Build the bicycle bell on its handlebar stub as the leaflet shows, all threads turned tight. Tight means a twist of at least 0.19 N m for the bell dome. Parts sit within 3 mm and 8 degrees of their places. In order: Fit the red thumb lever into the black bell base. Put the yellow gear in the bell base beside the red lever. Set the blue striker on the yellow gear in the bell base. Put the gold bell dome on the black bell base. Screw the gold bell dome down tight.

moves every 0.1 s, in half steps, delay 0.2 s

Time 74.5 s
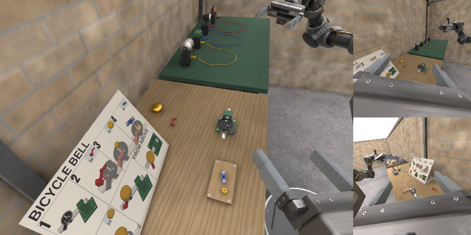C544 R580567435430507429429491570110e669608499 L541573298479507597593531518110e583624213

hold
B501500505
B503500518
R499500499 B505500536
L499500496 B507500551
R496500496 B509501561
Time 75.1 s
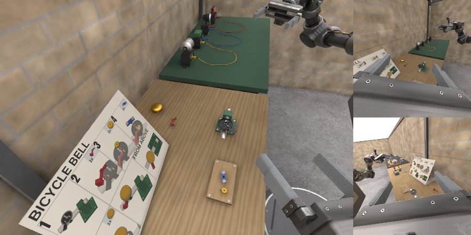C544 R574567431434507425425491566110e660608500 L543573292474507596592531523110e589624209

B510501566
R499500499 B510501565
B508501557
B507500547
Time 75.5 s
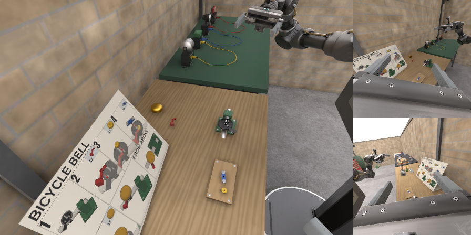C544 R554567412449507414414491550110e625608497 L551573270456507589586531540110e612624198

B505500532
R503498503 B502500516
R503500506 L498500504
hold
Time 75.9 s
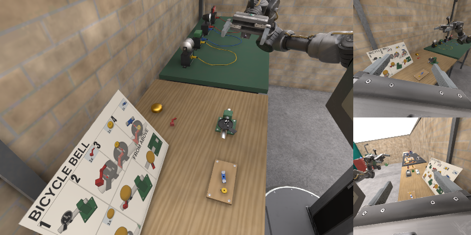C544 R545567401459507409409491541110e607608493 L557573260447507584582531549110e626624194

hold
hold
hold
hold
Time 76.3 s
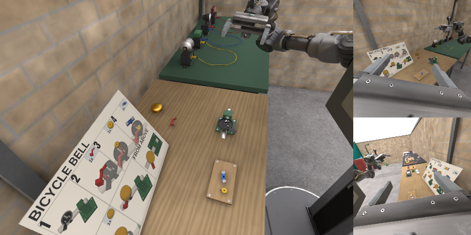C544 R546567402458507409409491541110e608608493 L557573260447507584582531549110e625624194

hold
R490514501504506499500
R475534499510514493485
R455558498516524488500
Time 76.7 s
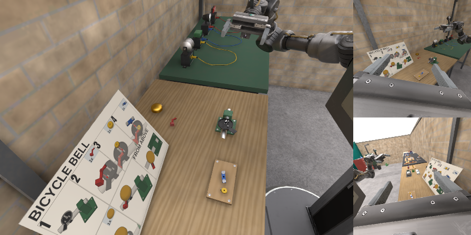C544 R546568402457508410410491542110e608608493 L557573260447507584582531549110e625624194

R439578499522530482466
R425598501526538478500
R418610502528544474470
R415614502528548471500
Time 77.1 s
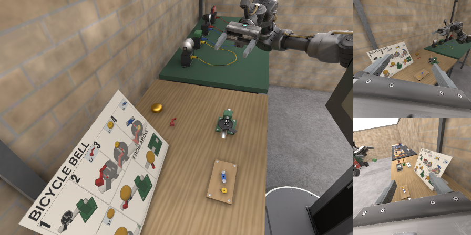C544 R534583402442525422419494558076e603606491 L557573260447507584582531549110e625624194

R414614504527548467474e427466459
R415614502525548466500e427438456
R416614504521550464483e427426450
R419614504518550464500e425420439
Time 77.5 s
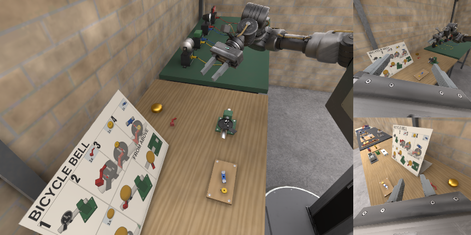C544 R517606402430551450440497580036e589600483 L556573260447507584582531549110e625624194

R422616504516550461500e419424425
R423616505512552459500e416434409
R429612506510550461500e422450398
R442602505507546463500e432464397
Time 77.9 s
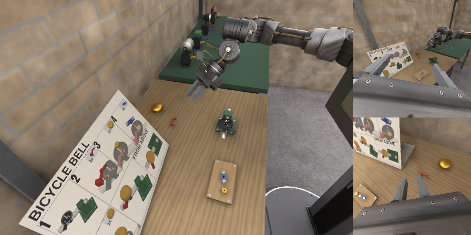C544 R499632402437576484474500597025e574586469 L557573260447507584582531549110e625624194

R455588504503540468500e446484406
R467564503501532475500e461502425
R483542502501522483500 Le500498500
R493522501
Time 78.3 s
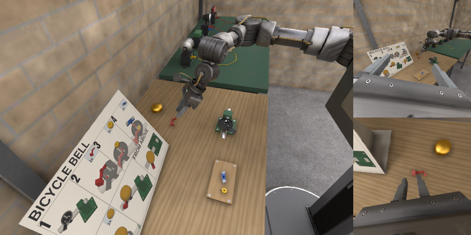C544 R491647403451587499497500600025e563582451 L556573260447507584582531549110e625624195

R499512501500504497500
hold
hold
R503500500
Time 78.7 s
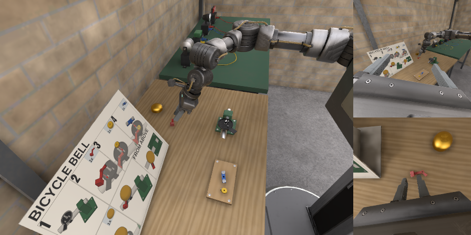C544 R490650403454589501502500600025e561584447 L556573260447507584582531549110e625624194

hold
hold
R493510501
R487522501
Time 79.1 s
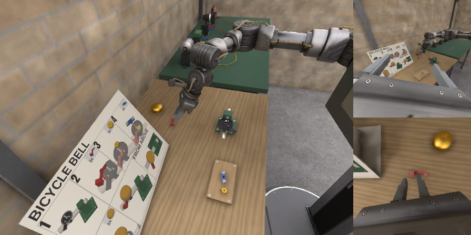C544 R490650403454589501502500600025e561584447 L557573260447507584582531549110e625624194

R482536501
R479542501
R482538501
R487526501
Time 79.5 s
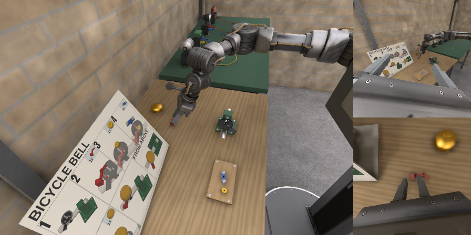C544 R487657403454589501502500600025e560588445 L557573260447507584582531549110e625624194

R493512501
R497504500
hold
hold
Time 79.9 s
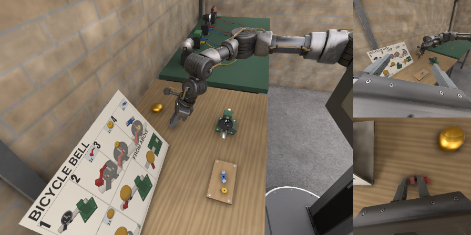C544 R485660403454589501502500600025e560590444 L557573260447507584582531549110e625624194

R500500500499500501475
hold
hold
hold
hold
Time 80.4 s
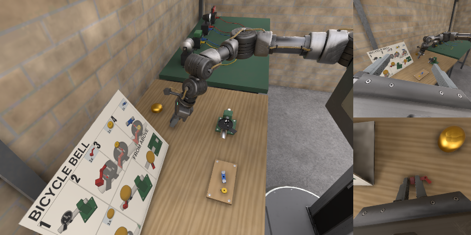C544 R485660403454589501502500600011e560590444 L557573260447507584582531549110e625624194

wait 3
R501492501
R501482501
R500468500
R500454497500498500500e499464499
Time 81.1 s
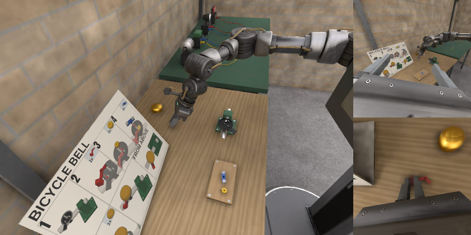C544 R485659403454589501502500600011e560589445 L556573260447507584582531549110e625624194

R505440485500490500500
R513430469500480500500
R529426452500474500500e504446502
R549428438500470500500e506436500
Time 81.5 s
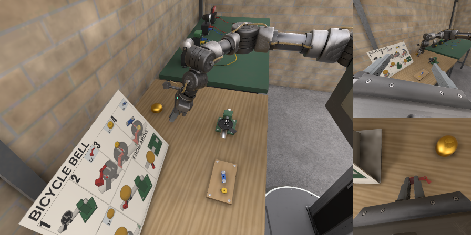C544 R485649401453588499498500600011e560582445 L556573260447507584582531549110e625624194

R569438433500468500500e512436510
R582448438500470500500e515442513
R593456444499470499500e516450515
R600464449500470497500e521448516
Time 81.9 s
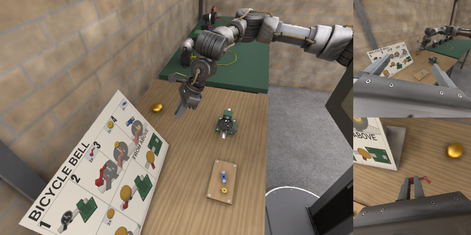C544 R498634388454588488475500597011e563569446 L557573260447507584582531549110e625624194

R604470453500470497500e521452516
R608476458500470497500e518464516
R611482460499470499500e515476516
R610486466499470499500
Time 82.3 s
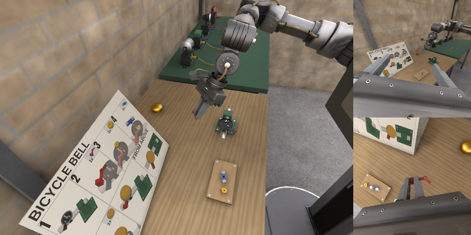C544 R516628379457588480457500590011e566560450 L557573260447507584582531549110e625624194

R604496472499472499500
R594506475499474499500
R567516481499480499500
R540522487499486499500
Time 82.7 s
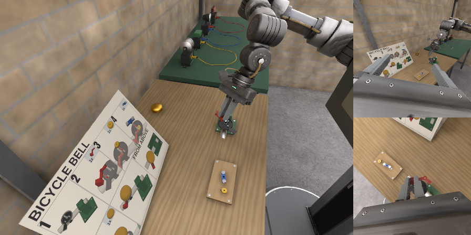C544 R540627372463588471439500579011e569557452 L557573260447507584582531549110e625624194

R517516495
hold
hold
hold
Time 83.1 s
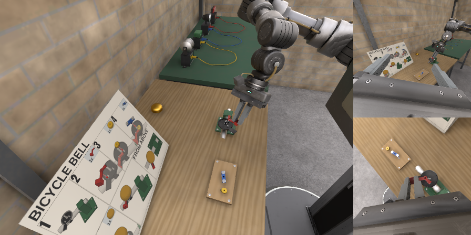C544 R545630371465588468434501575011e568559453 L556573260447507584582531549110e625624194

R500502500
R500506500500498500500
R500510500
R500510500
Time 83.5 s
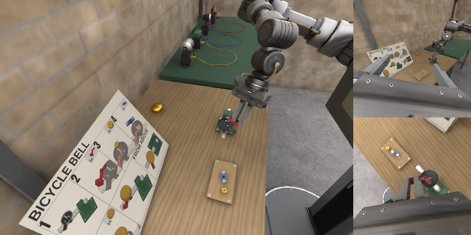C544 R545630371465588468434501575011e568560453 L557573260447507584582531549110e625624194

R500512500
R500512500
R500512500
R500510500
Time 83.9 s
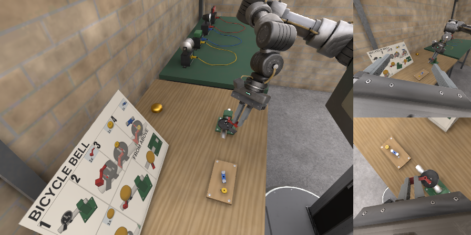C544 R545632371466588468433501574011e567562453 L557573260447507584582531549110e625624194

R500510500
R500510500
R500512500
R500512500
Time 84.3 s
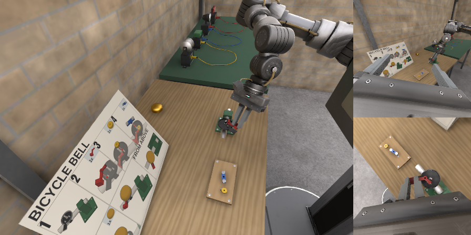C544 R545634371466588468433501574011e567564452 L557573260447507584582531549110e625624194

R501512501
R501510501
R500510500
R500510500
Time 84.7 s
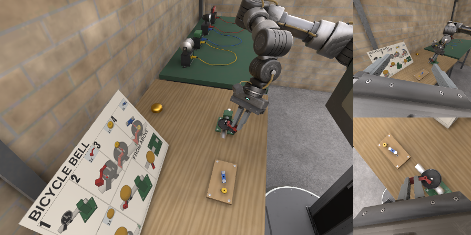C544 R545637371466588468433501574011e566566452 L557573260447507584582531549110e625624194

R500510500
R500508500
hold
R500502500
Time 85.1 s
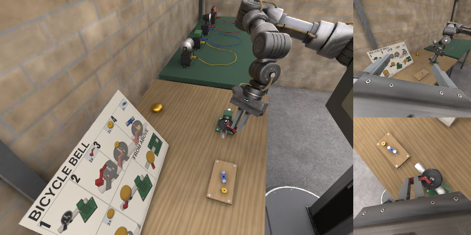C544 R545639371466588468433501574011e566567452 L557573260447507584582531549110e625624194

hold
hold
R500500500500500500510
R500500500500500500507
hold
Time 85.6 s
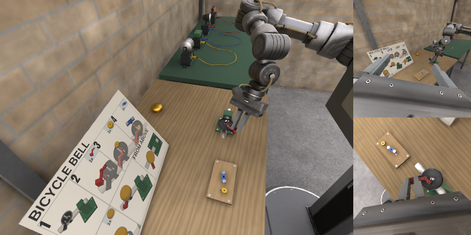C544 R545639371465588468433501574015e566567452 L557573260447507584582531549110e625624194

hold
R501496501
R501488501
R500476500
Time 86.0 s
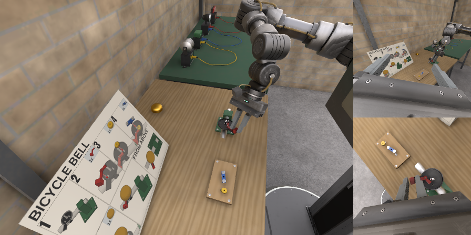C544 R545639371466588468433501574018e566567452 L557573260447507584582531549110e625624194

R500462500
R498456486500504500503e505452479
R493456463501512499500e492446447
R486470434501518499506e482440410
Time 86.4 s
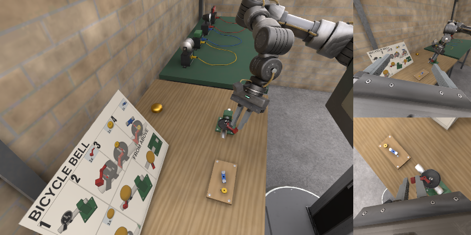C544 R545632370465588468434501575018e567561451 L557573261447507584582531549110e625624194

R479494410503522500500e475448376
R476516397503524500504e470472359
R476530391501526499500e470498353
R474538396501526499500
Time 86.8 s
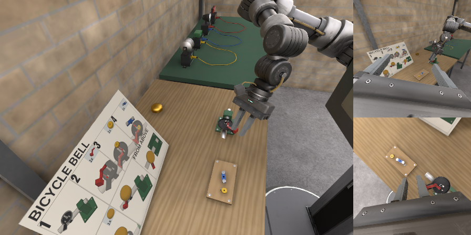C544 R541630353462589475446500584028e562552428 L557573260447507584582531549110e625624194

R476544400500524500500
R475550408500524500500
R475556420500522500500
R478554441500520500500
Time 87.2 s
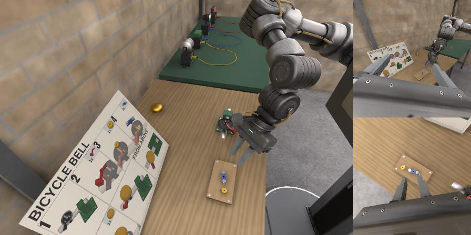C544 R536639333459590483461500592028e559557401 L557573260447507584582531549110e625624194

R484546465500514500500
R489530488500508500500
R496514498
R499502501
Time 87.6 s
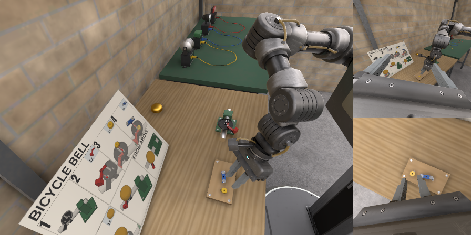C544 R533648324458590488471499596028e559564389 L556573260447507584582531549110e625624194

hold
hold
R493510498
R486522497
R480536496
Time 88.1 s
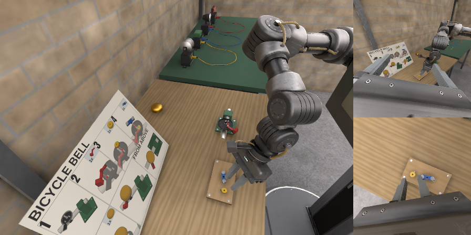C544 R532649324458590488471499596028e559565389 L557573260447507584582531549110e625624194

R479540495499502501500
R482534495
R486526497
R493514498
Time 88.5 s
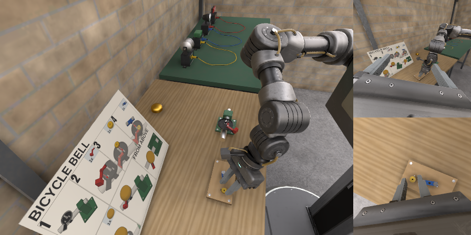C544 R528656323457590488472500596028e558571387 L556573260447507584582531549110e625624194

hold
hold
hold
R500498500500500500472
hold
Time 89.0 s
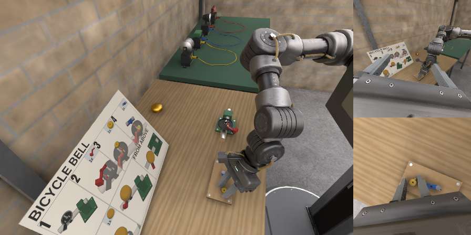C544 R527658323457590488472500596028e558572387 L557573260447507584582531549110e625624194

hold
hold
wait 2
R501492501
R501482501
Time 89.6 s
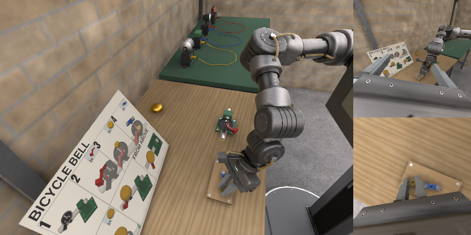C544 R527658323457590488472500596016e558572387 L557573260447507584582531549110e625624194

R500468500
R501456501500498500500
R502440511500494500500
R506430527500490500500
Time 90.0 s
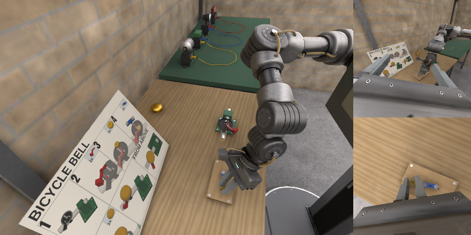C544 R528652323457590488472500596016e558568388 L557573260447507584582531549110e625624194

R511420547499488499500e506436565
R513416564499486499500
R517420577500486500500
R519428586501484499500
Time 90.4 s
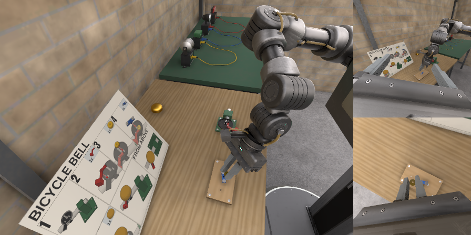C544 R530634333459589483463500593016e559556400 L557573260447507584582531549110e625624194

R520440593501484499500
R520450598501484499500
R523466604500486500500
R524478609500486500500
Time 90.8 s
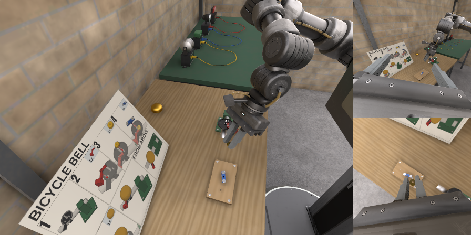C544 R533624349460590480454500589016e563548422 L557573260447507584582531549110e625624194

R525498610500484500500
R523516604501484499500e536522619
R519536591500486497500e534532602
R515548576501486499500
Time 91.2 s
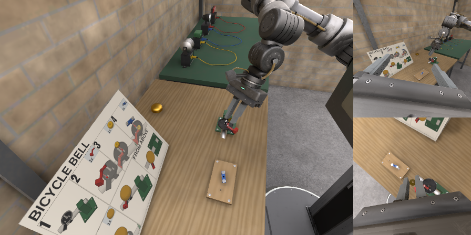C544 R538622371462589476445500583016e569550447 L557573260447507584582531549110e625624194

R511546547500490500500
R506538524500492500500
R501522507
hold
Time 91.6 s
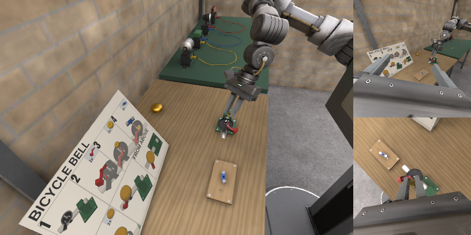C544 R540631382465590473438500579016e573557460 L557573261447507584582531549110e625624194

hold
hold
hold
R500502500
R499506501
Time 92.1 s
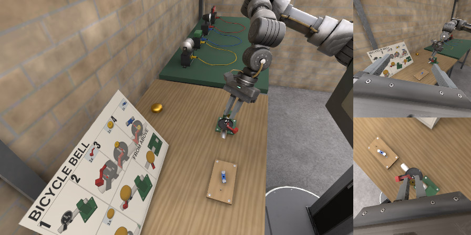C544 R540632382465590473438500578016e573558460 L557573260447507584582531549110e625624194

R499510501
R500510503
R501510501
R501510501
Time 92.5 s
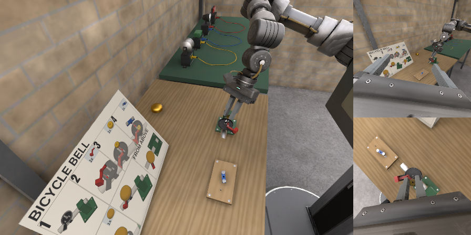C544 R540634382465590473438500578016e573560460 L557573260447507584582531549110e625624194

R501510499
R500510500
R500510500
R500510500
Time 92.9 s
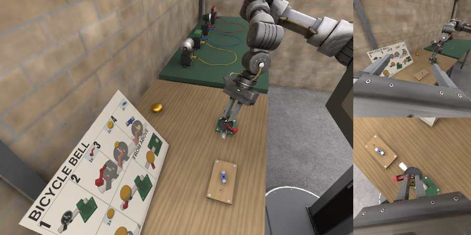C544 R540636383465590473438500578016e572561460 L557573260447507584582531549110e625624194

R500510500
R500510500
R500508500
R500506500
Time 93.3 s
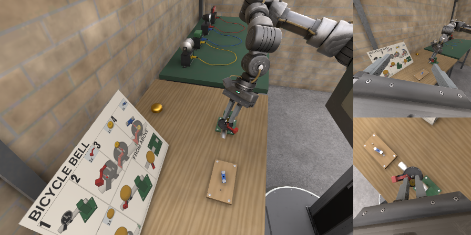C544 R540638382465590473438500578016e572563460 L557573260447507584582531549110e625624194

R500504500
hold
hold
hold
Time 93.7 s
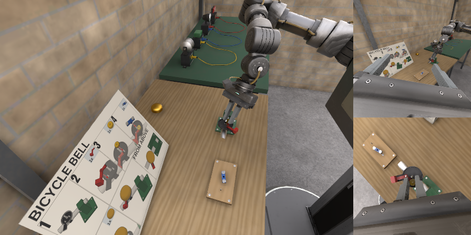C544 R540639382465590473438500578016e571564460 L557573260447507584582531549110e625624194

R501500501500500500510
R501500501500500500508
hold
R500500500
R500496500
R500488500
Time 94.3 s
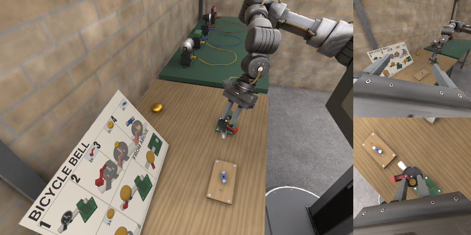C544 R540639383465590473438500578024e571564460 L557573260447507584582531549110e625624194

R500476500
R500462500
R499456490500494500500
R495456472500480500500
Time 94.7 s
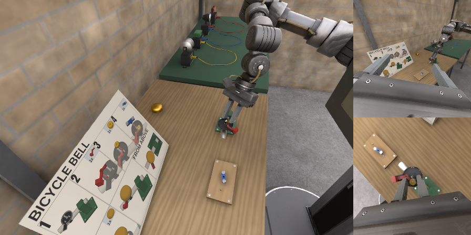C544 R540636383465590473438500578024e572561460 L556573260447507584582531549110e625624194

R489468450500468500500
R484488433500464500500
R480510423501464499500e465508445
R481520420501464499500e464512441
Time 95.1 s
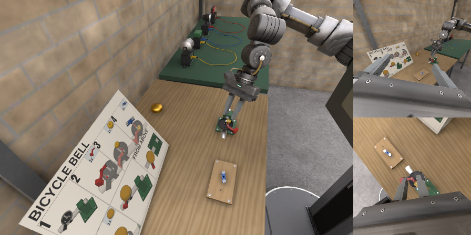C544 R539628376470590468427500568024e570558456 L557573260447507584582531549110e625624194

R482526421500462500500
R483532423500462500500
R483536426500462500500
R484540427500462500500
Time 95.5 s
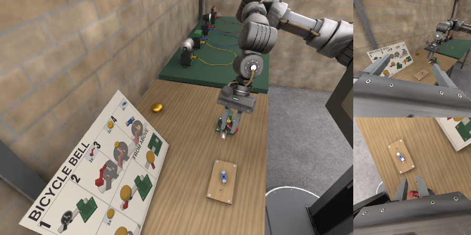C544 R535632360480590462412500547024e563562443 L557573260447507584582531549110e625624194

R486542432499464501500
R490548439500464500500
R493546452500470500500
R496536469500478500500
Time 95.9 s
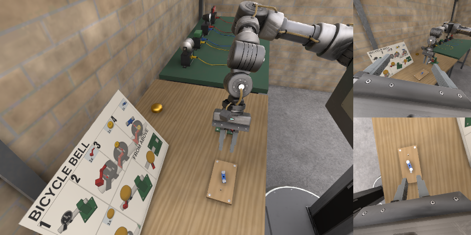C544 R532642344492590458402500519024e558568430 L557573260447507584582531549110e625624194

R498524486499486501500
R500512497
hold
R501500501500500500500
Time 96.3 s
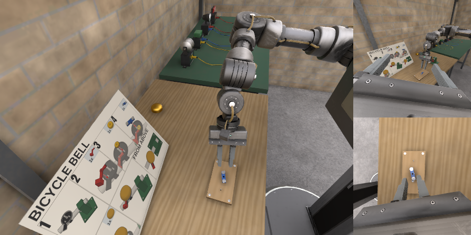C544 R531648339497590457400500508024e556572426 L556573260447507584582531549110e625624194

R500498500
hold
hold
hold
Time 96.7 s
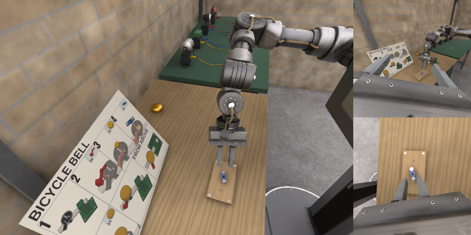C544 R531648339497590457400500507024e556572426 L557573260447507584582531549110e625624194

R500512494
R499524487
R498536480
R497542479
R498538483
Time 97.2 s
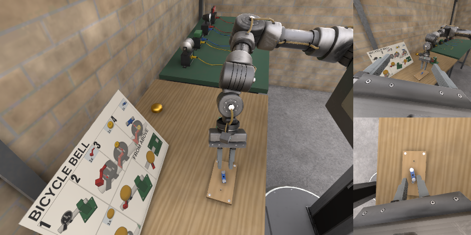C544 R531651338497590457400500507024e555575423 L557573260447507584582531549110e625624194

R499528487
hold
R500504497
R500500500
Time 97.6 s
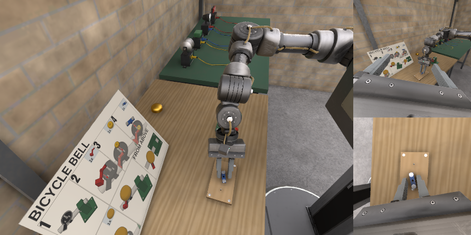C544 R531658334497590457400500507024e555579420 L557573260447507584582531549110e625624194

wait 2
R501500501501500499476
hold
R500500500500500500500
hold
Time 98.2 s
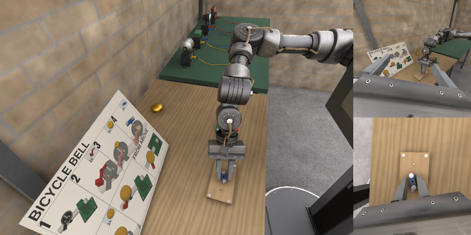C544 R531658334497590457400500507016e555579419 L557573260447507584582531549110e625624194

hold
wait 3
R500492500
R500482500
R500468500
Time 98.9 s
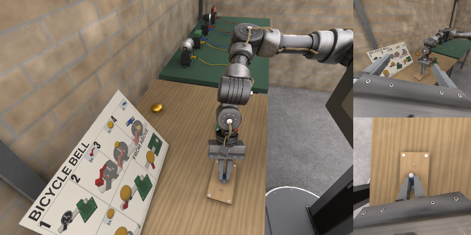C544 R531657334497590457400500507012e555579420 L557573260447507584582531549110e625624194

R499456501
R488442508500504500500
R477436519500508500500
R467432541500510500500
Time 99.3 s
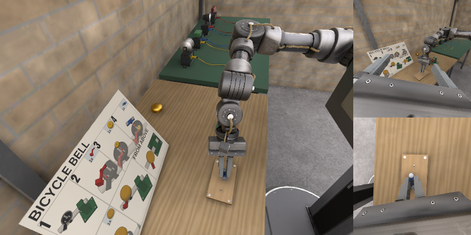C544 R530651334497590457400500508012e555573420 L557573260447507584582531549110e625624194

R465434562500512500500
R477440581500512500500e522458565
R494448590500512500500e527462576
R513458597500512500500e533470589
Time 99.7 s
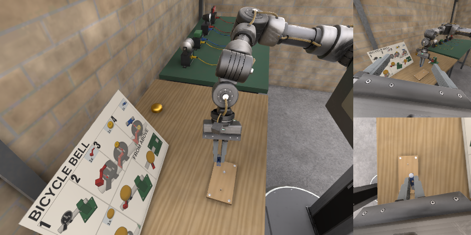C544 R524637343493590458401500515012e558565429 L556573260447507584582531549110e625624194

R529466596500512500500
R542476595501510499500
R549486591500510497500
R551498581500510497500
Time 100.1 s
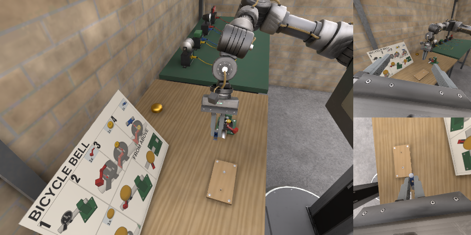C544 R528628365489590458403500524012e566560448 L557573260447507584582531549110e625624194

R548508567500510500500
R536518545500508500500
R520522525
R508516509
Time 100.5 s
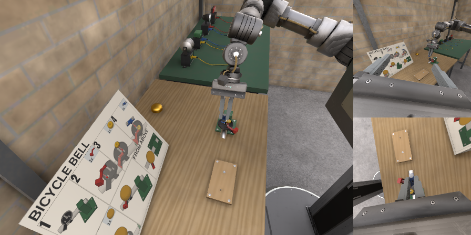C544 R537629378487590459405500531012e574562463 L557573260447507584582531549110e625624194

R501506501
hold
hold
R500500500500502500500
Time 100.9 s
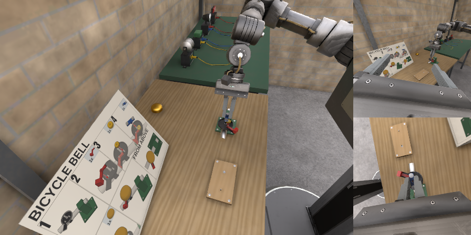C544 R538631380487590459405500531012e574563464 L557573260447507584582531549110e625624194

R499504501
R499506501500502500500
R499506501
R500504500
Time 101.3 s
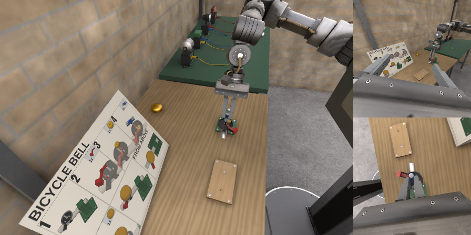C544 R538632380486590459405500532012e574563464 L557573260447507584582531549110e625624194

R500506500
R500510500
R500512500
R500512500
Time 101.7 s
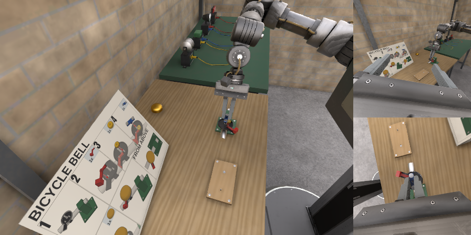C544 R538634380486590459405500533012e574564464 L557573260447507584582531549110e625624194

R500510500
R500510500
R500512500
R500512500
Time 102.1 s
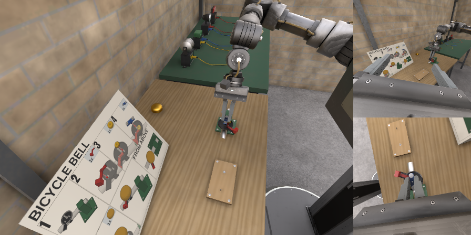C544 R538636380486590459406500533012e573566464 L557573260447507584582531549110e625624194

R500510500
R500506500
hold
hold
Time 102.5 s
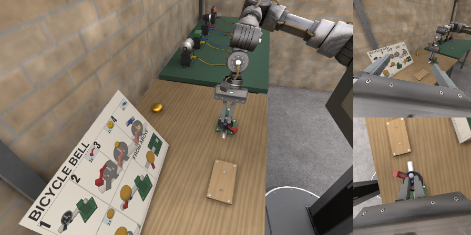C544 R538638380486590459406500533012e573567464 L557573260447507584582531549110e625624194

R500500500500500500510
R500500500500500500507
hold
hold
hold
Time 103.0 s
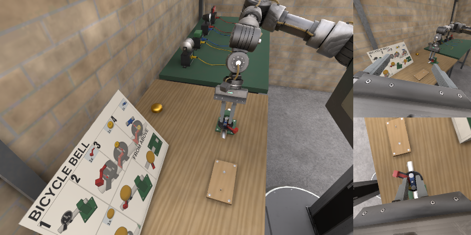C544 R538638380486590459406500533022e573567464 L557573260447507584582531549110e625624194

R500492500
R500484500
R500468500e507472499
R501456504500502500500
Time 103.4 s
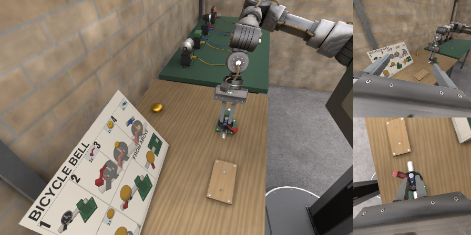C544 R538637380486590459405500533019e573566464 L557573260447507584582531549110e625624194

R503448521501508499500
R508448544504518499500
R510460570506522497500
R511474580506522497500
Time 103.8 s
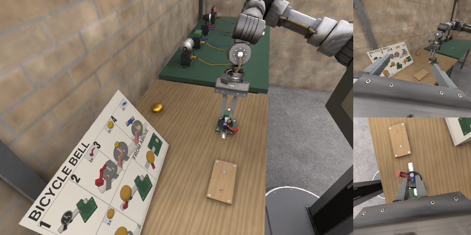C544 R538627385484591461408500538019e577559466 L556574260447507584582531549110e625624194

R510484570506518497500
R507488546504512499500
R503494521501506499500
hold
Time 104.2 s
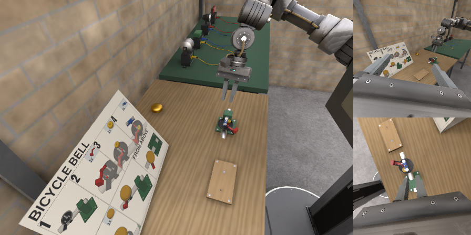C544 R540623397481592466413500549019e585557474 L557573261447507584582531549110e625624194

hold
R500500500
hold
B504500500
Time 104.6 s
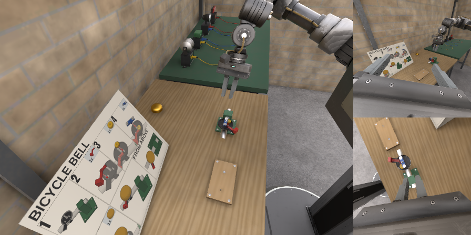C544 R540622399481592467414500551019e585557474 L557573260447507584582531549110e625624194

B516500498
B531500496
B544500495
B551500495
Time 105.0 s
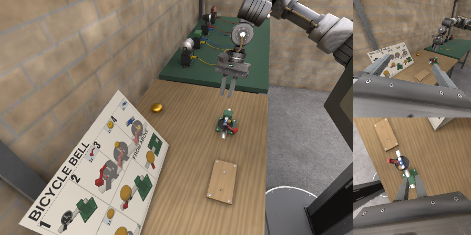C544 R535621400480592467414499551019e579557476 L551573261447507585582531549110e618624195

B551500494
B545500494
B533500496
B516500498
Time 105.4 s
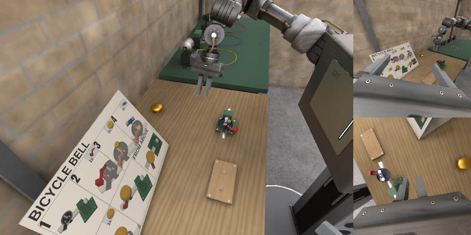C544 R513623405480592467415500552019e560557480 L526574266449507585583531547110e594624199

hold
hold
hold
hold
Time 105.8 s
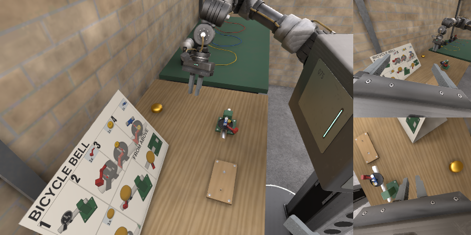C544 R510622406480592467415500553019e557557480 L523573267449507586583531547110e590624199

hold
hold
hold
hold
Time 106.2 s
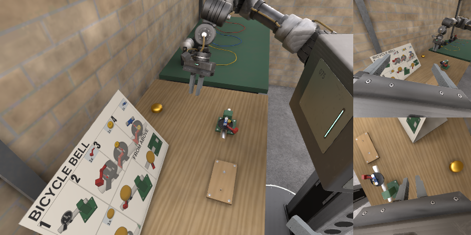C544 R510623406480592467415500553019e557557480 L522574267449507586583531547110e590624199

hold
hold
R488506505500510500500
R477512513500520500515
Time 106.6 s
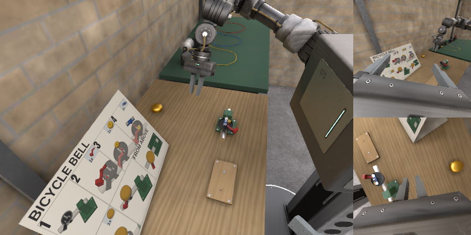C544 R510622406480592467415500553019e557557480 L523573267449507586583531547110e590624199

R457520524500536500500
R439526534501548499532
R423532544503562497500
R416536550504570496535
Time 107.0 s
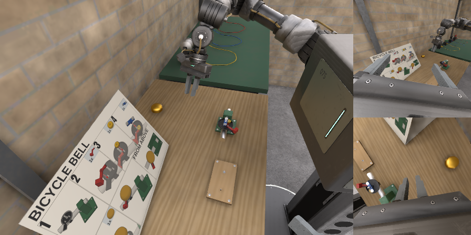C544 R502626410474593473429501570034e555559479 L523573267449507586583531547110e590624199

R414534552505572493500e459502456
R414536552506572489518e454486439
R416536550505570485500e449486427
R420538549504572480500e445490414
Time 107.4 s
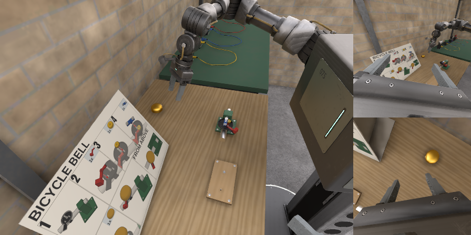C544 R485633420470595490470501596081e547559471 L523573267449507586583531547110e590624199

R429540547502570476500
R438544541500566473500e436524393
R452548531495558472500e442534390
R467544520494548476500
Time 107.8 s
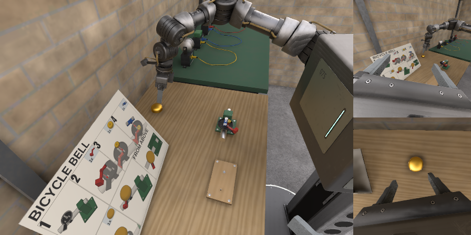C544 R470642429485599502518500598081e535561452 L523573267449507586583531547110e590624199

R483534508495534483500
R494524503496522490500
R499512501497512494500
hold
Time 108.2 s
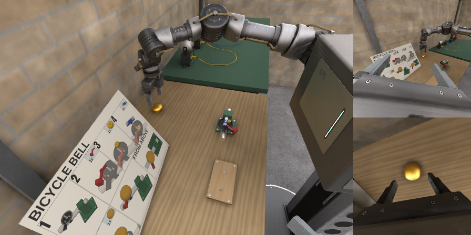C544 R466649432499600500543500590081e528569436 L523574267449507586583531547110e590624199

hold
hold
R500512500
R501526501
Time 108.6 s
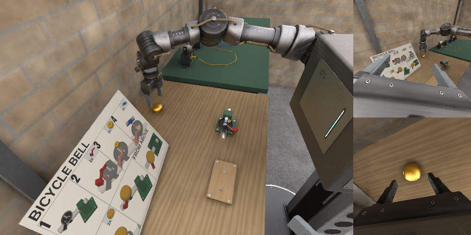C544 R465650432500600500545500589081e527570434 L523573267449507586583531547110e590624199

R501542501501500501500
R499548501
R499542501
R500530500
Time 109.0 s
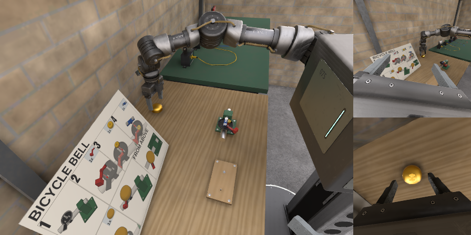C544 R466657432500600501545500589081e527574435 L523573267449507586583531547110e590624199

R500514500
hold
hold
R500500500
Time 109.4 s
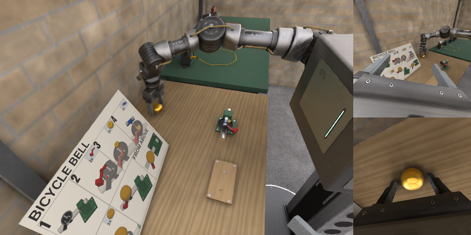C544 R466661432500600501545500589081e526577436 L523573267449507586583531547110e590624199

R500500500
R500500500500498500460
R500500500500498500460
R500500500500500500460
R500500500500500500460
R501500501500500500460
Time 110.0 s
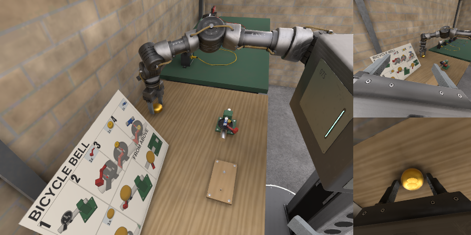C544 R465661432500600501545500589058e526577435 L523573267449507586583531547110e590624199

R501500501500500500490
R501500501500500500490
R500500500500500500490
hold
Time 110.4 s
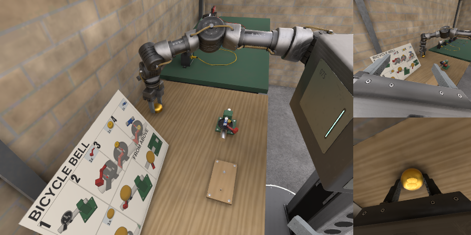C544 R466661432500600501545500589057e526577436 L523573267449507586583531547110e590624199

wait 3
R500492500
R500482500
R500466500
R503458500500498500500
R507452496500480500500
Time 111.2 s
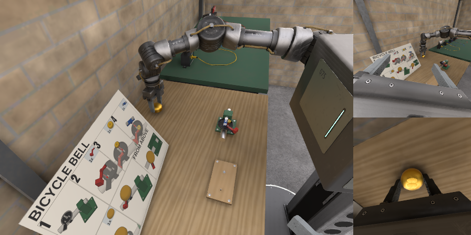C544 R465659432500600501545500589057e527575435 L523573267449507586583531547110e590624199

R513454491500460500500
R525450483500440500500
R536446475499428499500
R545444469499424499500
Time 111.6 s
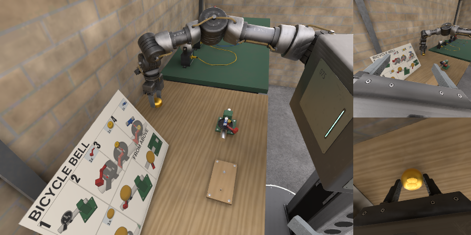C544 R467650431499600501527499596057e529566439 L523573267449507586583531547110e590624199

R552446465500422500500
R555450463500422500500
R557452461500422500500
R558458460500422497500
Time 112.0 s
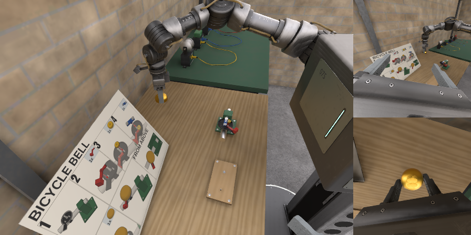C544 R476639424499600501474499597057e535553445 L523573267449507586583531547110e590624199

R560460458500422497500
R563464456499422499500
R564468454500422500500
R564472454500422500500
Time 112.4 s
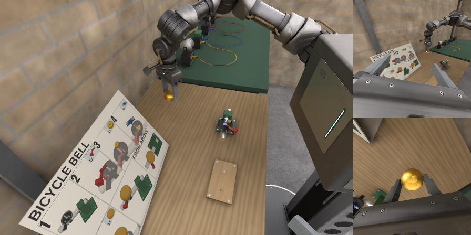C544 R488630416499600500427499568057e541543448 L523573267449507586583531547110e590624199

R564474454499422499500e526458495
R566478453500422497500
R567484455501424499500
R568488453500422500500
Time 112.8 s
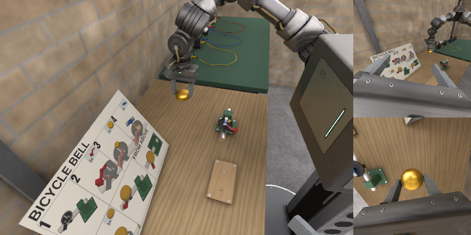C544 R502624407499600500402499519057e547534448 L523573267449507586583531547110e590624199

R568492453499422499500
R567496452499422499500
R566502453500422497500
R566508453500422497500e504482475
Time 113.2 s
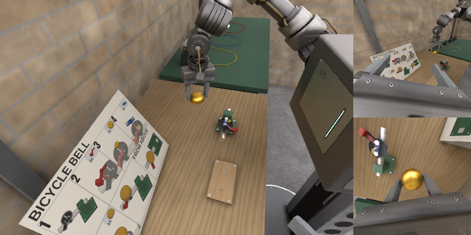C544 R516622397499600500406499465057e550529446 L523573267449507586583531547110e590624199

R566512453500422500500
R563520456500422500500
R558528460499424499500
R547534468500430497500
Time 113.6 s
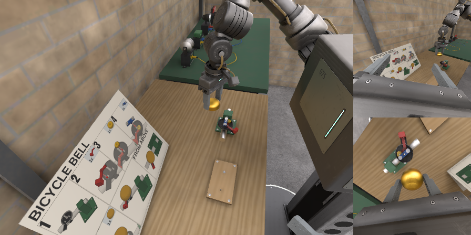C544 R529624388499600500439499421057e550527440 L523573267449507586583531547110e590624199

R535534476499440499500
R522528485500456500500e485508478
R512520495500470500500e491506484
R504510499500486500500
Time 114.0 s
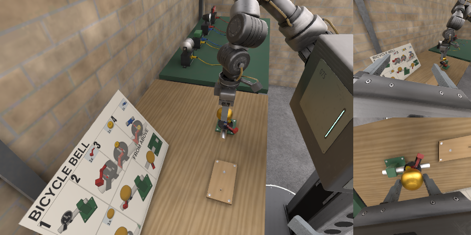C544 R538631382500600500482500402057e546529435 L523573267449507586583531547110e590624199

hold
hold
hold
hold
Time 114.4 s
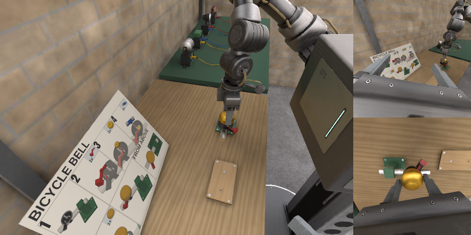C544 R539633381500600500491500400057e545529434 L523573267449507586583531547110e590624199

R500500500500494500500
R499504501500486500500
R499506501501478501500
R499506501501476501500
R499504501500480500500
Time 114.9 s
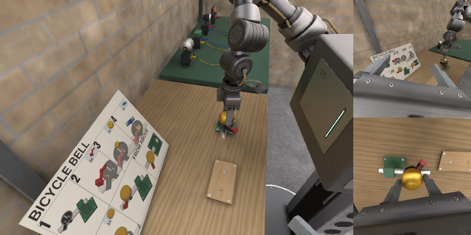C544 R538633381500600500499500400057e545530434 L523573267449507586583531547110e590624199

R500502500500490500500
R500504500
R500508500
R500510500
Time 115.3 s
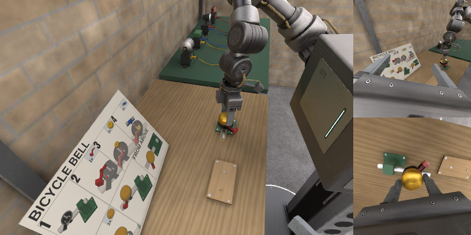C544 R538634382500600500508500400057e544530434 L523573267449507586583531547110e590624199

R500510500
R501510501
R501512501
R500510500
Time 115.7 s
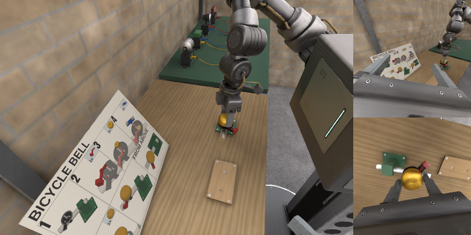C544 R538636381500600500508500400057e543532433 L523573267449507586583531547110e590624199

R500508500
hold
hold
hold
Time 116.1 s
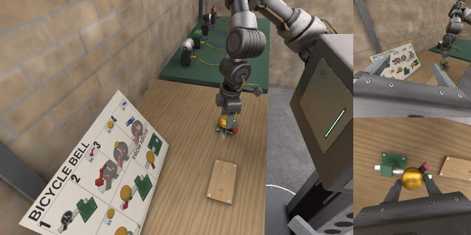C544 R538638382500600500508500400057e542533433 L523573267449507586583531547110e590624199

R500504500500546500500e500500497
R500504500500592500500
R500504500500614500500
R499504501500618500500e499502501
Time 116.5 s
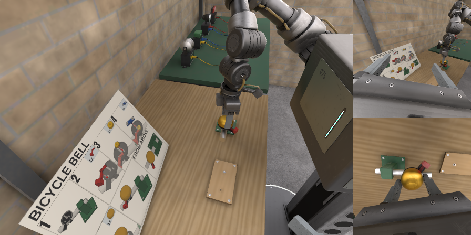C544 R538638381500600500479500402057e542533433 L523573267449507586583531547110e590624199

R499504501499618501500
R499504501499620501500
R500504503499620501500e499502501
R501504501499618501500
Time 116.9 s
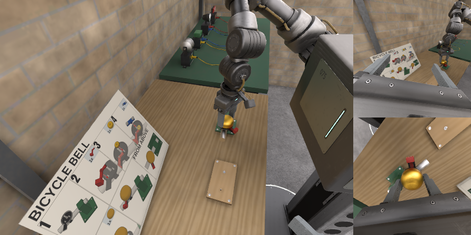C544 R538638381500600501414500448057e542534433 L523573267449507586583531547110e590624199

R501504501500618500500
R501504501500618500500e497504497
R501504501500618500500
R501504501500618500500
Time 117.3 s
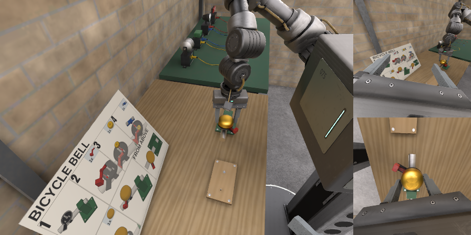C544 R538638382500600500404500527057e542534434 L523573267449507586583531547110e590624199

R501504501500620500500e499502499
R501504501500618500500
R501504501500620500500
R501504501500618500500e497504497
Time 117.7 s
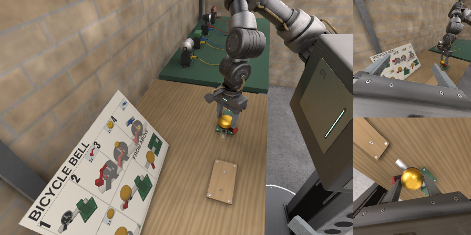C544 R538638382500600500455500589057e542534434 L523573267449507586583531547110e590624199

R501504501500620500500
R501504501500618500500
R500504500500620500500e497504500
R500504500500618500500
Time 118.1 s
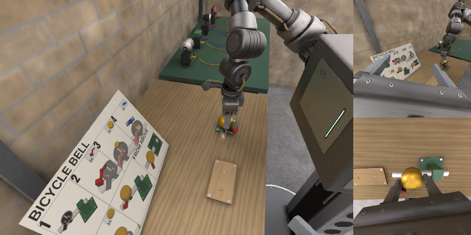C544 R538638382499600500535500594057e541534434 L523573267449507586583531547110e590624199

R500504500499618501500e499502499
R500504500499618501500
R500504500499620501500e499502501
R500504500499618501500
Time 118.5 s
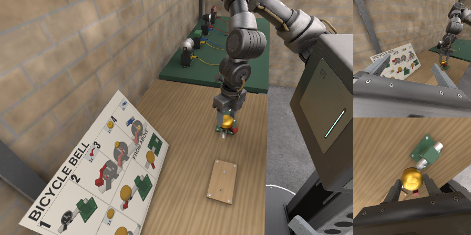C544 R538638382500600501592500539057e541535434 L523573267449507586583531547110e590624199

R500504500499618501500e497502500
R500504500500620500500
R500504500500618500500
R500504500500612500500e500502500
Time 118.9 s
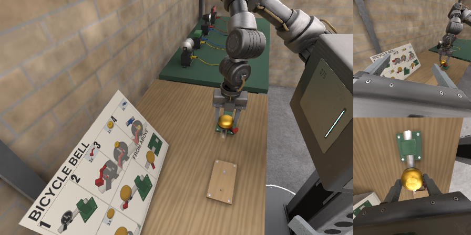C544 R538638382500600500591500459057e541535434 L523573267449507586583531547110e590624199

R500504500500572500500
R500504500500530500500
hold
hold
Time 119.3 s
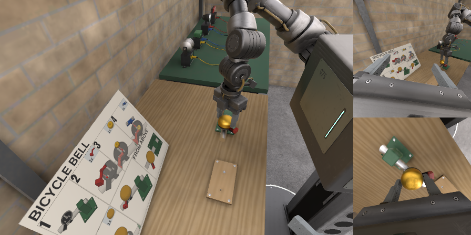C544 R538638382500600500559500419057e541535434 L523573267449507586583531547110e590624199

R500500500
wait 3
R500500500500500500510
R500500500500500500506
hold
hold
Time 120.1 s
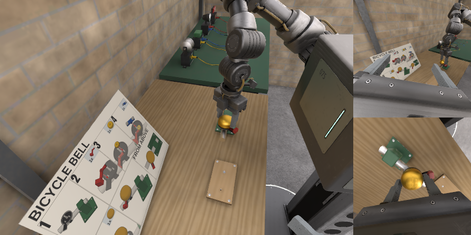C544 R538638382500600500558500419057e541535434 L523573267449507586583531547110e590624199

hold
R500494500
R500486500500498500500
R500486500500464500500
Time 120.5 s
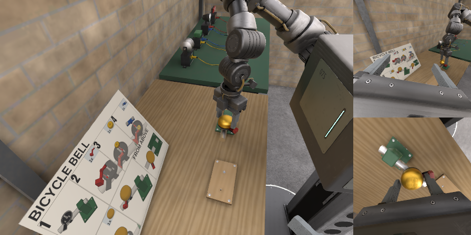C544 R538638381500600500558500419063e541535434 L523573267449507586583531547110e590624199

R501494501500420500500
R501500501500392500500e503496500
R499500501500384500500
R499500501500382500500
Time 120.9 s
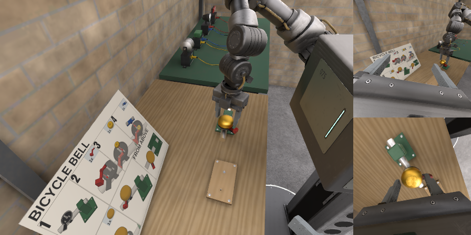C544 R538636381500600500588500453063e542534434 L523573267449507586583531547110e590624199

R500500500500382500500e501498499
R501500501500384500500
R500500500500384500500
R500500500500382500500e500498497
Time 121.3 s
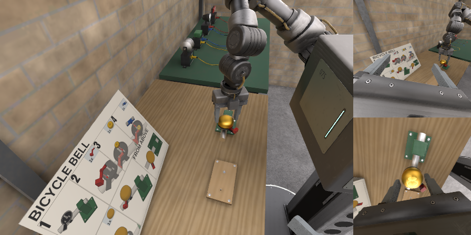C544 R538636382500600500594500533063e543533434 L523573267449507586583531547110e590624199

R500500500500382500500
R500500500500382500500
R500500500500382500500e503498497
R500500500500384500500
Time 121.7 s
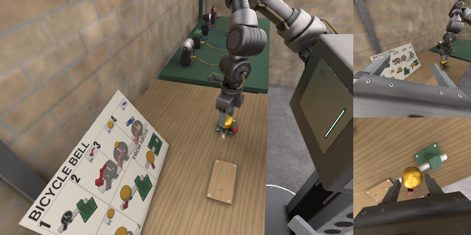C544 R538636381500600500540500592063e542533434 L523573267449507586583531547110e590624199

R501500501501382501500
R501500501500382500500e500498497
R500500500500382500500
R500500500500384500500
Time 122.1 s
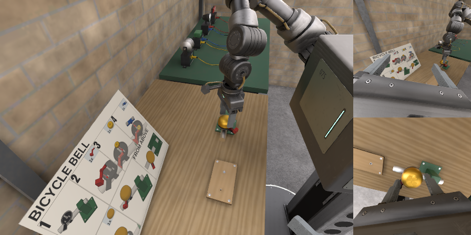C544 R538636382500600500460500592063e543533434 L523573267449507586583531547110e590624199

R500500500500382500500e501498499
R500500500500382500500
R500498500500382500500
R500500500500382500500e503498497
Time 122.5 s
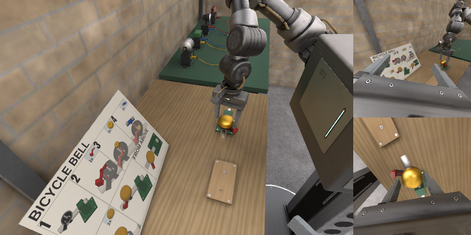C544 R538636382500600500406500533063e543532434 L523573267449507586583531547110e590624199

R500500500500382500500
R500500500500384500500
R501500501500384500500e501498499
R501500501501382499500
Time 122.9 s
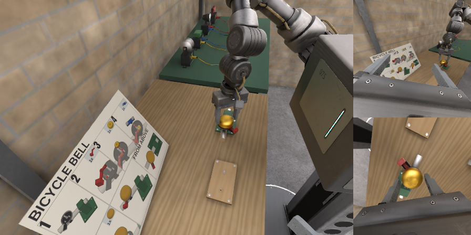C544 R538636381500600500412500453063e543532434 L523573267449507586583531547110e590624199

R500500500501384499500
R500500500500382500500e501498499
R500500500500386500500
R501504501500418500500
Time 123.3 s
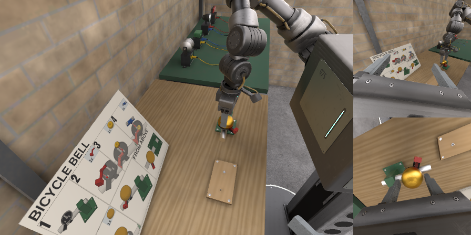C544 R538636381500600500474500403063e543532433 L523573267449507586583531547110e590624199

R500510500500464500500
R499512501
hold
hold
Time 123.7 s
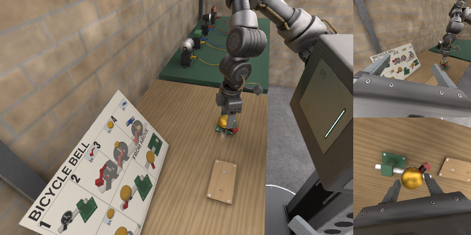C544 R538638382500600500511500401063e543533433 L523573267449507586583531547110e590624199

R503498500500500500460
R503498500500500500460
R500500500500500500460
R500500500500500500490
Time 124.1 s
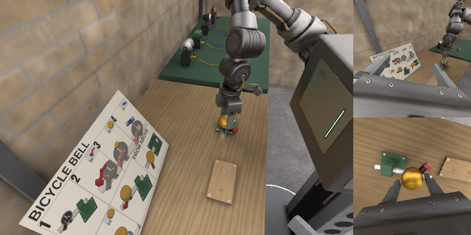C544 R538638382500600500511500401057e543533433 L523573267449507586583531547110e590624199

R500500500500504500490
R500500500500538500490
R500500500500582500500e501498499
R500500500500610500500
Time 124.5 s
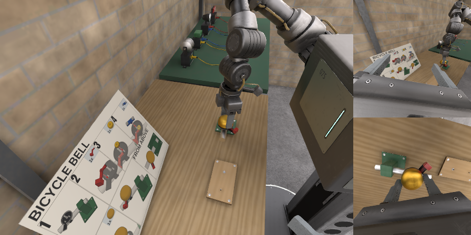C544 R538638382500600500502500400057e542533433 L523573267449507586583531547110e590624199

R499500501500616500500
R499500501500616500500e500500500
R499500501500616500500
R499500501501616501500
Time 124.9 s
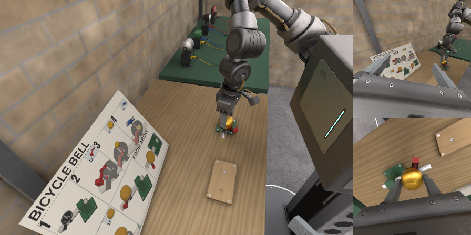C544 R538638381500600500430500429057e542533433 L523573267449507586583531547110e590624199

R499500501501618501500e499500499
R499500501499618501500
R501500501499618501500e501500501
R501500501500618500500
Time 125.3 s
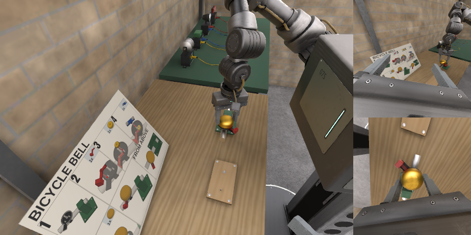C544 R538638381500600500400500502057e542534433 L523573267449507586583531547110e590624199

R501500501501618501500
R501502501501618501500e499500496
R501500501500618500500
R501500501500618500500
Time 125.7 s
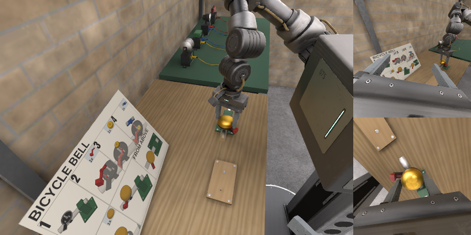C544 R538638381500600500434500575057e542534434 L523573267449507586583531547110e590624199

R501502501500618500500e500500497
R501502501500618500500
R500502500500618500500
R500502500500618500500e497502500
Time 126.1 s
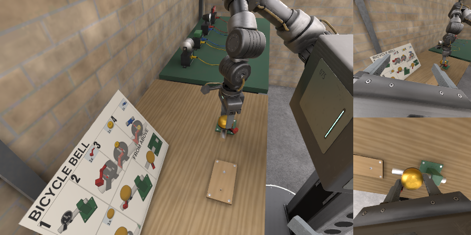C544 R538638382499600500510500599057e542534433 L523573267449507586583531547110e590624199

R500502500500618500500
R500502500500618500500e500500500
R500502500499618501500
R500502500499618501500
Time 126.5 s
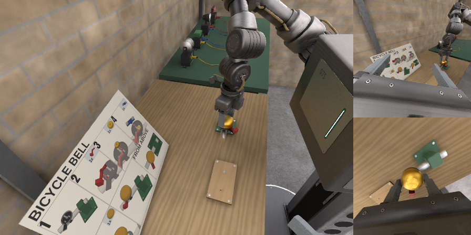C544 R538638382500600501580500560057e542534433 L523573267449507586583531547110e590624199

R500502500499618501500e499500501
R500502500499618501500
R500502500500618500500
R500502500500618500500e499502499
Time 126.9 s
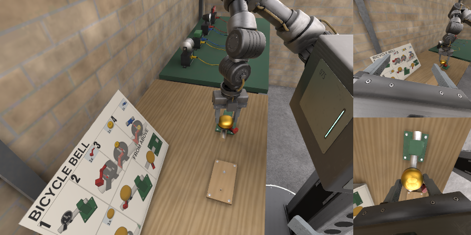C544 R538638382500600500598500482057e542535434 L523573267449507586583531547110e590624199

R500502500500614500500
R500502500500582500500
R500502500500538500500
hold
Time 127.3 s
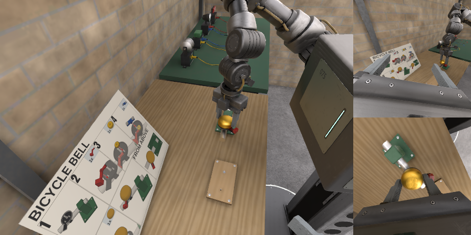C544 R538638382500600500558500419057e541535434 L523573267449507586583531547110e590624199

hold
R500502500500500500510
R500502500500500500506
hold
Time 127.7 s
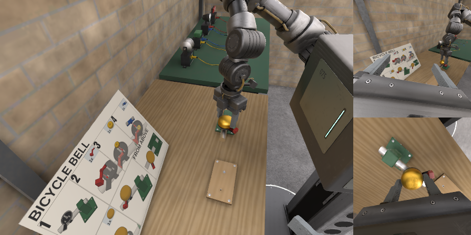C544 R538638382500600500557500418061e541535434 L523573267449507586583531547110e590624199

hold
R500498500
R500492500
R500484500500496500500
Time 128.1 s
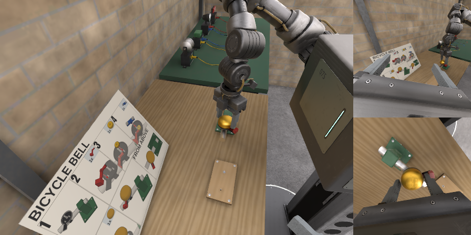C544 R538638382500600500557500418063e541535434 L523573267449507586583531547110e590624199

R500486500500462500500
R500494500500420500500e507490499
R500498500500390500500
R500500500500382500500
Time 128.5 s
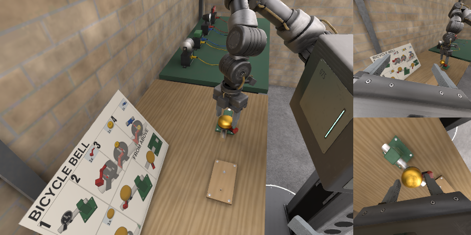C544 R538636381500600500576500435063e542534434 L523573267449507586583531547110e590624199

R501500501500382500500e500498500
R500500503500384500500
R500500500500382500500
R500500500500382500500e502496496
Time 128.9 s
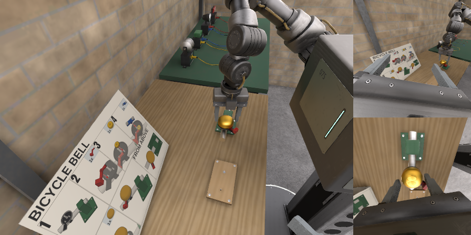C544 R538636382500600500599500512063e543533434 L523573267449507586583531547110e590624199

R500500500500382500500
R500500500500382500500
R500500500500382500500e501498499
R500500500500382500500
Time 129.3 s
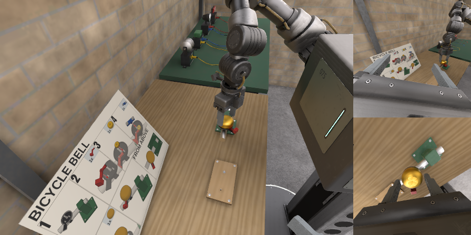C544 R538636381500600500559500581063e543533434 L523573267449507586583531547110e590624199

R500500500500382500500
R500500500500380500500e501498499
R501500501500382500500
R501500501500382500500
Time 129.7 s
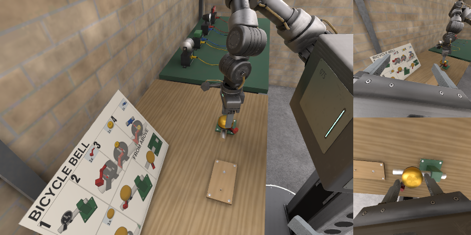C544 R538636381500600500469500595063e543533434 L523573267449507586583531547110e590624199

R500500500500384500500e501498499
R500500500500384500500
R500498500500382500500
R500498500500380500500e501496499
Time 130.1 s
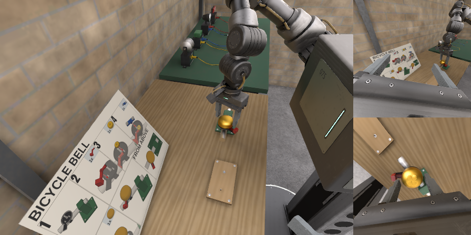C544 R538636382500600500415500552063e543532434 L523573267449507586583531547110e590624199

R500500500500382500500
R500500500500382500500
R500500500500382500500e501498499
R499500501500382500500
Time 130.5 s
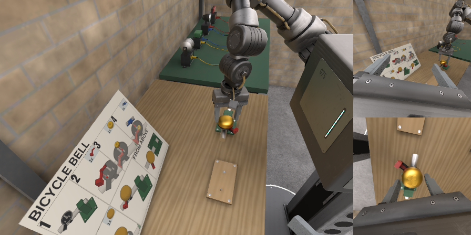C544 R538636381500600500404500472063e543532434 L523573267449507586583531547110e590624199

R501500501500382500500
R501500501501382499500e503498497
R500500500501382499500
R500500500500386500500
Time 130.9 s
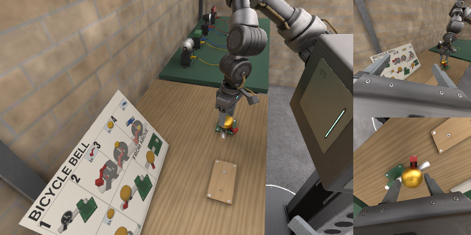C544 R538636382500600500456500410063e543532434 L523573267449507586583531547110e590624199

R500506500500420500500e497500497
R501512501500462500500
R500512500
R500506500
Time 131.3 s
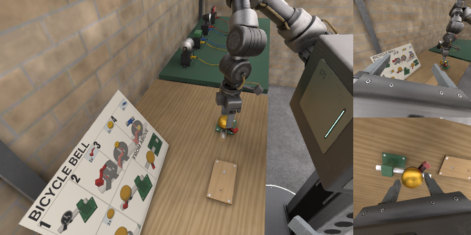C544 R538637382500600500511500401063e543532433 L523573267449507586583531547110e590624199

hold
R500500500500502500460
R500500500500500500460
R500500500500500500460
R500500500500500500460
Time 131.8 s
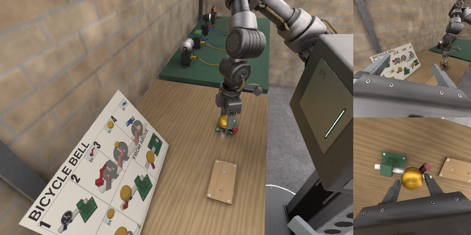C544 R538638381500600500511500401062e543532433 L523573267449507586583531547110e590624199

R500500500500504500490
R500500500500538500490
R500500500500582500490
R500500500500610500500e501500501
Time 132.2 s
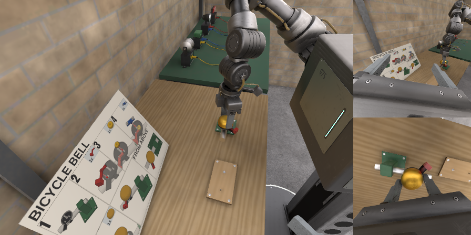C544 R538638382500600500508500400056e542533433 L523573267449507586583531547110e590624199

R500500500500616500500
R500500500500616500500
R500500500499616501500e499500501
R500500500499618501500
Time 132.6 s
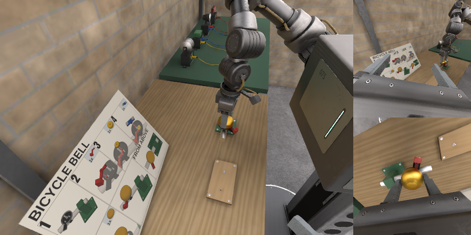C544 R538638382500600500439500421056e542533433 L523573267449507586583531547110e590624199

R500500500500618500500
R500500500500618500500e500500500
R500500500501618501500
R500500500501616501500
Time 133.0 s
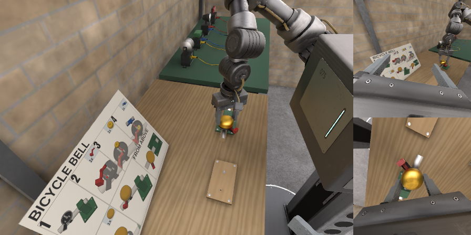C544 R538638382500600500400500492056e542534433 L523573267449507586583531547110e590624199

R500500500500618503500e501500501
R500500500500620503500
R500500500501618501500
R500500500500618500500e499498499
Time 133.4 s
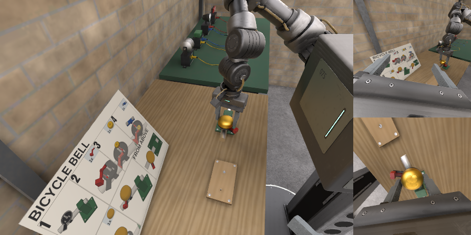C544 R538638382500600500426500567056e542534434 L523574267449507586583531547110e590624199

R500500500500616500500
R500500500500618500500
R500500500500618500500e500500500
R500500500500618500500
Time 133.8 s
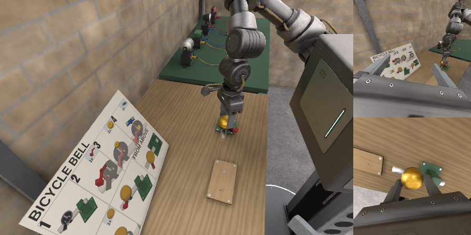C544 R538638381500600500500500600056e542534434 L523573267449507586583531547110e590624199

R500500500500618500500
R500500500500618500500e500502500
R500500500500618500500
R500500500500618500500
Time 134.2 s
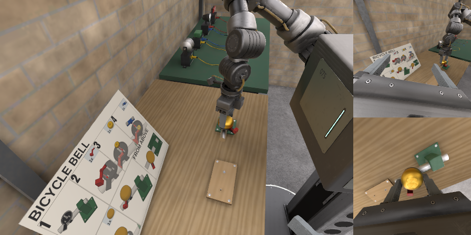C544 R538638381500600500573500568056e542534434 L523573267449507586583531547110e590624199

R500500500500618500500e500500500
R500500500500618500500
R500500500500618500500
R500500500500618500500e500500500
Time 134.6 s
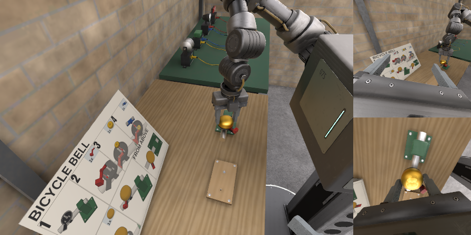C544 R538638381500600500600500492056e541535434 L523573267449507586583531547110e590624199

R500500500500614500500
R500500500500580500500
R500500500500538500500
hold
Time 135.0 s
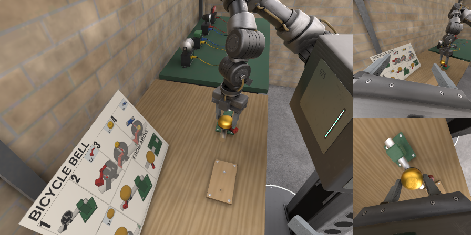C544 R538638381500600500564500424056e541535434 L523573267449507586583531547110e590624199

hold
R500500500500500500510
R500500500500500500506
hold
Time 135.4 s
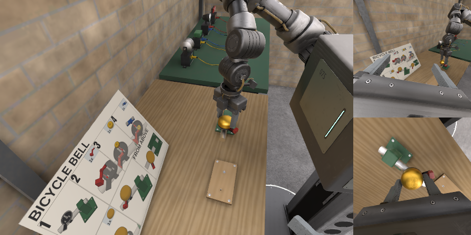C544 R538638381500600500557500418056e541535434 L523573267449507586583531547110e590624199

hold
hold
R501494501
R501486501500496500500
R500486500501464501500
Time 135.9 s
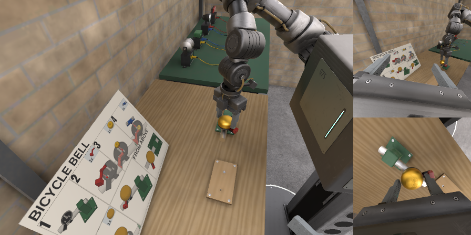C544 R538638381500600500557500418062e541535434 L523573267449507586583531547110e590624199

R500492500501424501500e506490497
R500498500500396500500e504494499
R500500500500390500500
R499500501500390500500
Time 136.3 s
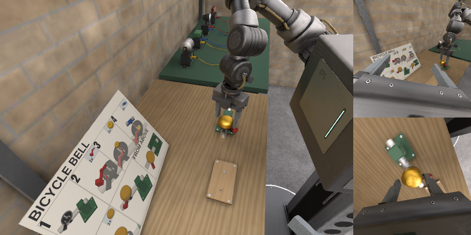C544 R538636381500600500587501451062e543533434 L523573267449507586583531547110e590624199

R501500501500388500500e501496499
R501500501501390499500
R500500500501388499500
R500500500500388500500e501498499
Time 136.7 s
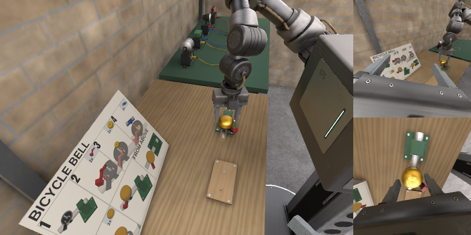C544 R538636382500600500597500526062e543533434 L523573267449507586583531547110e590624199

R500500500500388500500
R501500501500388500500
R500500500500390500500e501498499
R500500500500390500500
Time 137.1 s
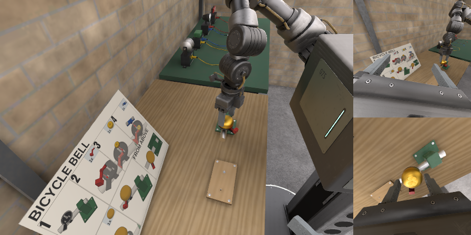C544 R538636382500600500542500591062e543533434 L523573267449507586583531547110e590624199

R500500500500388500500
R500500500500388500500e501498499
R500500500500390500500
R500500500500390500500
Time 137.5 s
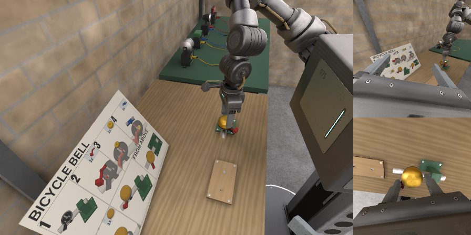C544 R538636382500600500474500597062e543532434 L523573267449507586583531547110e590624199

R500500500500390500500e501498499
R499500501500388500500
R500500500500390500500
R500500500500390500500e501498499
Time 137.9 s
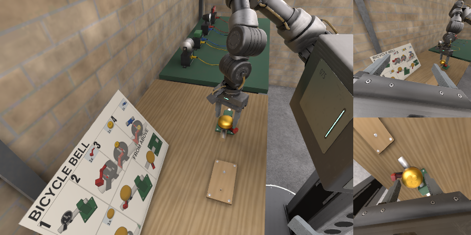C544 R538636382500600500414500551062e543532434 L523573267449507586583531547110e590624199

R501500501500388500500
R501498501500388500500
R500498500500388500500e503496497
R500500500500390500500
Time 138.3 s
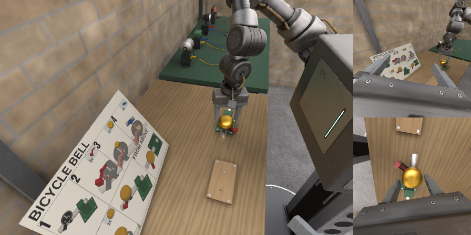C544 R538636382500600500403500476062e543532434 L523573267449507586583531547110e590624199

R500500500500392500500
R500506500501422499500
R500514500500464500500
R501514501500492500500
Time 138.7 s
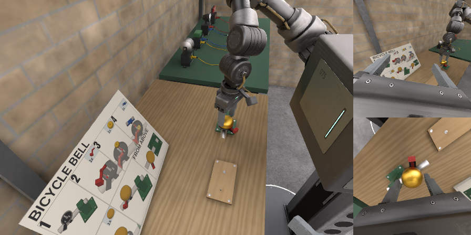C544 R538636381500600500441500419062e543532434 L523573267449507586583531547110e590624199

hold
hold
R500500500500500500460
R500500500500500500460
R500500500500500500460
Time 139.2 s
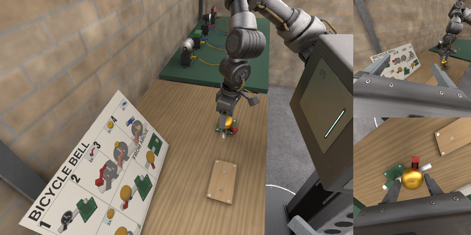C544 R538638382500600500444500417062e542533433 L523573267449507586583531547110e590624199

R500500500500502500490
R500500500500504500490
R500500500500536500490e502496496
R500500500500580500500
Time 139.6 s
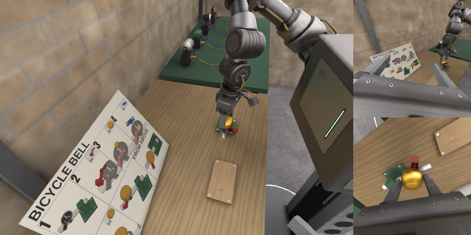C544 R538638381500600500443500418058e542533433 L523573267449507586583531547110e590624199

R500500500500608500500
R500500500500616500500e500500500
R500500500500616500500
R500500500500616500500
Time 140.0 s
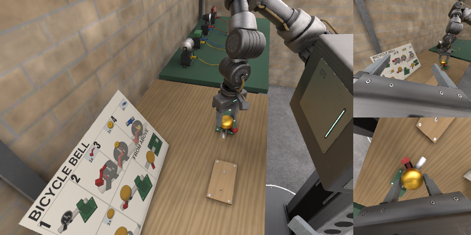C544 R538638381500600500402500478058e542533433 L523573267449507586583531547110e590624199

R500500500500618500500e500500500
R500500500500616500500
R500500500500616500500
R500500500500614500500e500502500
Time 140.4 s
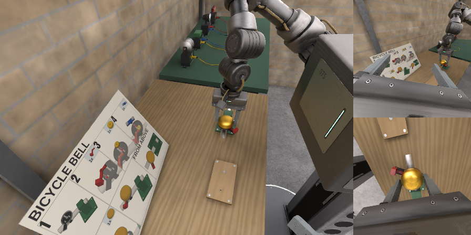C544 R538638381500600500412500548058e542533433 L523573267449507586583531547110e590624199

R500500500500616500500
R500500500501616501500
R500500500501616501500e499500499
R500500500500614500500
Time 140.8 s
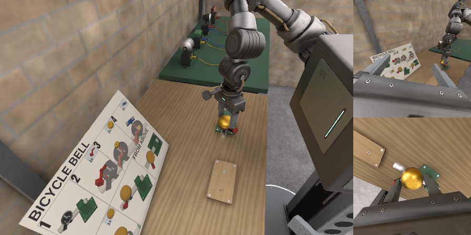C544 R538638382500600500474500597058e542534433 L523573267449507586583531547110e590624199

R500500500500616500500e501498499
R500500500500616500500
R500500500501616501500
R500500500501616501500e499500499
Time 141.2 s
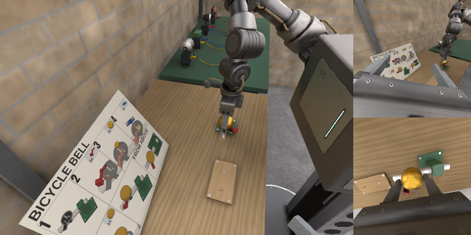C544 R538638382500600500553500585058e542534434 L523573267449507586583531547110e590624199

R500500500500616500500
R500502500499616501500e500500500
R500502500499616501500
R500502500499614501500
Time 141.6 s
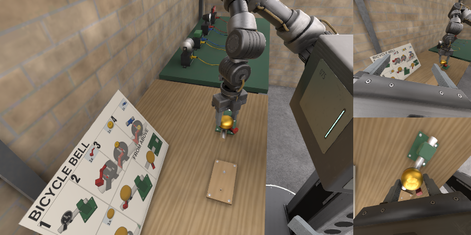C544 R538638382500600500598500521058e541535434 L523573267449507586583531547110e590624199

R500502500500588500500
R500500500500556500500e500498497
R500500500500528500500
hold
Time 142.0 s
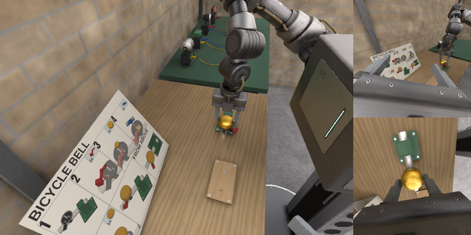C544 R538638382500600500592500461058e541535434 L523573267449507586583531547110e590624199

hold
R500500500500502500510
R500500500500502500505
hold
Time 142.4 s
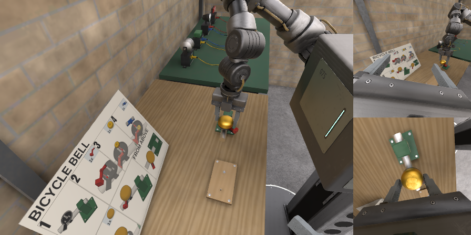C544 R538638382500600500590500457058e541535434 L523573267449507586583531547110e590624199

hold
hold
R501494501
R501486501
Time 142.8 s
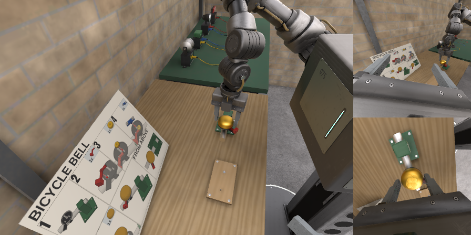C544 R538638381500600500590500456063e541535434 L523573267449507586583531547110e590624199

R500472500
R500460500500500503505
R499454501501490507500
R497456500501478516511
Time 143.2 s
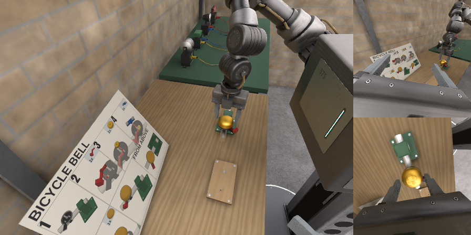C544 R538633381500600500590500456063e544531435 L523573267449507586583531547110e590624199

R496458498501470518500
R494458500501468521507
R494458500498468521500e538464511
R496458498496470522500
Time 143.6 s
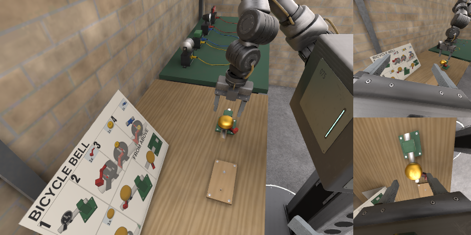C544 R537624381487599499596512473081e550524436 L523573267449507586583531547110e590624199

R496456498496468522500
R494456497495468521500
R496464498495474518500
R497472497495480513500
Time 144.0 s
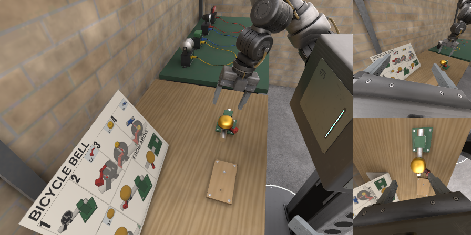C544 R536614381472596491596528497081e558518440 L523573267449507586583531547110e590624199

R499484499497488508500
hold
hold
hold
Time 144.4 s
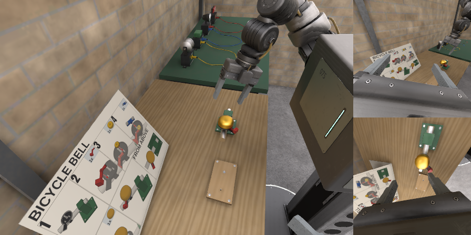C544 R536612381468594487594533503081e561517444 L523573267449507586583531547110e590624199

R500500500
hold
hold
hold
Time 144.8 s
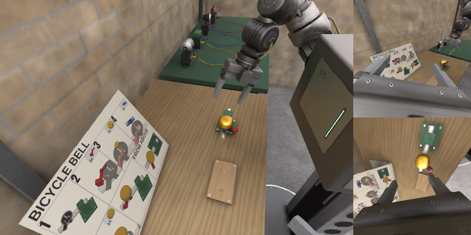C544 R536612381468594487594533503081e561517444 L523573267449507586583531547110e590624199

hold
hold
hold
hold
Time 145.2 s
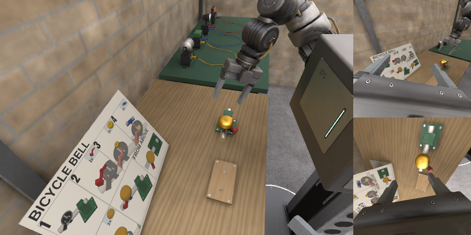C544 R536612380468594487594533503081e561517444 L523573267449507586583531547110e590624199

done
